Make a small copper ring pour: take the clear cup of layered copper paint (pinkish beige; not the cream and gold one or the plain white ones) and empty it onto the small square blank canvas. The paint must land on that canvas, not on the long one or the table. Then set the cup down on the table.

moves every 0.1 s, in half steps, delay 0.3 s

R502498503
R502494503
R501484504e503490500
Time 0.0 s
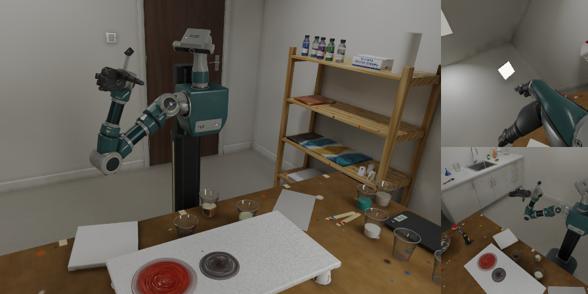C523 R428557511564500423426472438096t515488623i521606624m504606625r487607622l472604602e396644553

R501468504e506476501
R501454504e504462502
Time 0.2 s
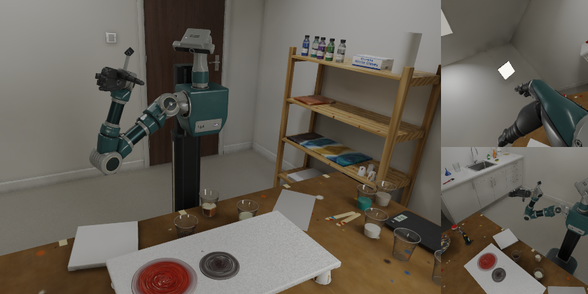C523 R429557511564500423426472438096t515488623i521606624m504606625r487607622l472604602e396644553

R502446503e500452500
R502442503e496446498
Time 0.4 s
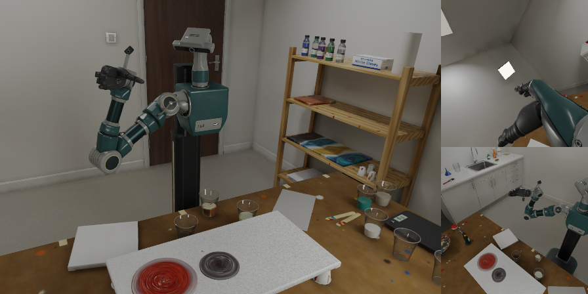C523 R428555511564500423426472438096t515488623i521606624m504606625r487607622l472604602e395642553

R502448503e499452498
R502452503e500458500
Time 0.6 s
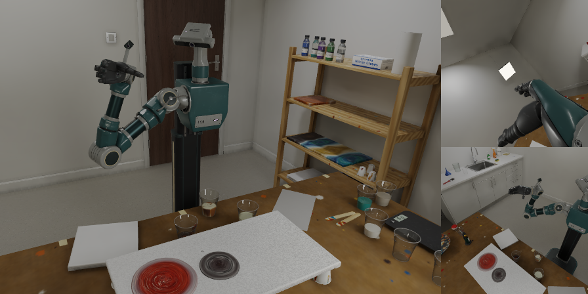C523 R428550511564500423426472438096t515488623i521606624m504606625r487607622l472604602e395637553

R501456502e503464500
R501456504e503464500
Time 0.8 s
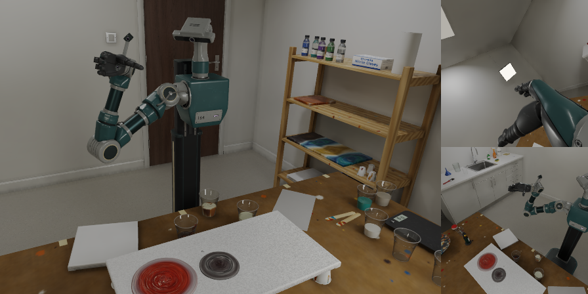C523 R429545511564500423426472438096t515488623i521606624m504606625r487607622l472604602e395631552

R501458504e506466501
R502456503e504462502
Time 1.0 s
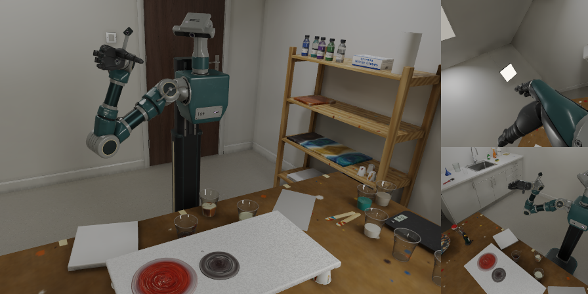C523 R429539511564500423426472438096t515488623i521606624m504606625r487607622l472604602e394626552

R502458503e507466503
R502468503e512478504
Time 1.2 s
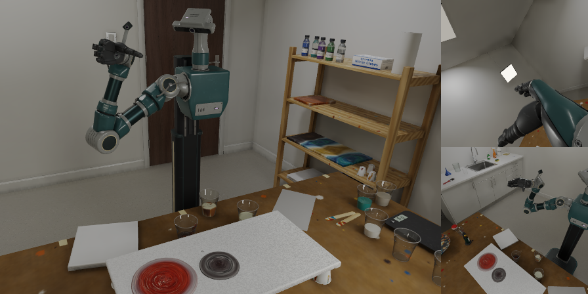C523 R428534511564500423426472438096t515488623i521606624m504606625r487607622l472604602e394622552

hold
hold
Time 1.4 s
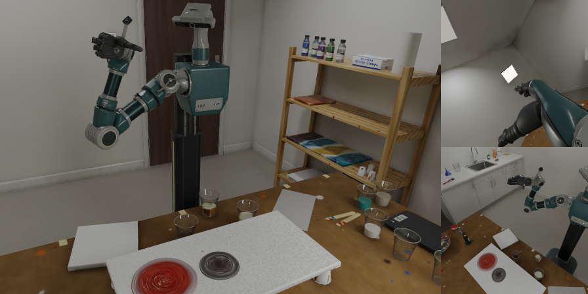C523 R428530511564500423426472438096t515488623i521606624m504606625r487607622l472604602e395617552

hold
R501496504
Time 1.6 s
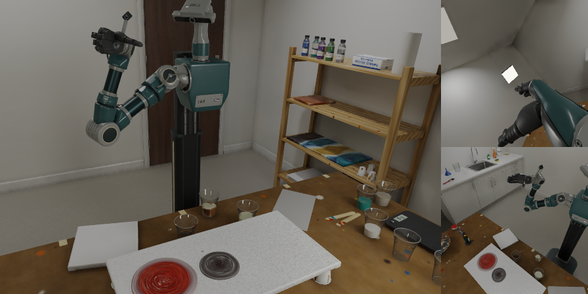C523 R428527511564500423426472438096t515488623i521606624m504606625r487607622l472604602e395614553

hold
hold
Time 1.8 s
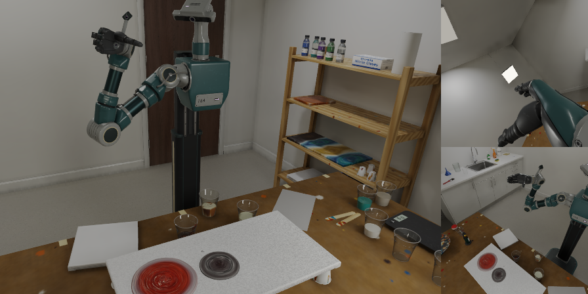C523 R428528511564500423426472438096t515488623i521606624m504606625r487607622l472604602e396614553

R506502501502498503500
R508510497506498508500
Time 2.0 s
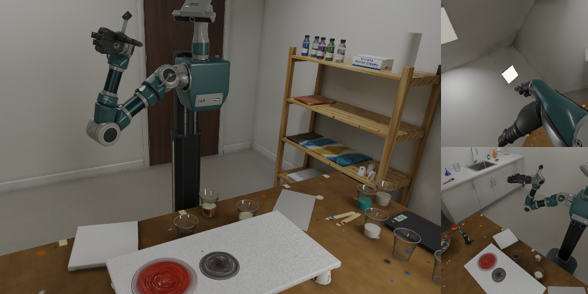C523 R428527511564500423426472438096t515488623i521606624m504606625r487607622l472604602e396614553

R515526490516494518500
R521542485524492527500
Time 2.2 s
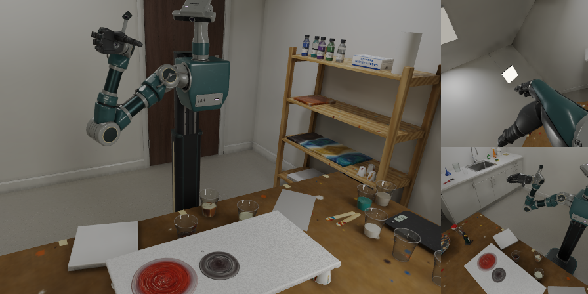C523 R429527511564500423426472438096t515488623i521606624m504606625r487607622l472604602e396614553

R527556479530488532500
R533570474537484538500
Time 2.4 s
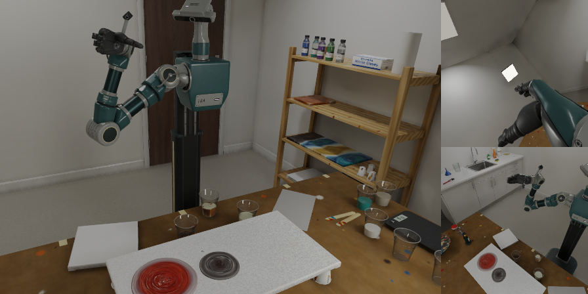C523 R429529510565505424428471437096t515488623i521606624m504606625r487607622l472604602e395614553

R536580472538480539500
R539588472538478539500
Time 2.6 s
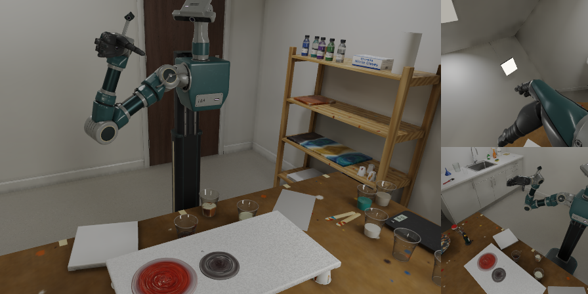C523 R432535508566520428434470431096t515488623i521606624m504606625r487607622l472604602e393613554

R540596474535476536500
R541604476533474533500
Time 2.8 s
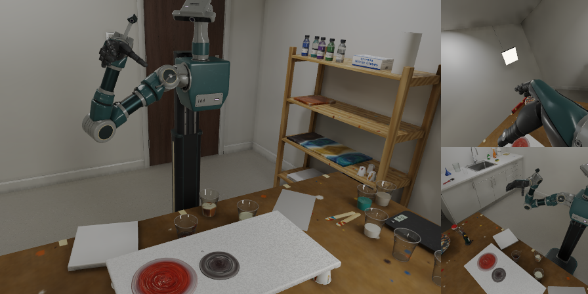C523 R435544505567539436443471423096t515488623i521606624m504606625r487607622l472604602e391611556

R545610480531472527500
R547612486528474522500e500528524
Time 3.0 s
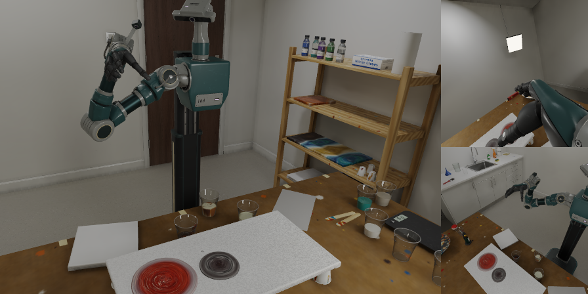C523 R438552503566552445451474417096t515488623i521606624m504606625r487607622l472604602e389610557

R547614494523476518500
R549614500519476513500
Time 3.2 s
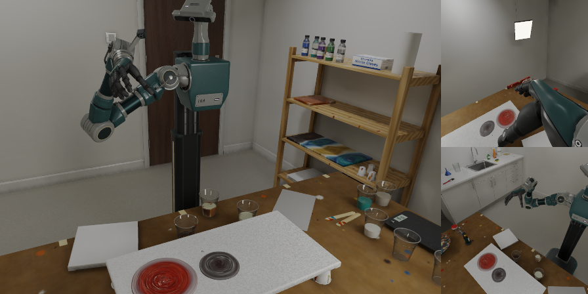C523 R443563501563566458462479410096t515488623i521606624m504606625r487607622l472604602e389611559

R550614504516476508500
R549614510513478505500
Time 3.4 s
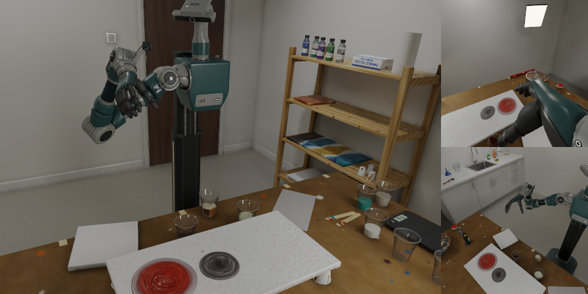C523 R449579499560576475475488404096t515488623i521606624m504606625r487607622l472604602e389614561

R549614517511480502500
R551612523510482500500
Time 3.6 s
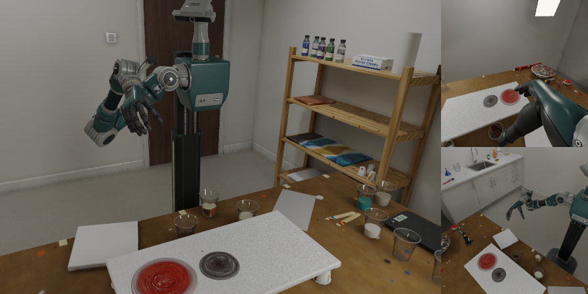C523 R454592500558580486485493401096t515488623i521606624m504606625r487607622l472604602e390618564

R551610530508484501500
R553608536507484500500
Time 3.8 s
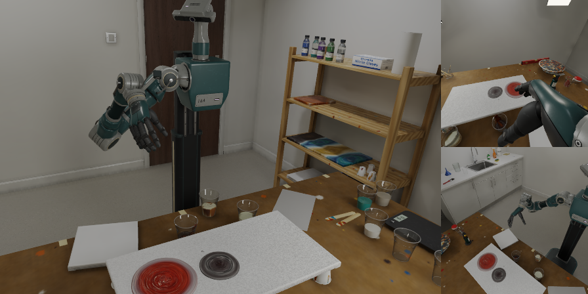C523 R459604501558581494493498400096t515488623i521606624m504606625r487607622l472604602e392624568

R551606545504486499500
R551602555502488499500
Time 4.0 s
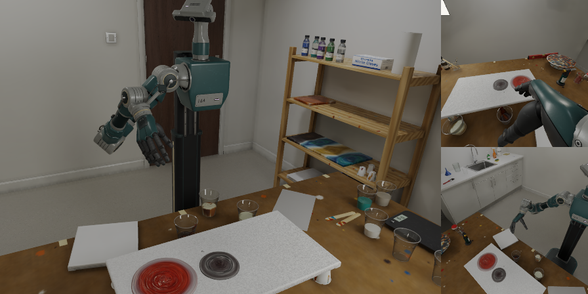C523 R464616504558581501499502400096t515488623i521606624m504606625r487607622l472604602e394630573

R549594566499490498500
R548584574497492500500
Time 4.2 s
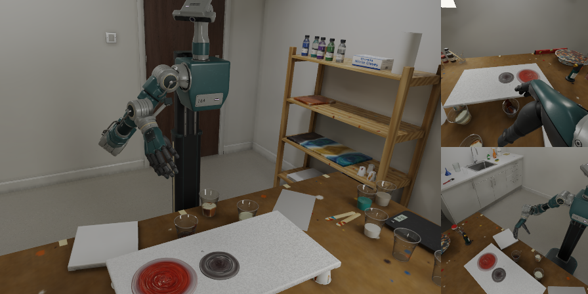C523 R469627508558581506505504400096t515488623i521606624m504606625r487607622l472604602e396635580

R540566574496496501500
R531546568494498502500
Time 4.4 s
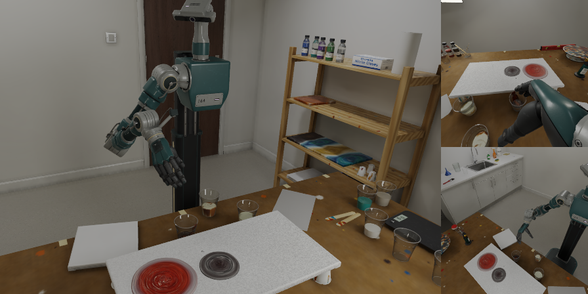C523 R475638514558581509510504401096t515488623i521606624m504606625r487607622l472604602e399640588

R521528551494500502500
R514516534
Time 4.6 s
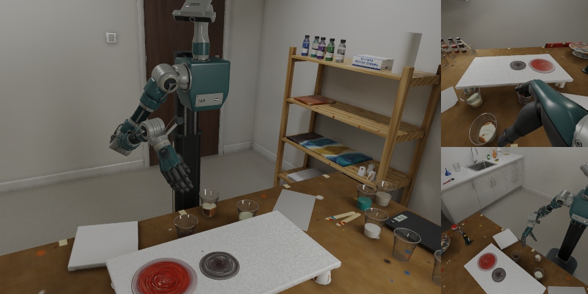C523 R479646522558581510512503401096t515488623i521606624m504606625r487607622l472604602e401643597

R507508517498500501500
hold
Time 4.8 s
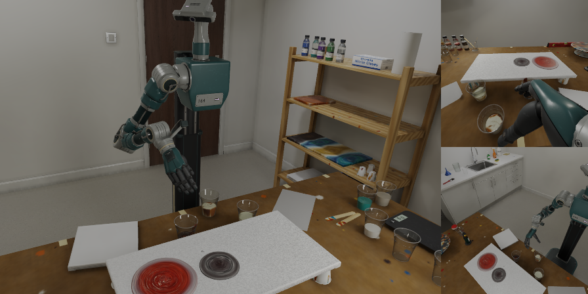C523 R482650529557581508512501401096t515488623i521606624m504606625r487607622l472604602e402645606

R501500502
hold
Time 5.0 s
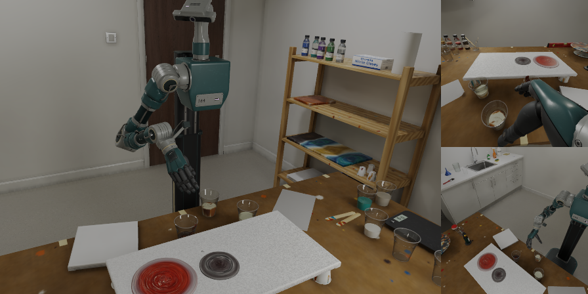C523 R483652532557582507512500401096t515488623i521606624m504606625r487607622l472604602e403645611

hold
hold
hold
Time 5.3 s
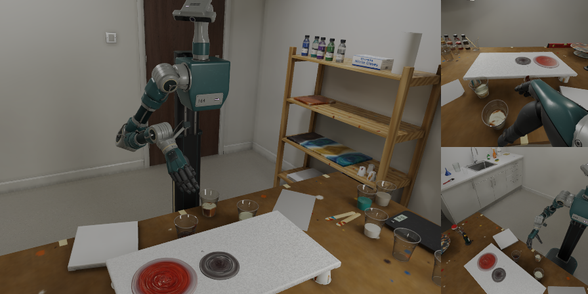C523 R483652532557582507512500401096t515488623i521606624m504606625r487607622l472604602e403645612

R502498503
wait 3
R511514502t500504501i500496501m500496500r500496500l500497502
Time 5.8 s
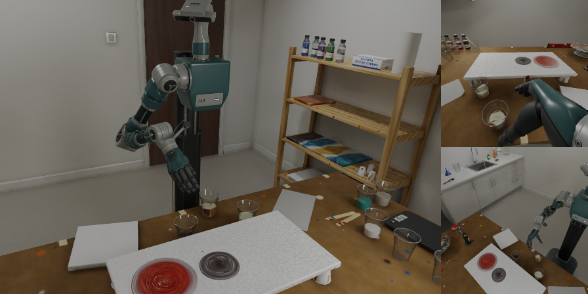C523 R483652532557582507512500401096t515488623i521606624m504606625r487607622l472604602e403645612

R524530503i500498501m500499500
R534548503t500501500m500498500r500499500l500499501
R540560504501502502500t500501500i500499500m500498500r500499500l500499500
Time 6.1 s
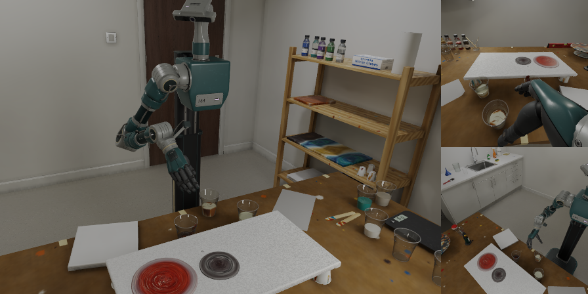C523 R483652532557582507512500401096t515488623i521606624m504606625r487607622l472604602e403645612

R538566505
R532562504r500499500
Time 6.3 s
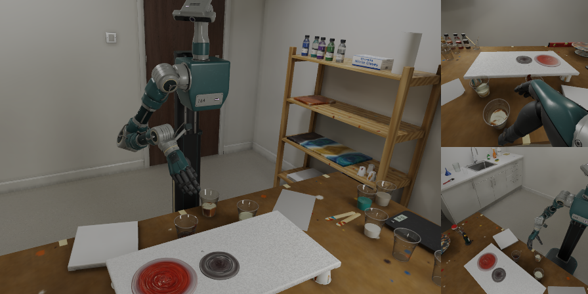C523 R485655532557582507512500401096t515491624i521603625m504604625r488603622l472602604e405646613

R527554503
R522544504t500505500i500496500m500497500r500497500l500496502
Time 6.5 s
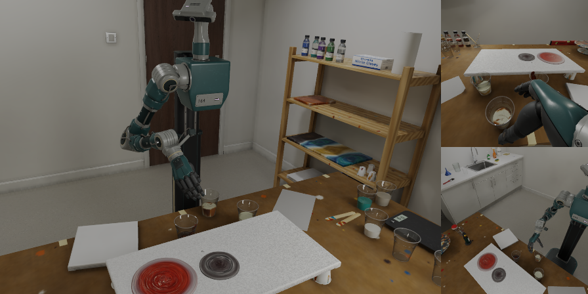C523 R489661533557582507512500401096t515491624i521603625m504604625r488604622l472601604e409648615

R517530503t500507500i500494500m500492500r500492500
R510518503t500506500i500494500m500495500r500490500
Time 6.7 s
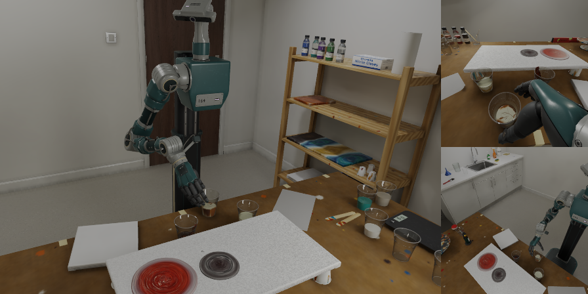C523 R492666533557582507511500401095t515492624i521602625m504602625r488603622l473598605e412649617

R504508502t500505500i500495500m500495500r500495500
Ri500498500m500499500r500497500
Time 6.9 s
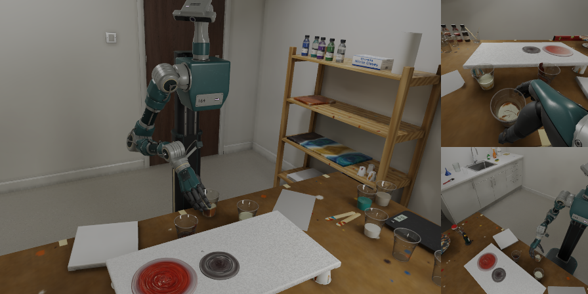C523 R495673533557582507512500401093t515493624i521601625m504602625r488602622l473597606e414650618

Rt500508501i500496501m500497500
Rt500506500i500495500m500496500r500495500l500496502
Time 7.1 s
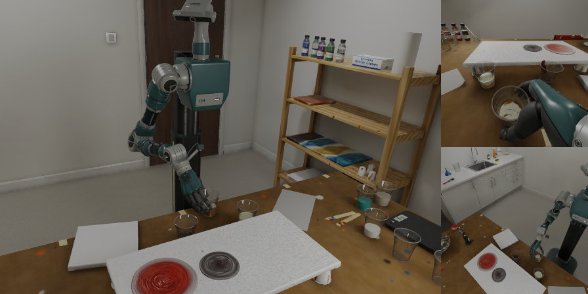C523 R496675533557582507511500401082t515498624i521596625m504596625r488595622l473594607e415651619

Rt500505500m500495500r500495500
Rt500504500i500497500m500495500r500495500l500496501
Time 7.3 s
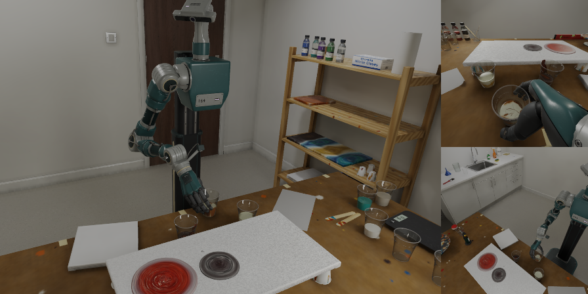C523 R496675533557582507511500401079t515501624i521593625m504595625r488594622l473594607e415651619

Rt500504500i500495500m500495500r500495500l500494501
Rt500504500m500495500r500495500l500494500
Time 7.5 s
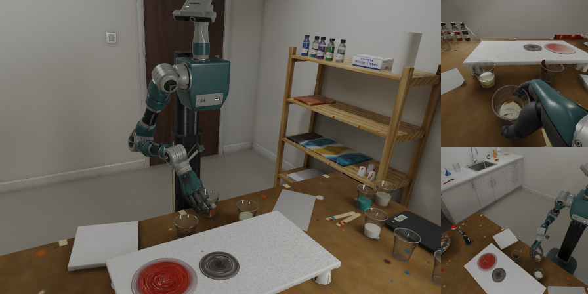C523 R496675533557582507511500401072t515505625i521591626m504593625r488592622l473593608e415651619

Rt500504500m500495500r500495500l500495500
Rt500499500i500501500m500495500r500495500l500496500
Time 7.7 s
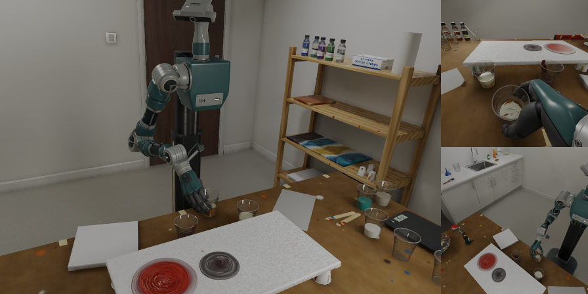C523 R496675533557582507511500401067t515507624i521589625m504590625r488588622l473590609e415651619

Rm500495500r500495500l500495500
Rm500495500r500495500l500495500
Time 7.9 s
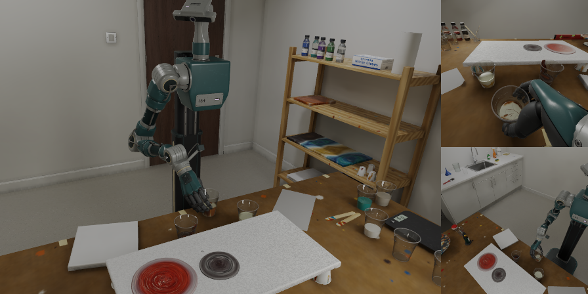C523 R496675533557582507511500401063t515509624i521586626m504588625r488586622l473587609e415651619

Rt500502500i500499500m499500500r500499500l500501500
Rt500508500i500497500m500500499l500502500
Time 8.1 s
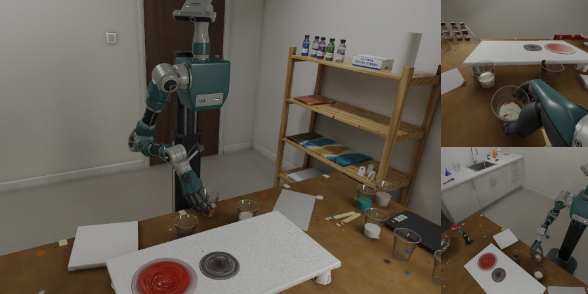C523 R496675533557582507511500401060t515510624i521586625m504584625r488582622l473583609e415651619

Rt500510500i500495500
Rm500498500
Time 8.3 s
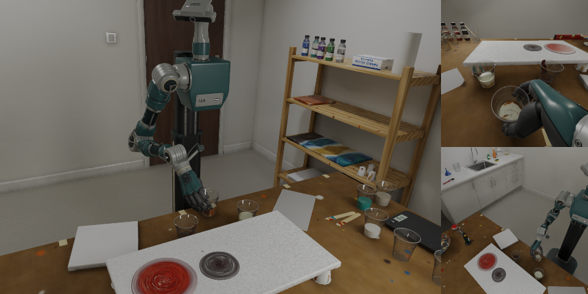C523 R496675533557582507511500401061t515508624i521587625m504582625r488579622l473579609e415651619

Ri500495500m500496500r500499500l500499500
Ri500494500m500495500
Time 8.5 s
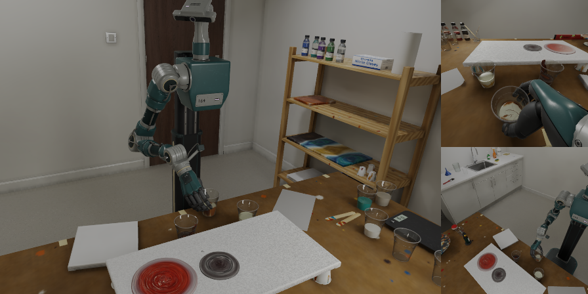C523 R496675533557582507511500401059t515510624i521586625m504582625r488579622l473581609e415651619

Rl500499500
Rt500508500
R501496502
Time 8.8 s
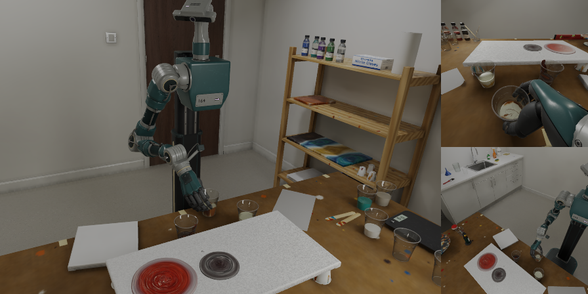C523 R496675533557582507511500401057t515512625i521585626m504582625r488578622l473580609e415651619

R501488502
R500468500
R499446498
R489430491500502500500
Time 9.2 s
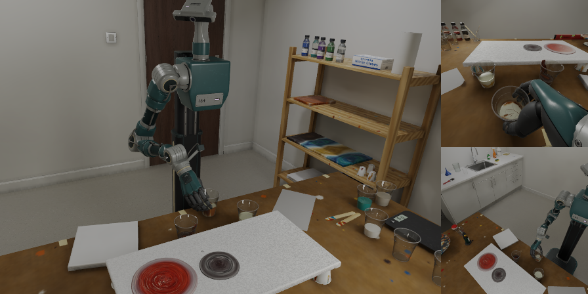C523 R496675533557582507511500401056t515512625i521584626m504581625r488578622l473580609e415651619

R471426476500504500500
R449434460500508500500
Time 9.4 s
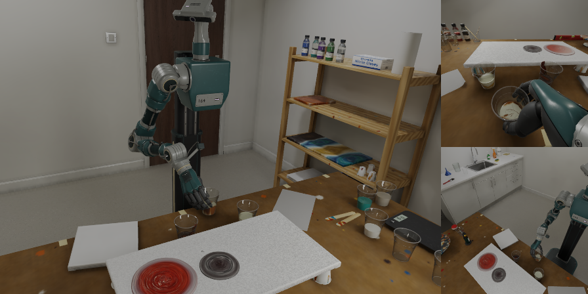C523 R496672533557582507511500401056t515512625i521584626m504581625r488578622l473580609e415651618

R429450448500510500500
R414468441500512500500
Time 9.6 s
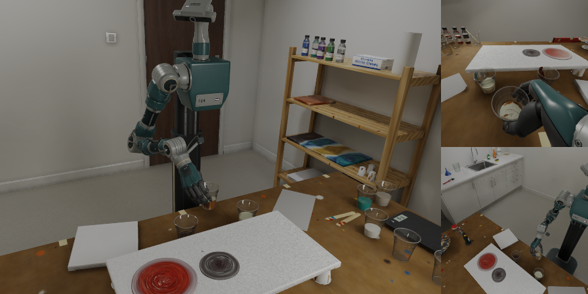C523 R496667533557582507511500401056t515512625i521584626m504581625r488578622l473580609e415651615

R408480440500514500500t501507499
R407488441500516500500
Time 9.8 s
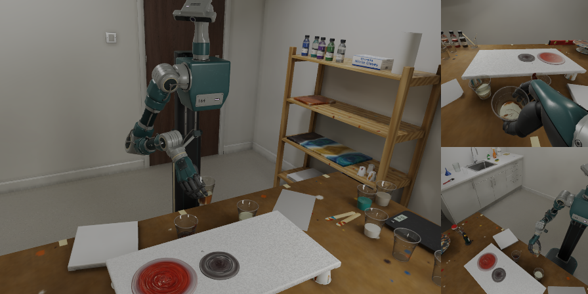C523 R490658528557582505508500400056t515512625i521584626m504581625r488578622l473580609e412650611

R408492443498516501500
R406494444498516504500
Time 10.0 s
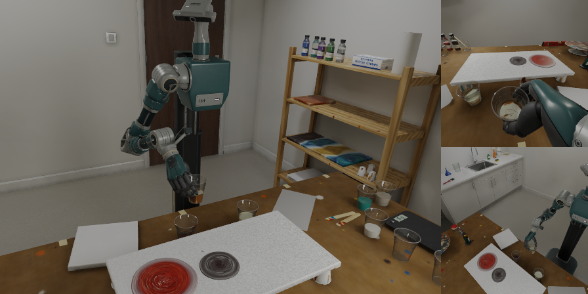C523 R481655522557582503504500400056t515512625i521584626m504581625r488578622l473580609e408648607

R404496448497518510500
R404498451497518517500
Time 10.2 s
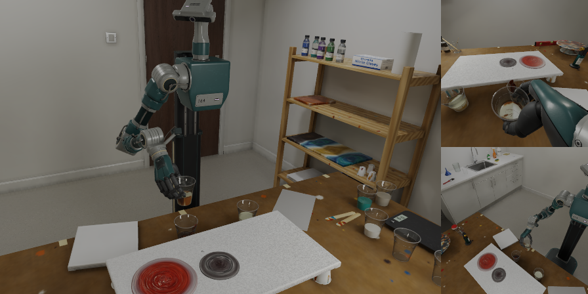C523 R471653515557582500498501400056t515512625i521584626m504581625r488578622l473580609e404646605

R405500452497518524500
R403502453498518531500
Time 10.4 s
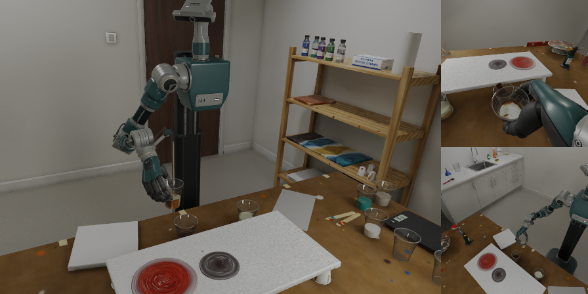C523 R461653508556583496493500400056t515512624i521584626m504581625r488578622l473580609e401644604

R404502458498516536500
R405504459498516536500
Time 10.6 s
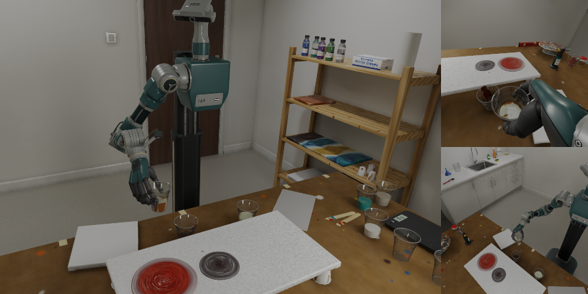C523 R451653503551585492486499401056t515512624i521584626m504581625r488578622l473580609e398642602

R403508463499516537500
R402512466500514534500e473474480
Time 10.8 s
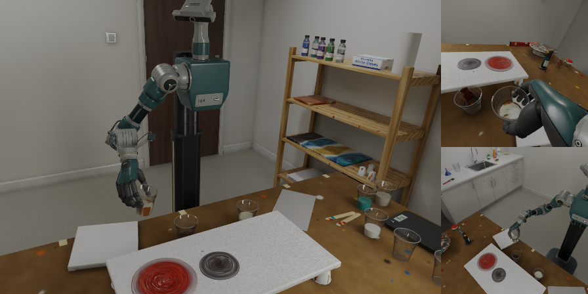C523 R440654497541590488480496402056t515512624i521584626m504581625r488578622l473580609e396640599

R405516469500512532500e474474484
R413520474502510523500
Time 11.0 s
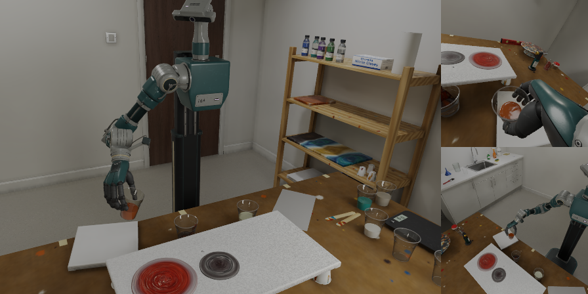C523 R429655492529595486475493403056t515512624i521584626m504581625r488578622l473580609e393637596

R427522480500508514500
R449522487499506508500
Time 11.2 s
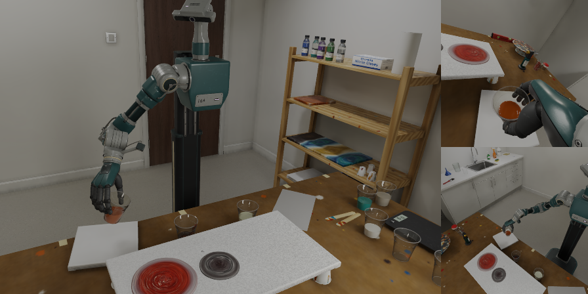C523 R418656488516598485472490405056t515512624i521584626m504581625r488578622l473580609e391635594

R468516493
R485510496500502503500
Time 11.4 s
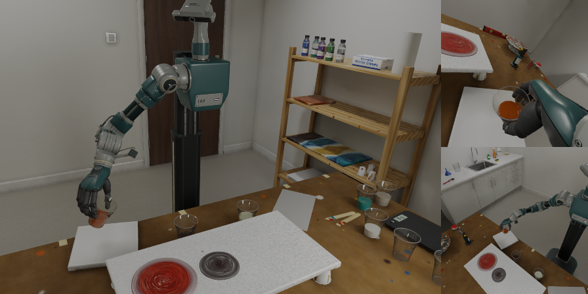C523 R408659485506599485469488406056t515512624i521584626m504581625r488578622l473580609e388633593

hold
hold
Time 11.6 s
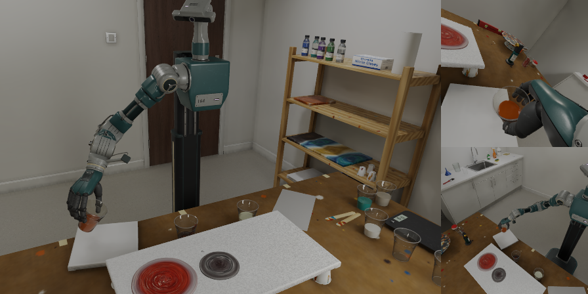C523 R402661483503599485468487406056t515512624i521584626m504581625r488578622l473580609e388632593

hold
hold
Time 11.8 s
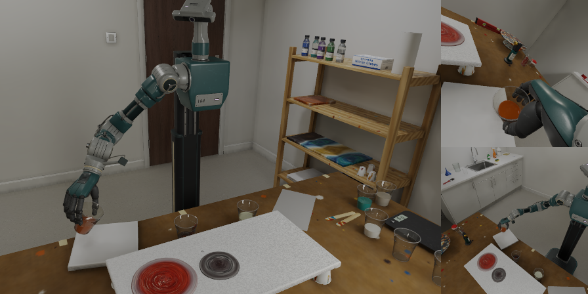C523 R400663482502599485467486407056t515512624i521584626m504581625r488578622l473580609e388632593

hold
hold
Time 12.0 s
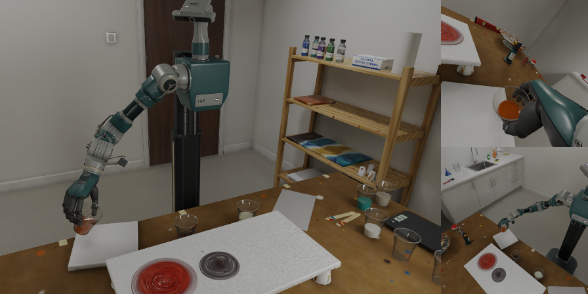C523 R400663482502599485467486407056t515512624i521584626m504581625r488578622l473580609e388632592

hold
hold
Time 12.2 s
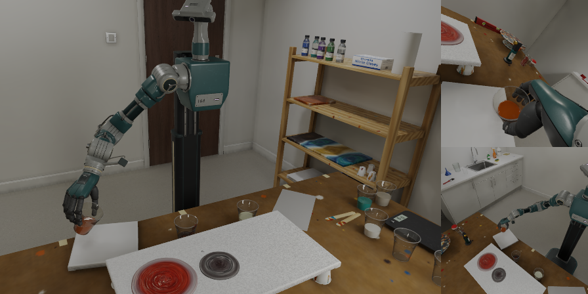C523 R400663482502599485467486407056t515512624i521584626m504581625r488578622l473580609e388632592

hold
hold
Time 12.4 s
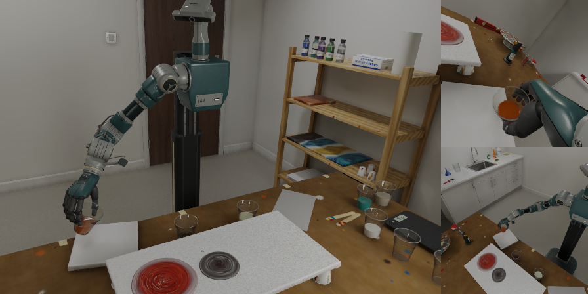C523 R400663482502599485467486407056t515512624i521584626m504581625r488578622l473580609e388632592

hold
hold
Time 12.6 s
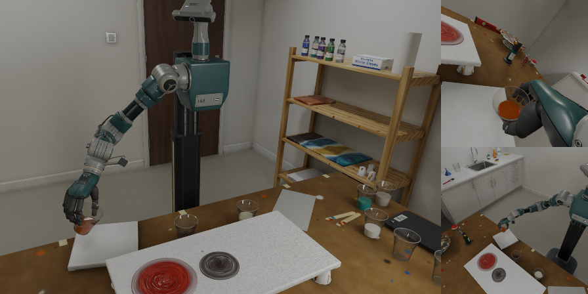C523 R400663482502599485467486407056t515512624i521584626m504581625r488578622l473580609e388632592

hold
hold
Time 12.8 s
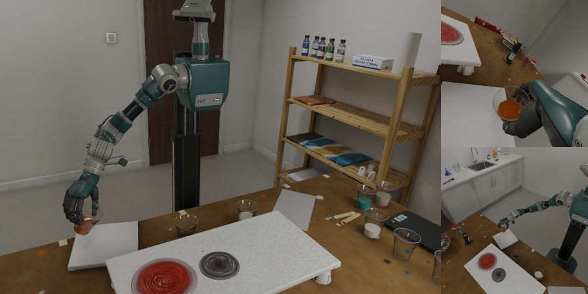C523 R400663482502599485467486407056t515512624i521584626m504581625r488578622l473580609e388632592

hold
hold
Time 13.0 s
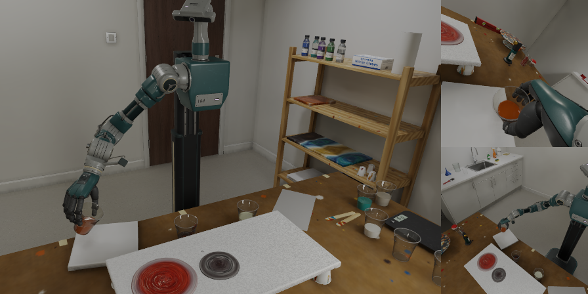C523 R400663482502599485467486407056t515512624i521584626m504581625r488578622l473580609e388632592

hold
hold
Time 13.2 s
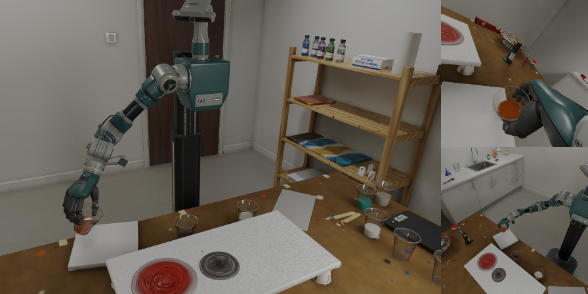C523 R400663482502599485467486407056t515512624i521584626m504581625r488578622l473580609e388632592

hold
hold
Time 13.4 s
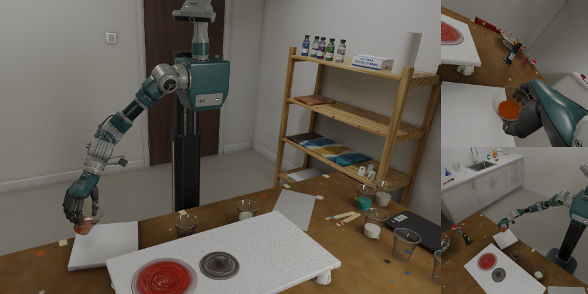C523 R400663482502599485467486407056t515512624i521584626m504581625r488578622l473580609e388632592

hold
hold
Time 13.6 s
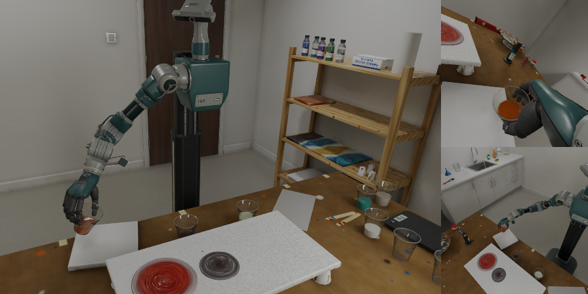C523 R400663482502599485467486407056t515512624i521584626m504581625r488578622l473580609e388632592

hold
hold
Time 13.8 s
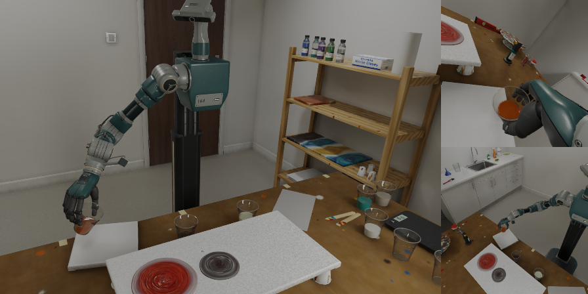C523 R400663482502599485467486407056t515512624i521584626m504581625r488578622l473580609e388632592

hold
hold
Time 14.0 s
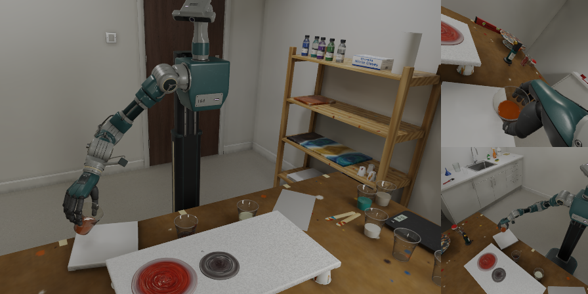C523 R400663482502599485467486407056t515512624i521584626m504581625r488578622l473580609e388632592

hold
hold
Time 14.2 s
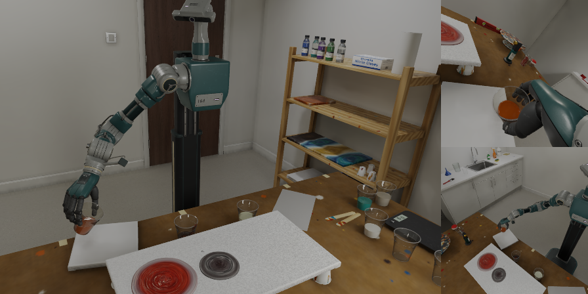C523 R400663482502599485467486407056t515512624i521584626m504581625r488578622l473580609e388632592

hold
hold
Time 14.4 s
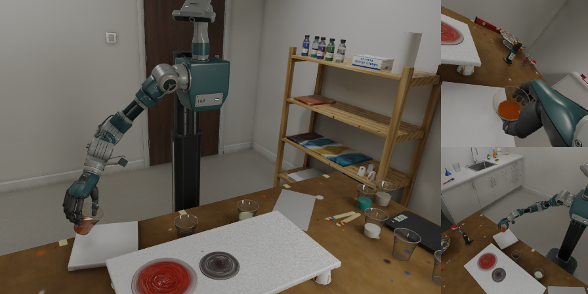C523 R400663482502599485467486407056t515512624i521584626m504581625r488578622l473580609e388632592

hold
hold
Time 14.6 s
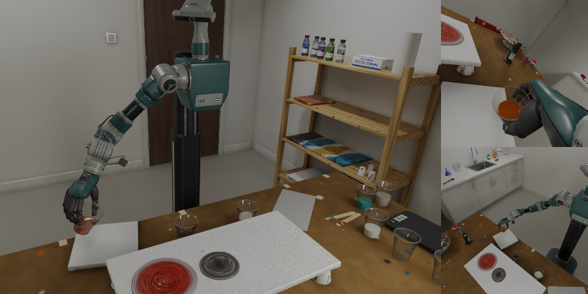C523 R400663482502599485467486407056t515512624i521584626m504581625r488578622l473580609e388632592

hold
hold
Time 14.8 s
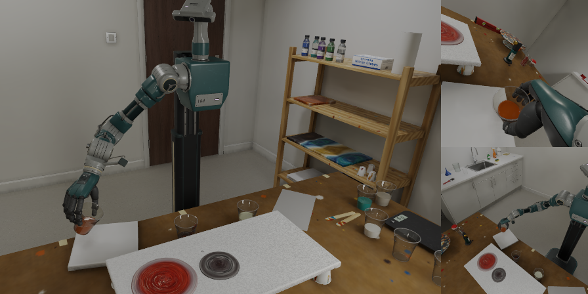C523 R400663482502599485467486407056t515512624i521584626m504581625r488578622l473580609e388632592

hold
hold
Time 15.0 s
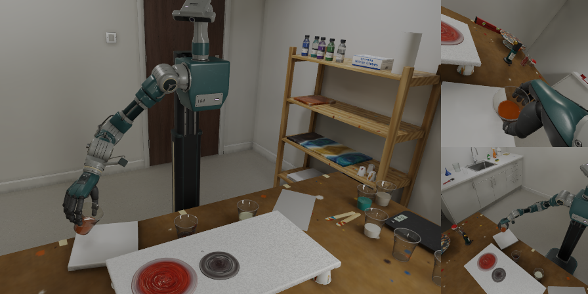C523 R400663482502599485467486407056t515512624i521584626m504581625r488578622l473580609e388632592

hold
hold
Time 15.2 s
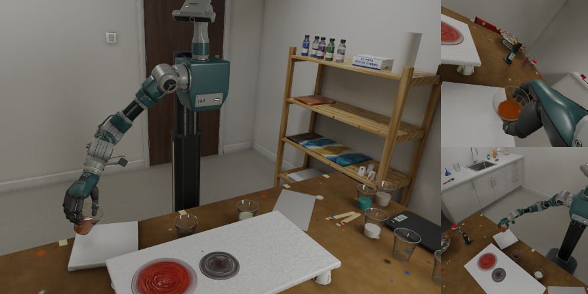C523 R400663482502599485467486407056t515512624i521584626m504581625r488578622l473580609e388632592

hold
hold
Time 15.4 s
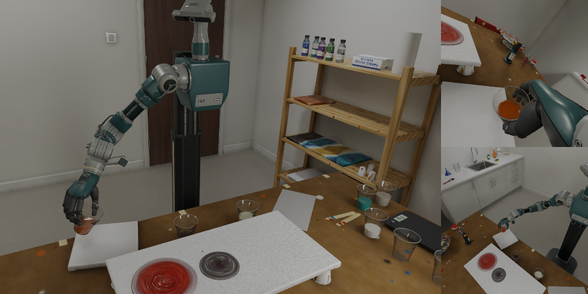C523 R400663482502599485467486407056t515512624i521584626m504581625r488578622l473580609e388632592

hold
hold
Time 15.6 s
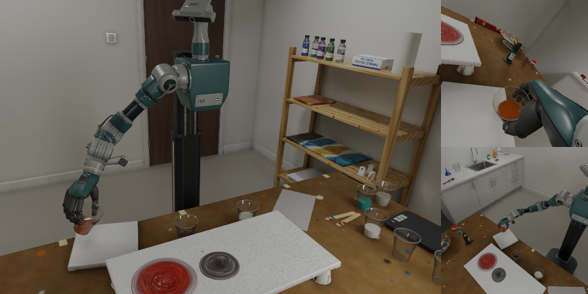C523 R400663482502599485467486407056t515512624i521584626m504581625r488578622l473580609e388632592

hold
hold
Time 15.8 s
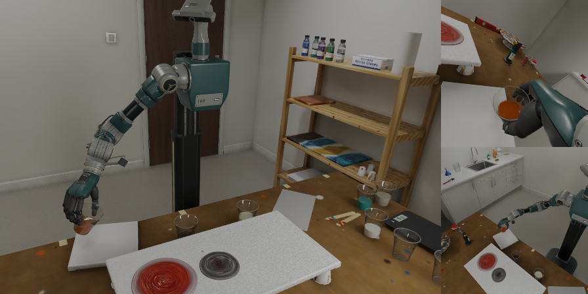C523 R400663482502599485467486407056t515512624i521584626m504581625r488578622l473580609e388632592

hold
R501498502502500506500
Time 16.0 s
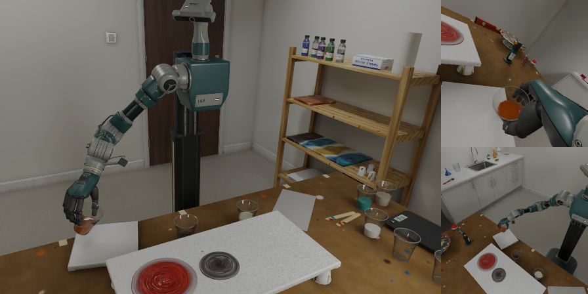C523 R400663482502599485467486407056t515512624i521584626m504581625r488578622l473580609e388632592

R501498502503498515500
R502498503504498527500
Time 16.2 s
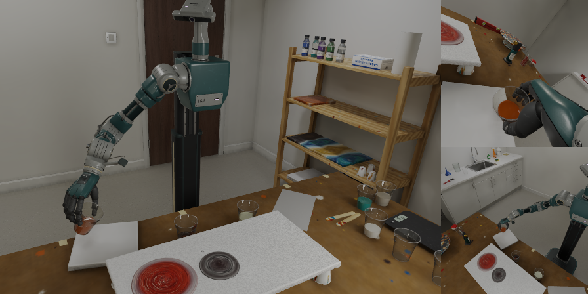C523 R400663482502599485467486407056t515512624i521584626m504581625r488578622l473580609e388632592

R502500506504498534500
R503502505503498535500
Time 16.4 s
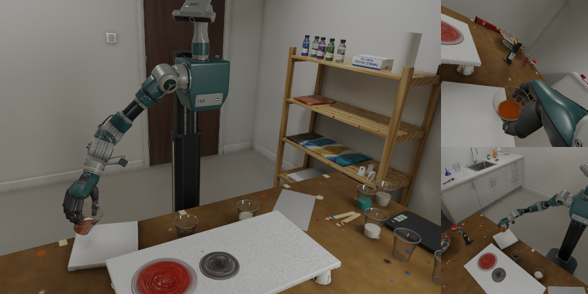C523 R400663482500599485467486407056t515512624i521584626m504581625r488578622l473580609e388632592

R505502504503496535500
R505502504503496532500
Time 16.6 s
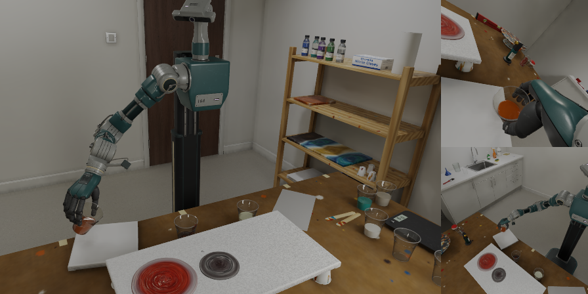C523 R400663482495599486469485406056t515512624i521584626m504581625r488578622l473580609e388631591

R506502501502498528500
R506502501502498523500
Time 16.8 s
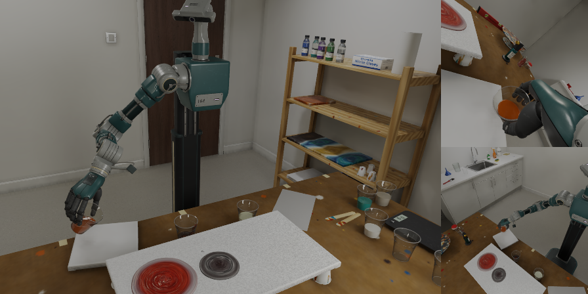C523 R399663483479597487472482406056t516512625i521584626m504581625r488578622l473580609e388631590

R506502501502498520500
R506502501503498518500
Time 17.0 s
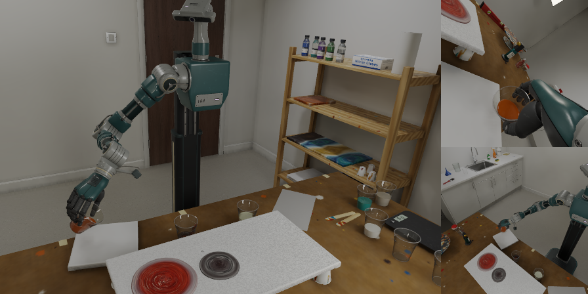C523 R399664483468594488476480405056t516512625i521584626m504581625r488578622l473580609e388631588

R506502501502498516500
R507502503501498519500
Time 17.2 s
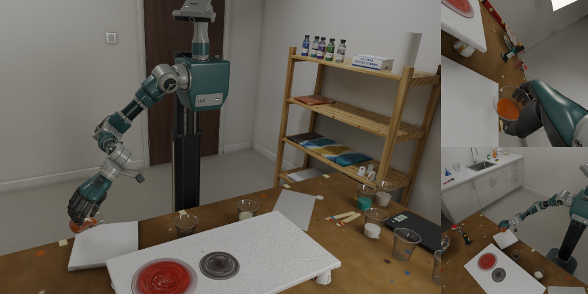C523 R400664483460591488479478405056t516512625i521584626m504581625r488578622l473580609e388631587

R508502501501498519500e501496487
R507502500501498519500
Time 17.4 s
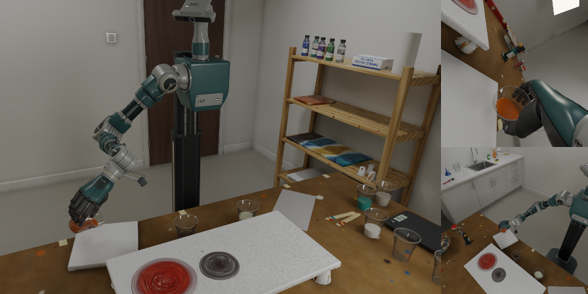C523 R400664482454588489481478404056t516512625i521584626m504581625r488578622l473580609e389631586

R506504501500498517500
R507504503501498519500
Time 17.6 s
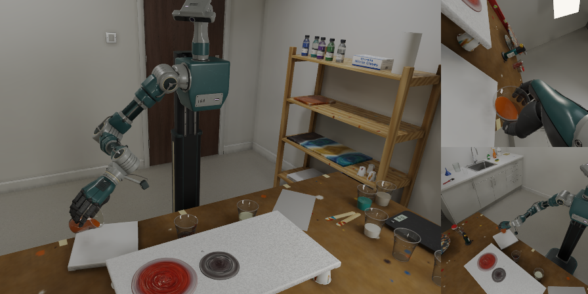C523 R400665483448585489483477404056t516512625i521584626m504581625r488578622l473580609e389631585

R507502503501500519500
R508502501501500519500
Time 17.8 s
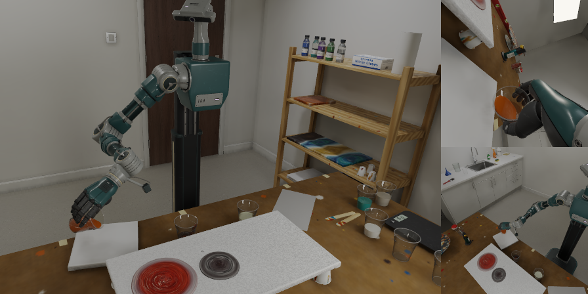C523 R401665482443581488485476404056t516512625i521584626m504581625r488578622l473580609e389630583

R508502501502498516500
R508500501501498519500
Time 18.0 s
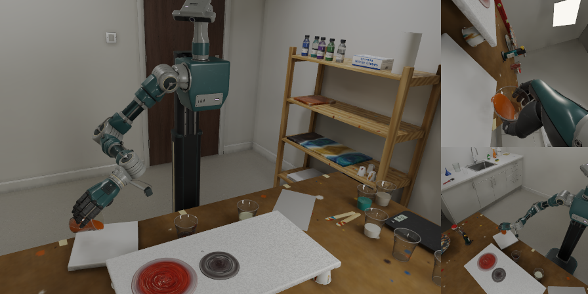C523 R401665482437577488488475404056t516512625i521584626m504581625r488578622l473580609e390631582

R508498501501498522500
R511498502500498524500
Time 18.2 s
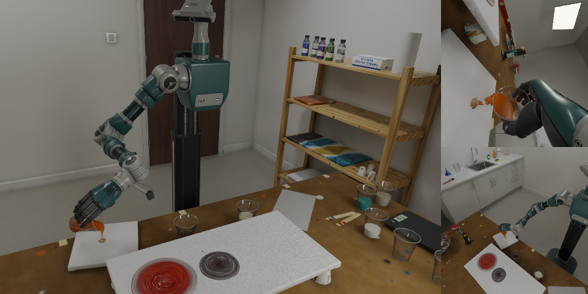C523 R401666482432573488490475404056t516512625i521584626m504581625r488578622l473580609e391631581

R511498502501498526500
R514498502502496530500
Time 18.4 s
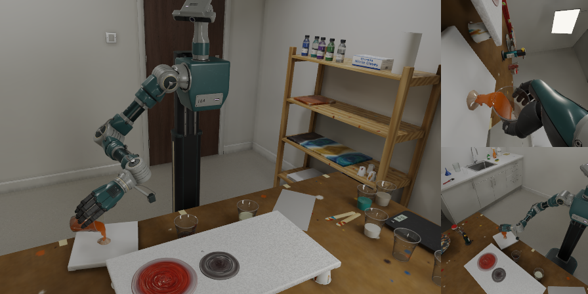C523 R402665482429570488491475404056t516512625i521584626m504581625r488578622l473580609e392632580

R514494502502496533500
R516494501500496534500
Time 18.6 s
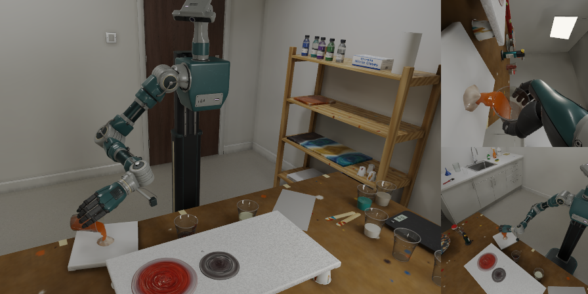C523 R403665482422562487495474404056t516512625i521584626m504581625r488578622l473580609e393632579

R514496502500498534500
R513498501500498527500
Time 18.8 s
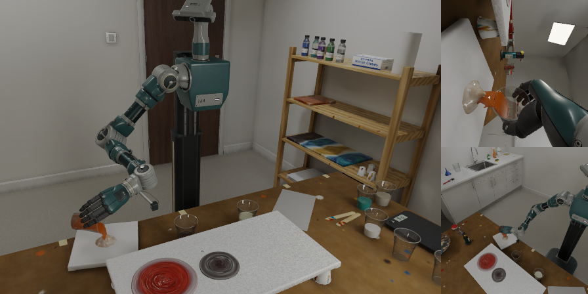C523 R404665482416553487499474403056t516512625i521584626m504581625r488578622l473580609e395633578

R510498503501498519500
R504498502500498510500
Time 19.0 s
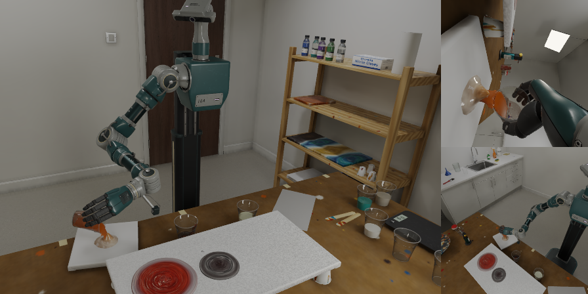C523 R405664482410542485504474403056t516512625i521584626m504581625r488578622l473580609e396634576

R502498503
hold
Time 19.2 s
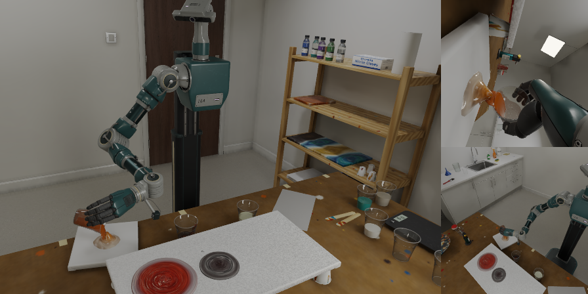C523 R406663482407532485507475403056t516512624i521584626m504581625r488578622l473580609e398634575

hold
hold
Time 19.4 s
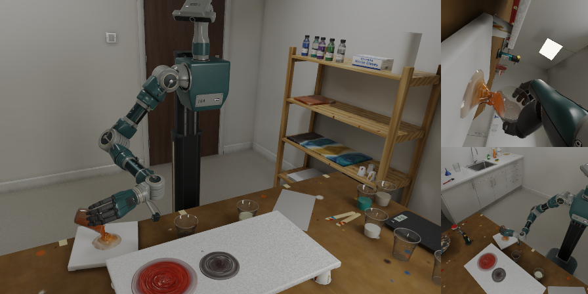C523 R407663482405528484509475404056t516512624i521584626m504581625r488578622l473580609e398635575

hold
hold
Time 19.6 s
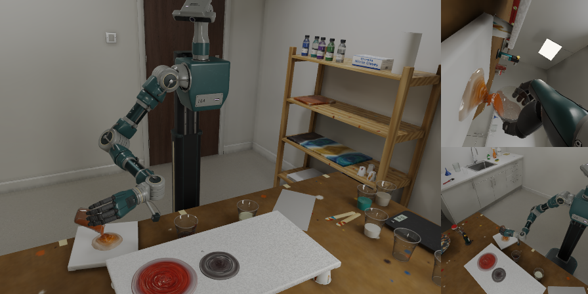C523 R407663482405528484509475404056t516512624i521584626m504581625r488578622l473580609e398635575

hold
hold
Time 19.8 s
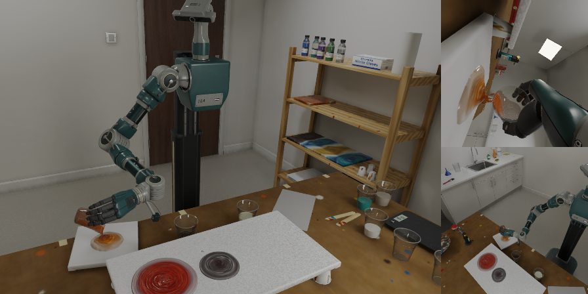C523 R407663482405528484509475404056t516512624i521584626m504581625r488578622l473580609e398635575

hold
hold
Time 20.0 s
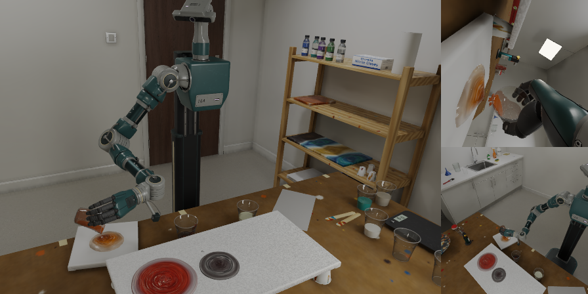C523 R407663482405528484509475404056t516512624i521584626m504581625r488578622l473580609e398635575

hold
hold
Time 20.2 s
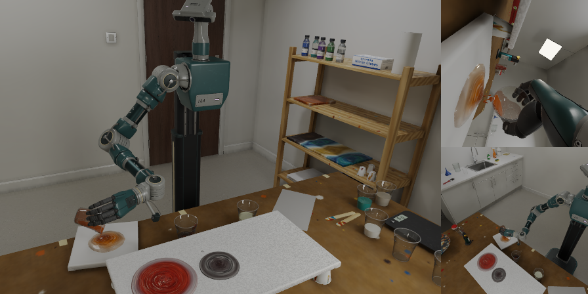C523 R407663482405528484509475404056t516512624i521584626m504581625r488578622l473580609e398635575

hold
hold
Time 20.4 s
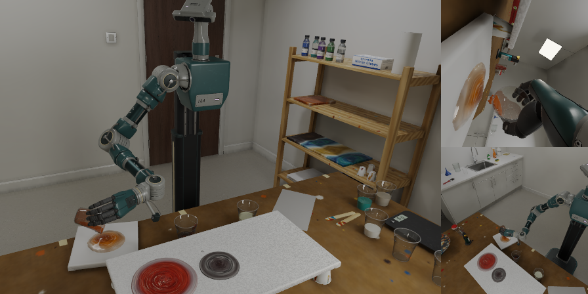C523 R407663482405528484509475404056t516512624i521584626m504581625r488578622l473580609e398635575

hold
hold
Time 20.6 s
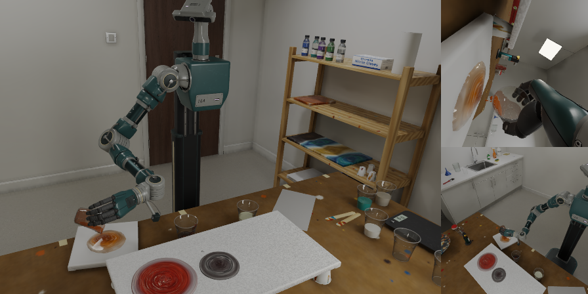C523 R407663482405528484509475404056t516512624i521584626m504581625r488578622l473580609e398635575

R500498503
hold
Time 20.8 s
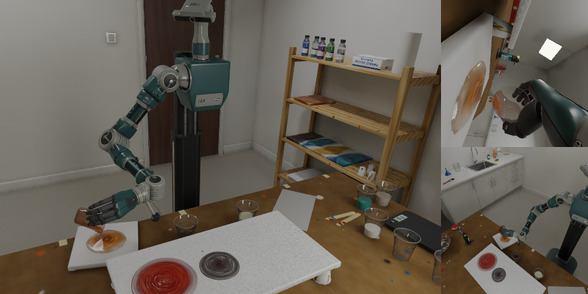C523 R407663482405528484509475404056t516512624i521584626m504581625r488578622l473580609e398635575

R500498503
hold
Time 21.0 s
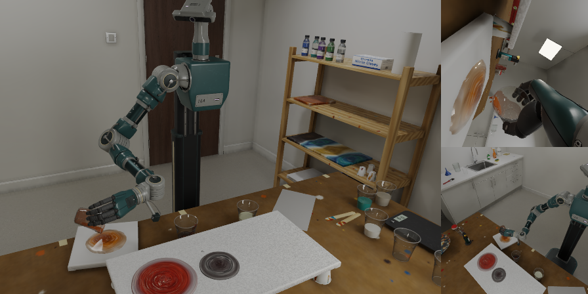C523 R407663482405528484509475404056t516512624i521584626m504581625r488578622l473580609e398635575

hold
hold
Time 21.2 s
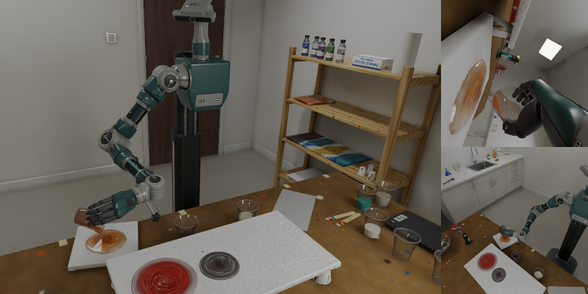C523 R407663482405528484509475404056t516512624i521584626m504581625r488578622l473580609e398635575

hold
hold
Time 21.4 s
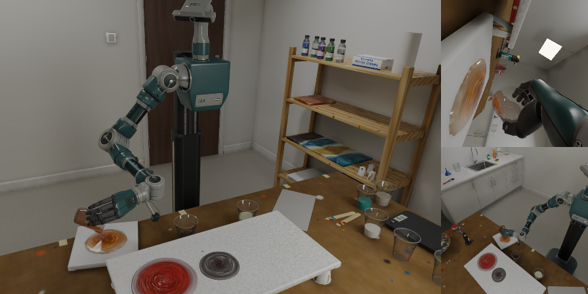C523 R407663482405528484509475404056t516512624i521584626m504581625r488578622l473580609e398634575

hold
hold
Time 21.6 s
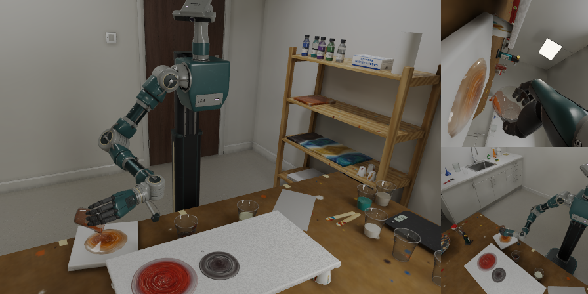C523 R407663482405528484509475404056t516512624i521584626m504581625r488578622l473580609e398634575

hold
hold
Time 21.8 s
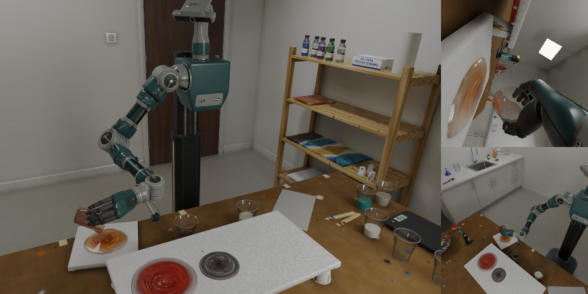C523 R407663482405528484509475404056t516512624i521584626m504581625r488578622l473580609e398634575

hold
hold
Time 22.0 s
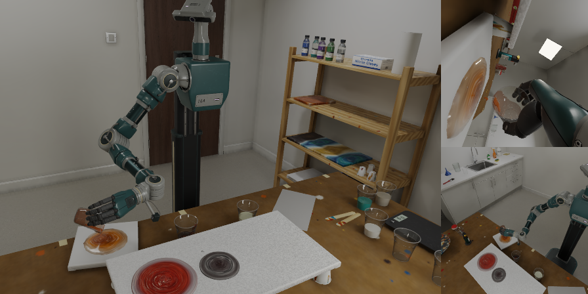C523 R407663482405528484509475404056t516512624i521584626m504581625r488578622l473580609e398634575

hold
hold
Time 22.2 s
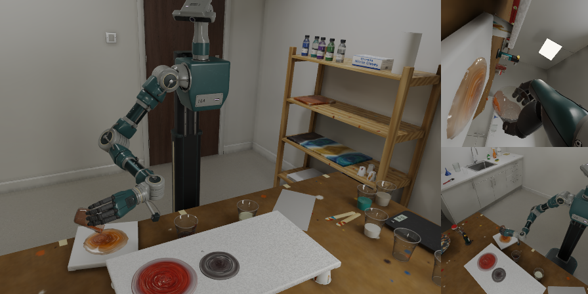C523 R407663482405528484509475404056t516512624i521584626m504581625r488578622l473580609e398634575

hold
hold
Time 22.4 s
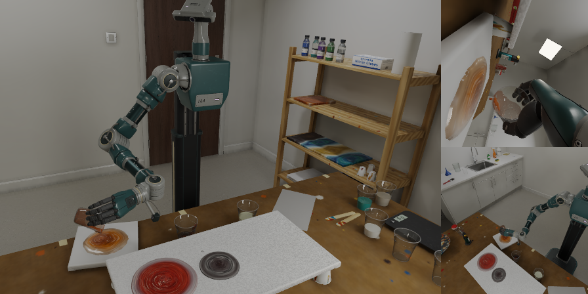C523 R407663482405528484509475404056t516512624i521584626m504581625r488578622l473580609e398634575

hold
hold
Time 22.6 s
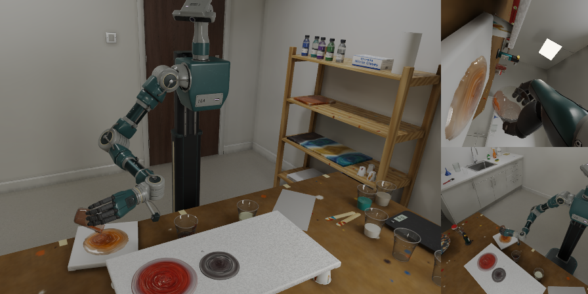C523 R407663482405528484509475404056t516512624i521584626m504581625r488578622l473580609e398634575

hold
hold
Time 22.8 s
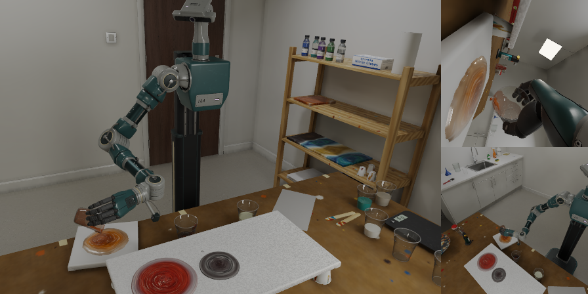C523 R407663482405528484509475404056t516512624i521584626m504581625r488578622l473580609e398634575

Rt499508499
hold
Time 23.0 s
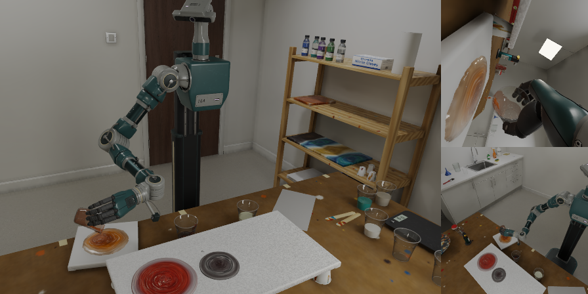C523 R407663482405528484509475404056t516512624i521584626m504581625r488578622l473580609e398634575

hold
hold
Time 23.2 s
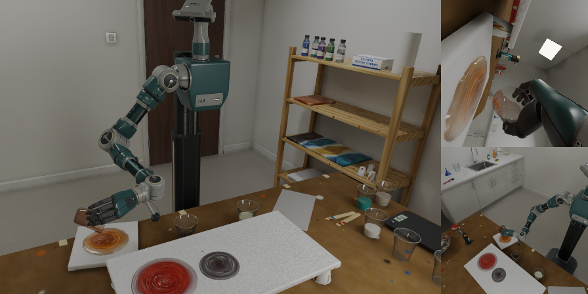C523 R407663482405528484509475404056t516512624i521584626m504581625r488578622l473580609e398634575

hold
hold
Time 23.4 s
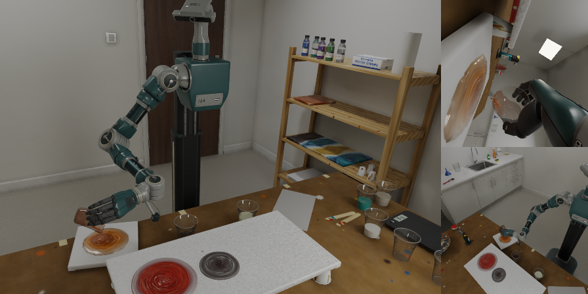C523 R407663482405528484509475404055t515512624i521584626m504581625r488578622l473580609e398634575

hold
hold
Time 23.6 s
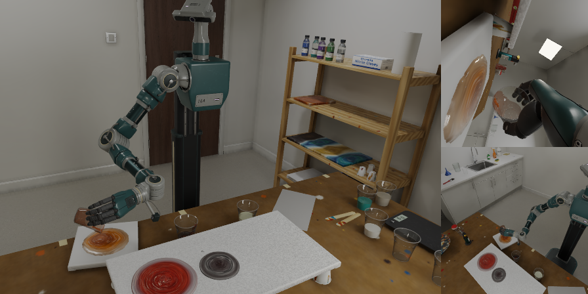C523 R407663482405528484509475404055t515512624i521584626m504581625r488578622l473580609e398634575

hold
hold
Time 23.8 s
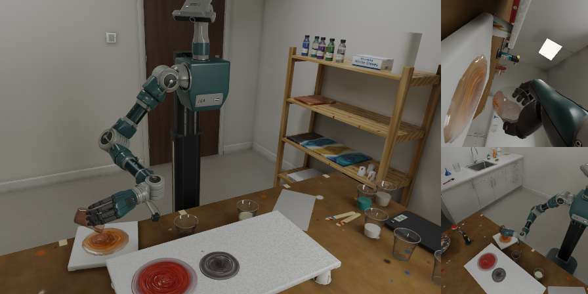C523 R407663482405528484509475404055t515512624i521584626m504581625r488578622l473580609e398634575

hold
hold
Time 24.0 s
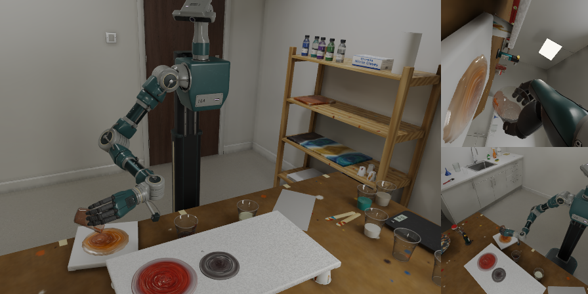C523 R407663482405528484509475404055t515512624i521584626m504581625r488578622l473580609e398634575

hold
Rt501507500
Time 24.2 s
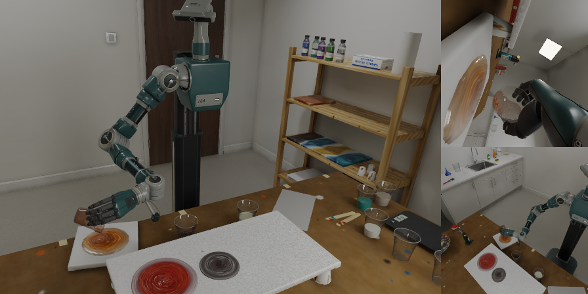C523 R407663482405528484509475404055t515512624i521584626m504581625r488578622l473580609e398634575

hold
hold
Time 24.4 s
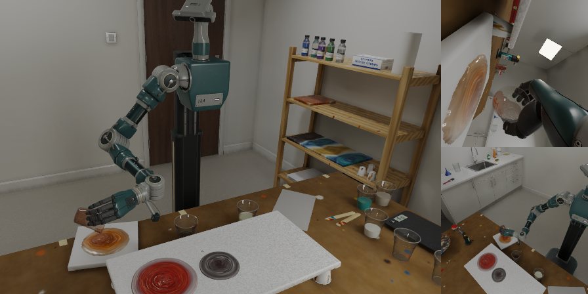C523 R407663482405528484509475404055t515512624i521584626m504581625r488578622l473580609e398634575

hold
hold
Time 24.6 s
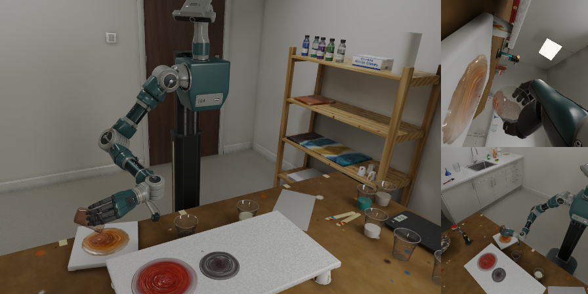C523 R407663482405528484509475404055t515512624i521584626m504581625r488578622l473580609e398634575

hold
hold
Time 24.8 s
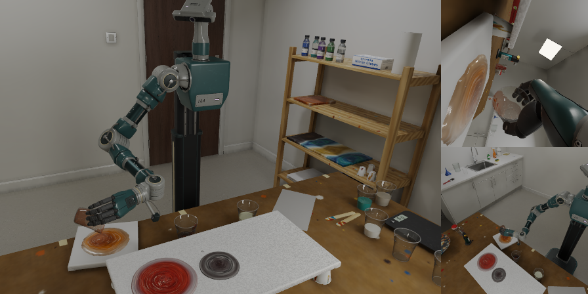C523 R407663482405528484509475404055t515512624i521584626m504581625r488578622l473580609e398634575

hold
R497498502501502494500
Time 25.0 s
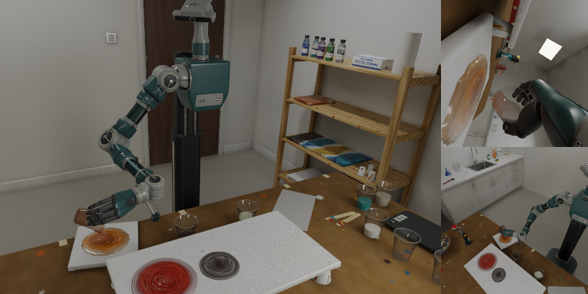C523 R407663482405528484509475404055t515512624i521584626m504581625r488578622l473580609e398634575

R494496502501502484500e490490500
R488496504500504468500
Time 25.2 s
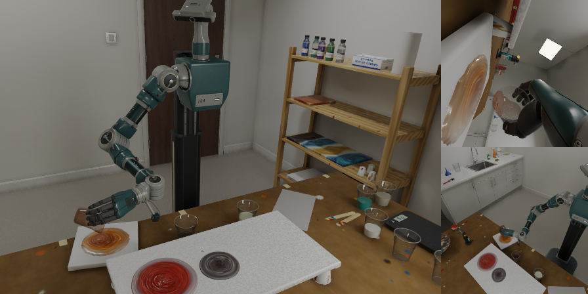C523 R407663482405528484509475404055t515512624i521584626m504581625r488578622l473580609e398634575

R481496504498504455500
R479494505497504448500
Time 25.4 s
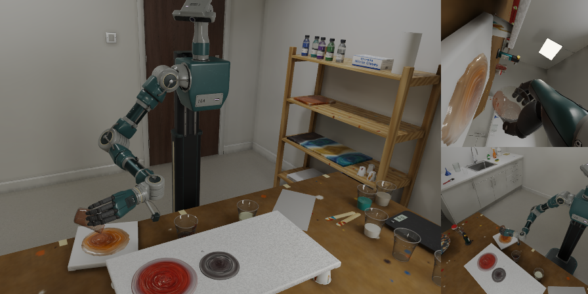C523 R406663482406529484508475403055t515512624i521584626m504581625r488578622l473580609e398634575

R479490505498506445500
R482486506497506443500
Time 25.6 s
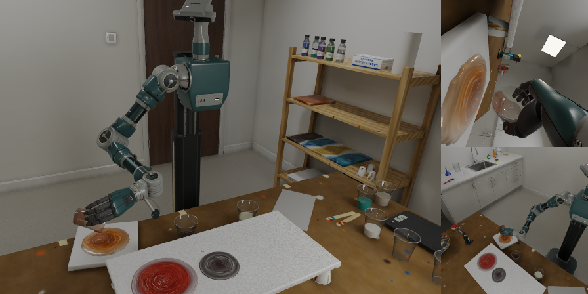C523 R405663482409539486504475403055t515512624i521584626m504581625r488578622l473580609e396633575

R483482504495506445500
R487480506495504445500e477488526
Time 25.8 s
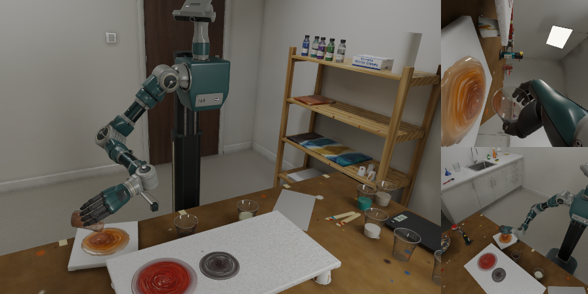C523 R403664482418555487498474403055t515512624i521584626m504581625r488578622l473580609e393632578

R493482507495504445500e481492528
R507482510495504445500
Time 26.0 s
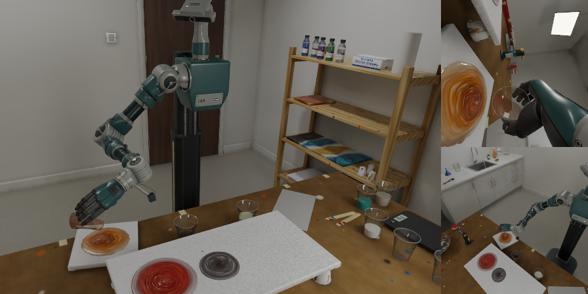C523 R401663482431571489490475404055t515512624i521584626m504581625r488578622l473580609e391630581

R522484517495502445500
R536488523495500445500
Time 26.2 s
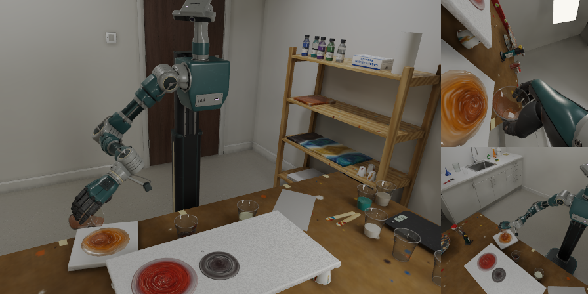C523 R401662483446584489484477404055t515512624i521584626m504581625r488578622l473580609e388629584

R550490529493498446500
R565494533493496446500
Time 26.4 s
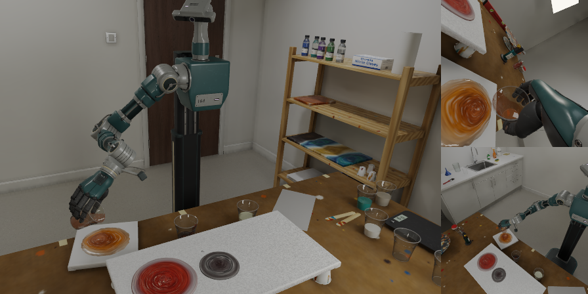C523 R401661483459591488479478405055t515512624i521584626m504581625r488578622l473580609e387629587

R578498538496492446500e520526542
R589504542497490448500e523526543
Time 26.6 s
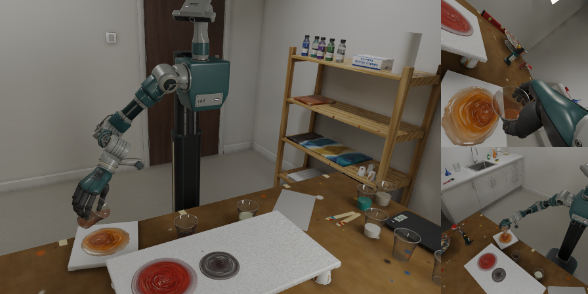C523 R406660485484598487473483405055t515512624i521584626m504581625r488578622l473580609e388632591

R594508543498490452500e528528544
R599512543499490457500e533528540
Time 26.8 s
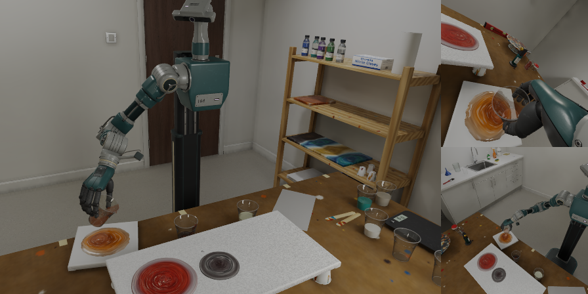C523 R413659489504599485472486405055t515512624i521584626m504581625r488578622l473580609e390635595

R599518543501488463500
R595526541501488470500
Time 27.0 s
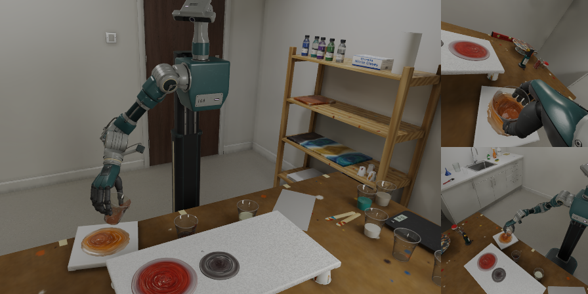C523 R420659492518597485472490404055t515512624i521584626m504581625r488578622l473580609e393637600

R587530536500490476500
R574532531501494484500
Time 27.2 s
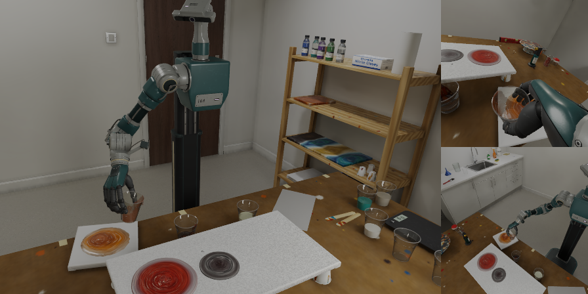C523 R434660498538591485475495403055t515512624i521584626m504581625r488578622l473580609e396641604

R559534524501496492500
R542534517
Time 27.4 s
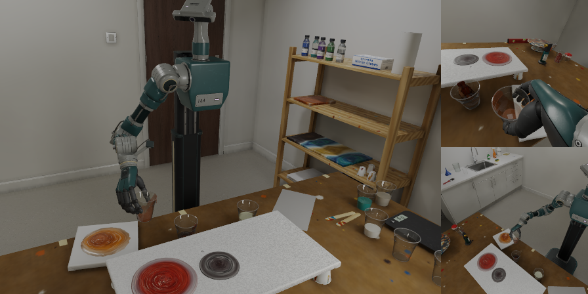C523 R444662502549586488479498402055t515512624i521584626m504581625r488578622l473580609e400643608

R528536512
R516532508
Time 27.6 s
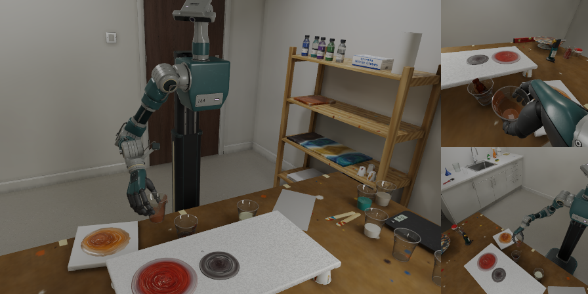C523 R451665505554583489481499402055t515512624i521584626m504581625r488578622l473580609e404646611

R508528504
R504520502
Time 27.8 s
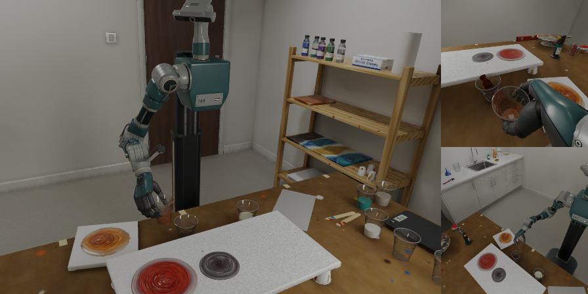C523 R457669507556582490482500402055t515512624i521584626m504581625r488578622l473580609e407647613

R501514502
R501508502
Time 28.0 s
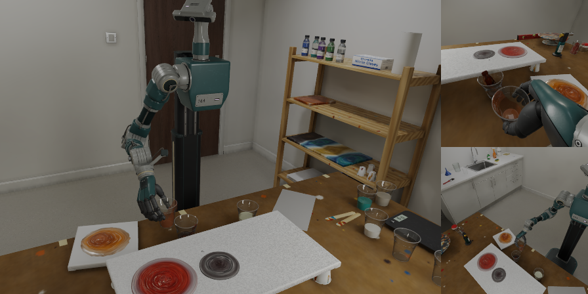C523 R459673508556582490482500402055t515512624i521584626m504581625r488578622l473580609e409648614

hold
hold
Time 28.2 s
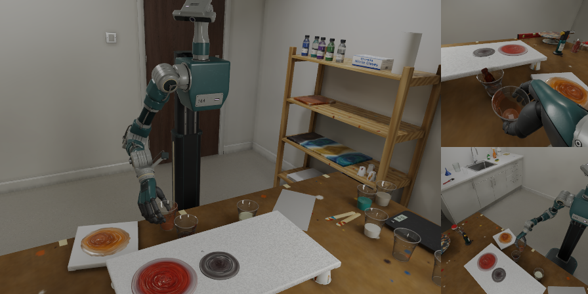C523 R459675508556582490482500402055t515512624i521584626m504581625r488578622l473580609e409648615

Rt500506500i499496500m500498500
Rt500503500i500498500m500499500
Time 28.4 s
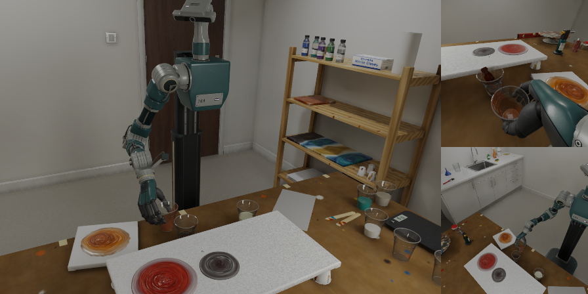C523 R459676508556582490482500402055t516512624i521584626m504581625r488578622l473580609e409648615

Rt500499500i500501500m500501500
Rt500499500r500501500l500501500
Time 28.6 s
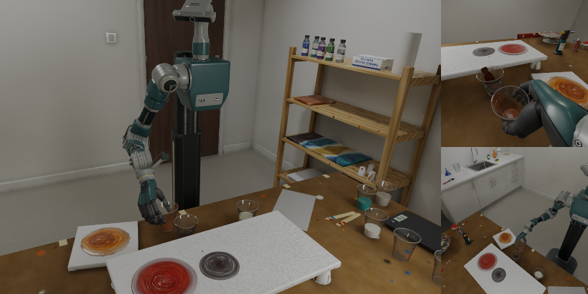C523 R459676508556582490482500402055t516512625i521584626m504581625r488578622l473580609e409648615

Rt500498500i500502500m500502500r500503500l500503500
Rt500498500i500502500m500503500r500504500l500504500
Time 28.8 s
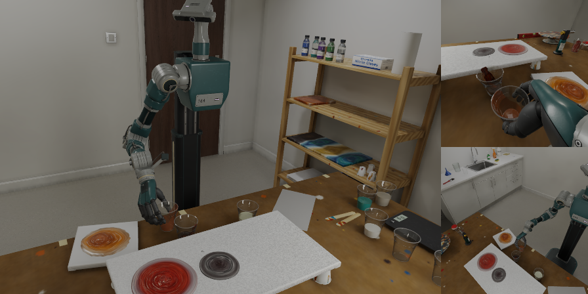C523 R459676508556582490482500402056t516512625i521584626m504581625r488578622l473580609e409648615

Rt500495500i500505500m500505500r500506500l500506500
Rt499490500i500510500m500510500r500514500l500512498
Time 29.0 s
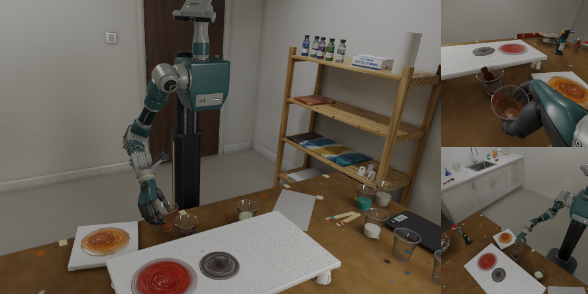C523 R459676508556582490482500402058t516511625i521585626m504582625r488578622l473580609e409648615

Ri500507500m500509500
Ri500503500
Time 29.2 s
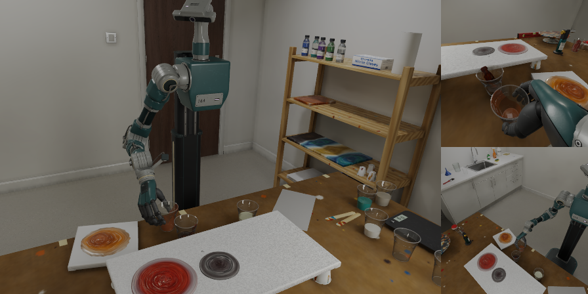C523 R459676508556582490482500402060t516510625i521586626m504583625r488581622l473583609e409648615

Rt500497500m500503500r500503500l500502499
R498492501t500493500i500506500m500507500r500507500l500506497
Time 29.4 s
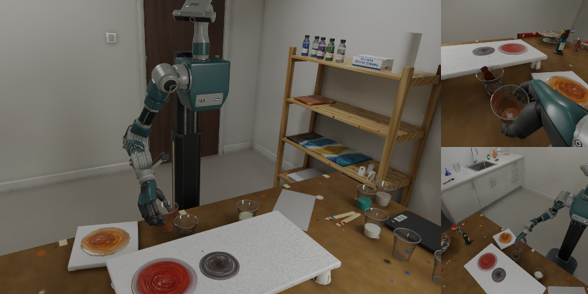C523 R459676508556582490482500402069t516505625i521591626m504588625r488586622l472589609e409648615

R492484503t500492500m500509500r500508500l500507497
R483468504i500506500
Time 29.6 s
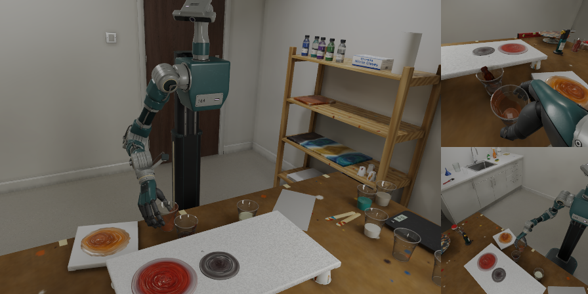C523 R459676508556582490482500402078t515501625i521595626m504593625r488593622l472594607e409648615

R476454507
R470440509
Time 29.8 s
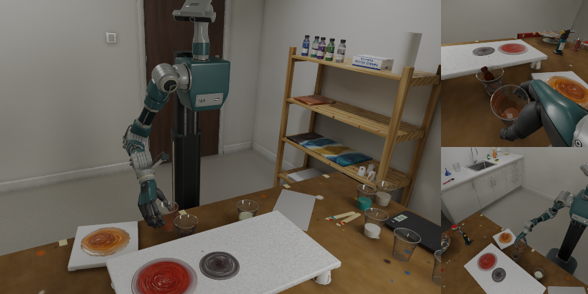C523 R459676508556582490482500402083t515498625i521596626m504595625r488596622l473595607e409648615

R463432509
R460426509
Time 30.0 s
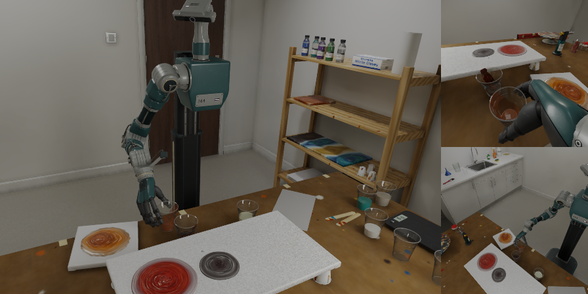C523 R457673509556582490482500402094t515492624i521601626m504602625r488602622l472600604e408648615

R463426509
R470438509
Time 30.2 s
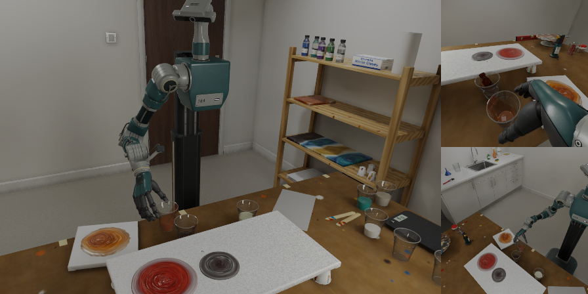C523 R454667509556582490482500402095t515492624i521602625m504602625r488602622l472601604e404646615

R477454506
R488472504
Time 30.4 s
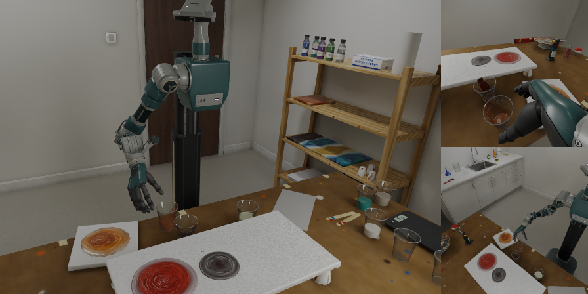C523 R449659510556582490482500402095t515492624i521602625m504603625r488602622l472601604e400643614

hold
hold
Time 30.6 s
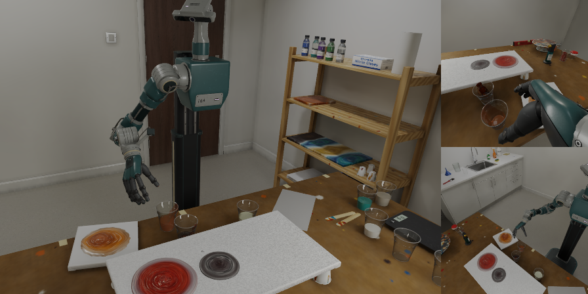C523 R446652511556582490482500402095t515492624i521602625m504603625r488602622l472601604e397641614

hold
hold
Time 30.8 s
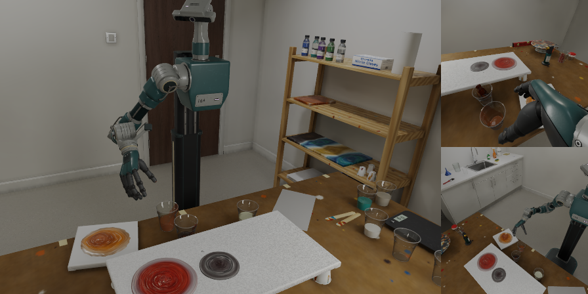C523 R444649511556582490482500402095t515492624i521602625m504603625r488602622l472601604e395639613

hold
R502500499
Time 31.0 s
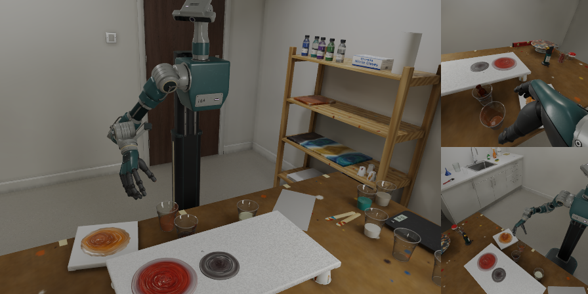C523 R444649511556582490482500402095t515492624i521602625m504603625r488602622l472601604e395639613

hold
hold
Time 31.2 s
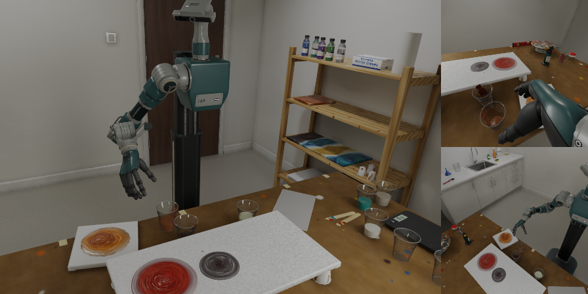C523 R444649511556582490482500402095t515492624i521602625m504603625r488602622l472601604e395639613

hold
hold
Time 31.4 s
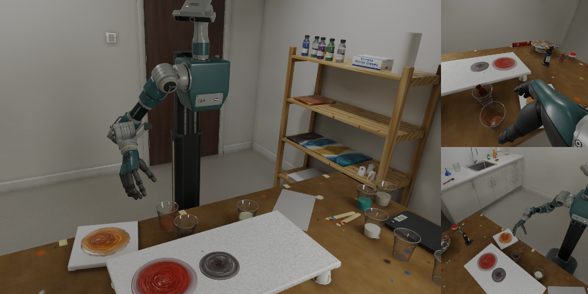C523 R444649511556582490482500402095t515492624i521602625m504603625r488602622l472601604e395639613

hold
hold
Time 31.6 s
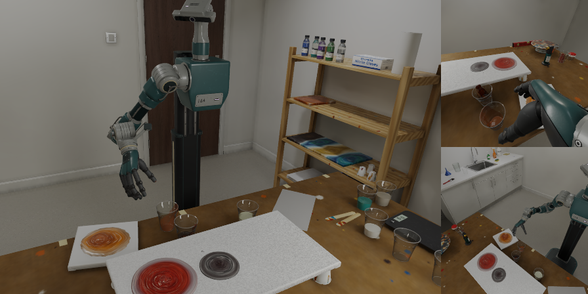C523 R444649511556582490482500402095t515492624i521602625m504603625r488602622l472601604e395639613

hold
hold
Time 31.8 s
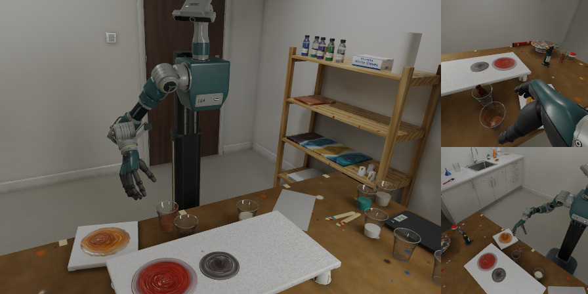C523 R444649511556582490482500402095t515492624i521602625m504603625r488602622l472601604e395639613

hold
hold
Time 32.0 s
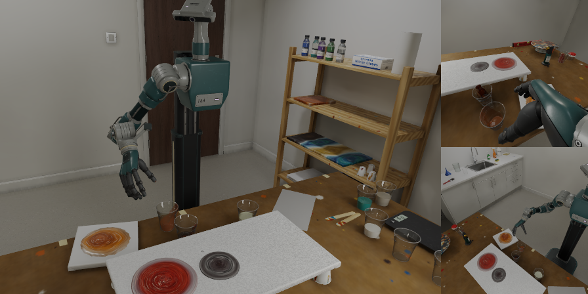C523 R444649511556582490482500402095t515492624i521602625m504603625r488602622l472601604e395639613

hold
hold
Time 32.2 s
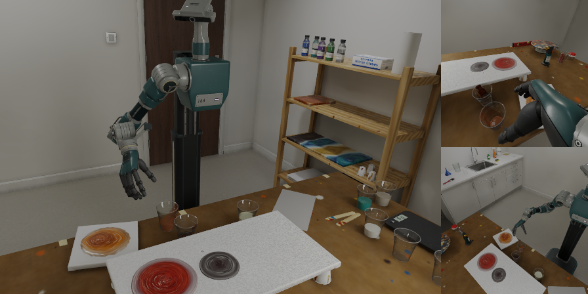C523 R444649511556582490482500402095t515492624i521602625m504603625r488602622l472601604e395639613

hold
hold
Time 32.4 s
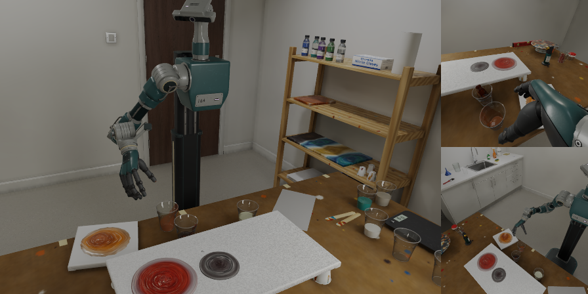C523 R444649511556582490482500402095t515492624i521602625m504603625r488602622l472601604e395639613

hold
hold
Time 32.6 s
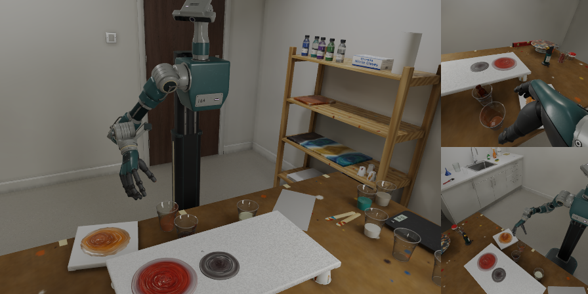C523 R444649511556582490482500402095t515492624i521602625m504603625r488602622l472601604e395639613

hold
hold
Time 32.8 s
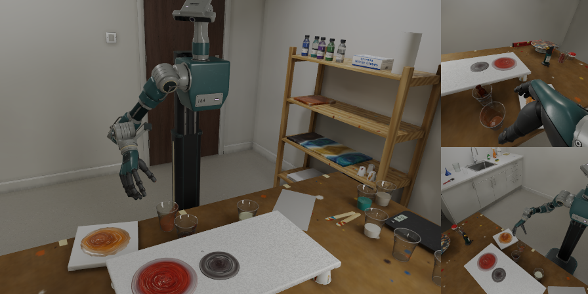C523 R444649511556582490482500402095t515492624i521602625m504603625r488602622l472601604e395639613

done
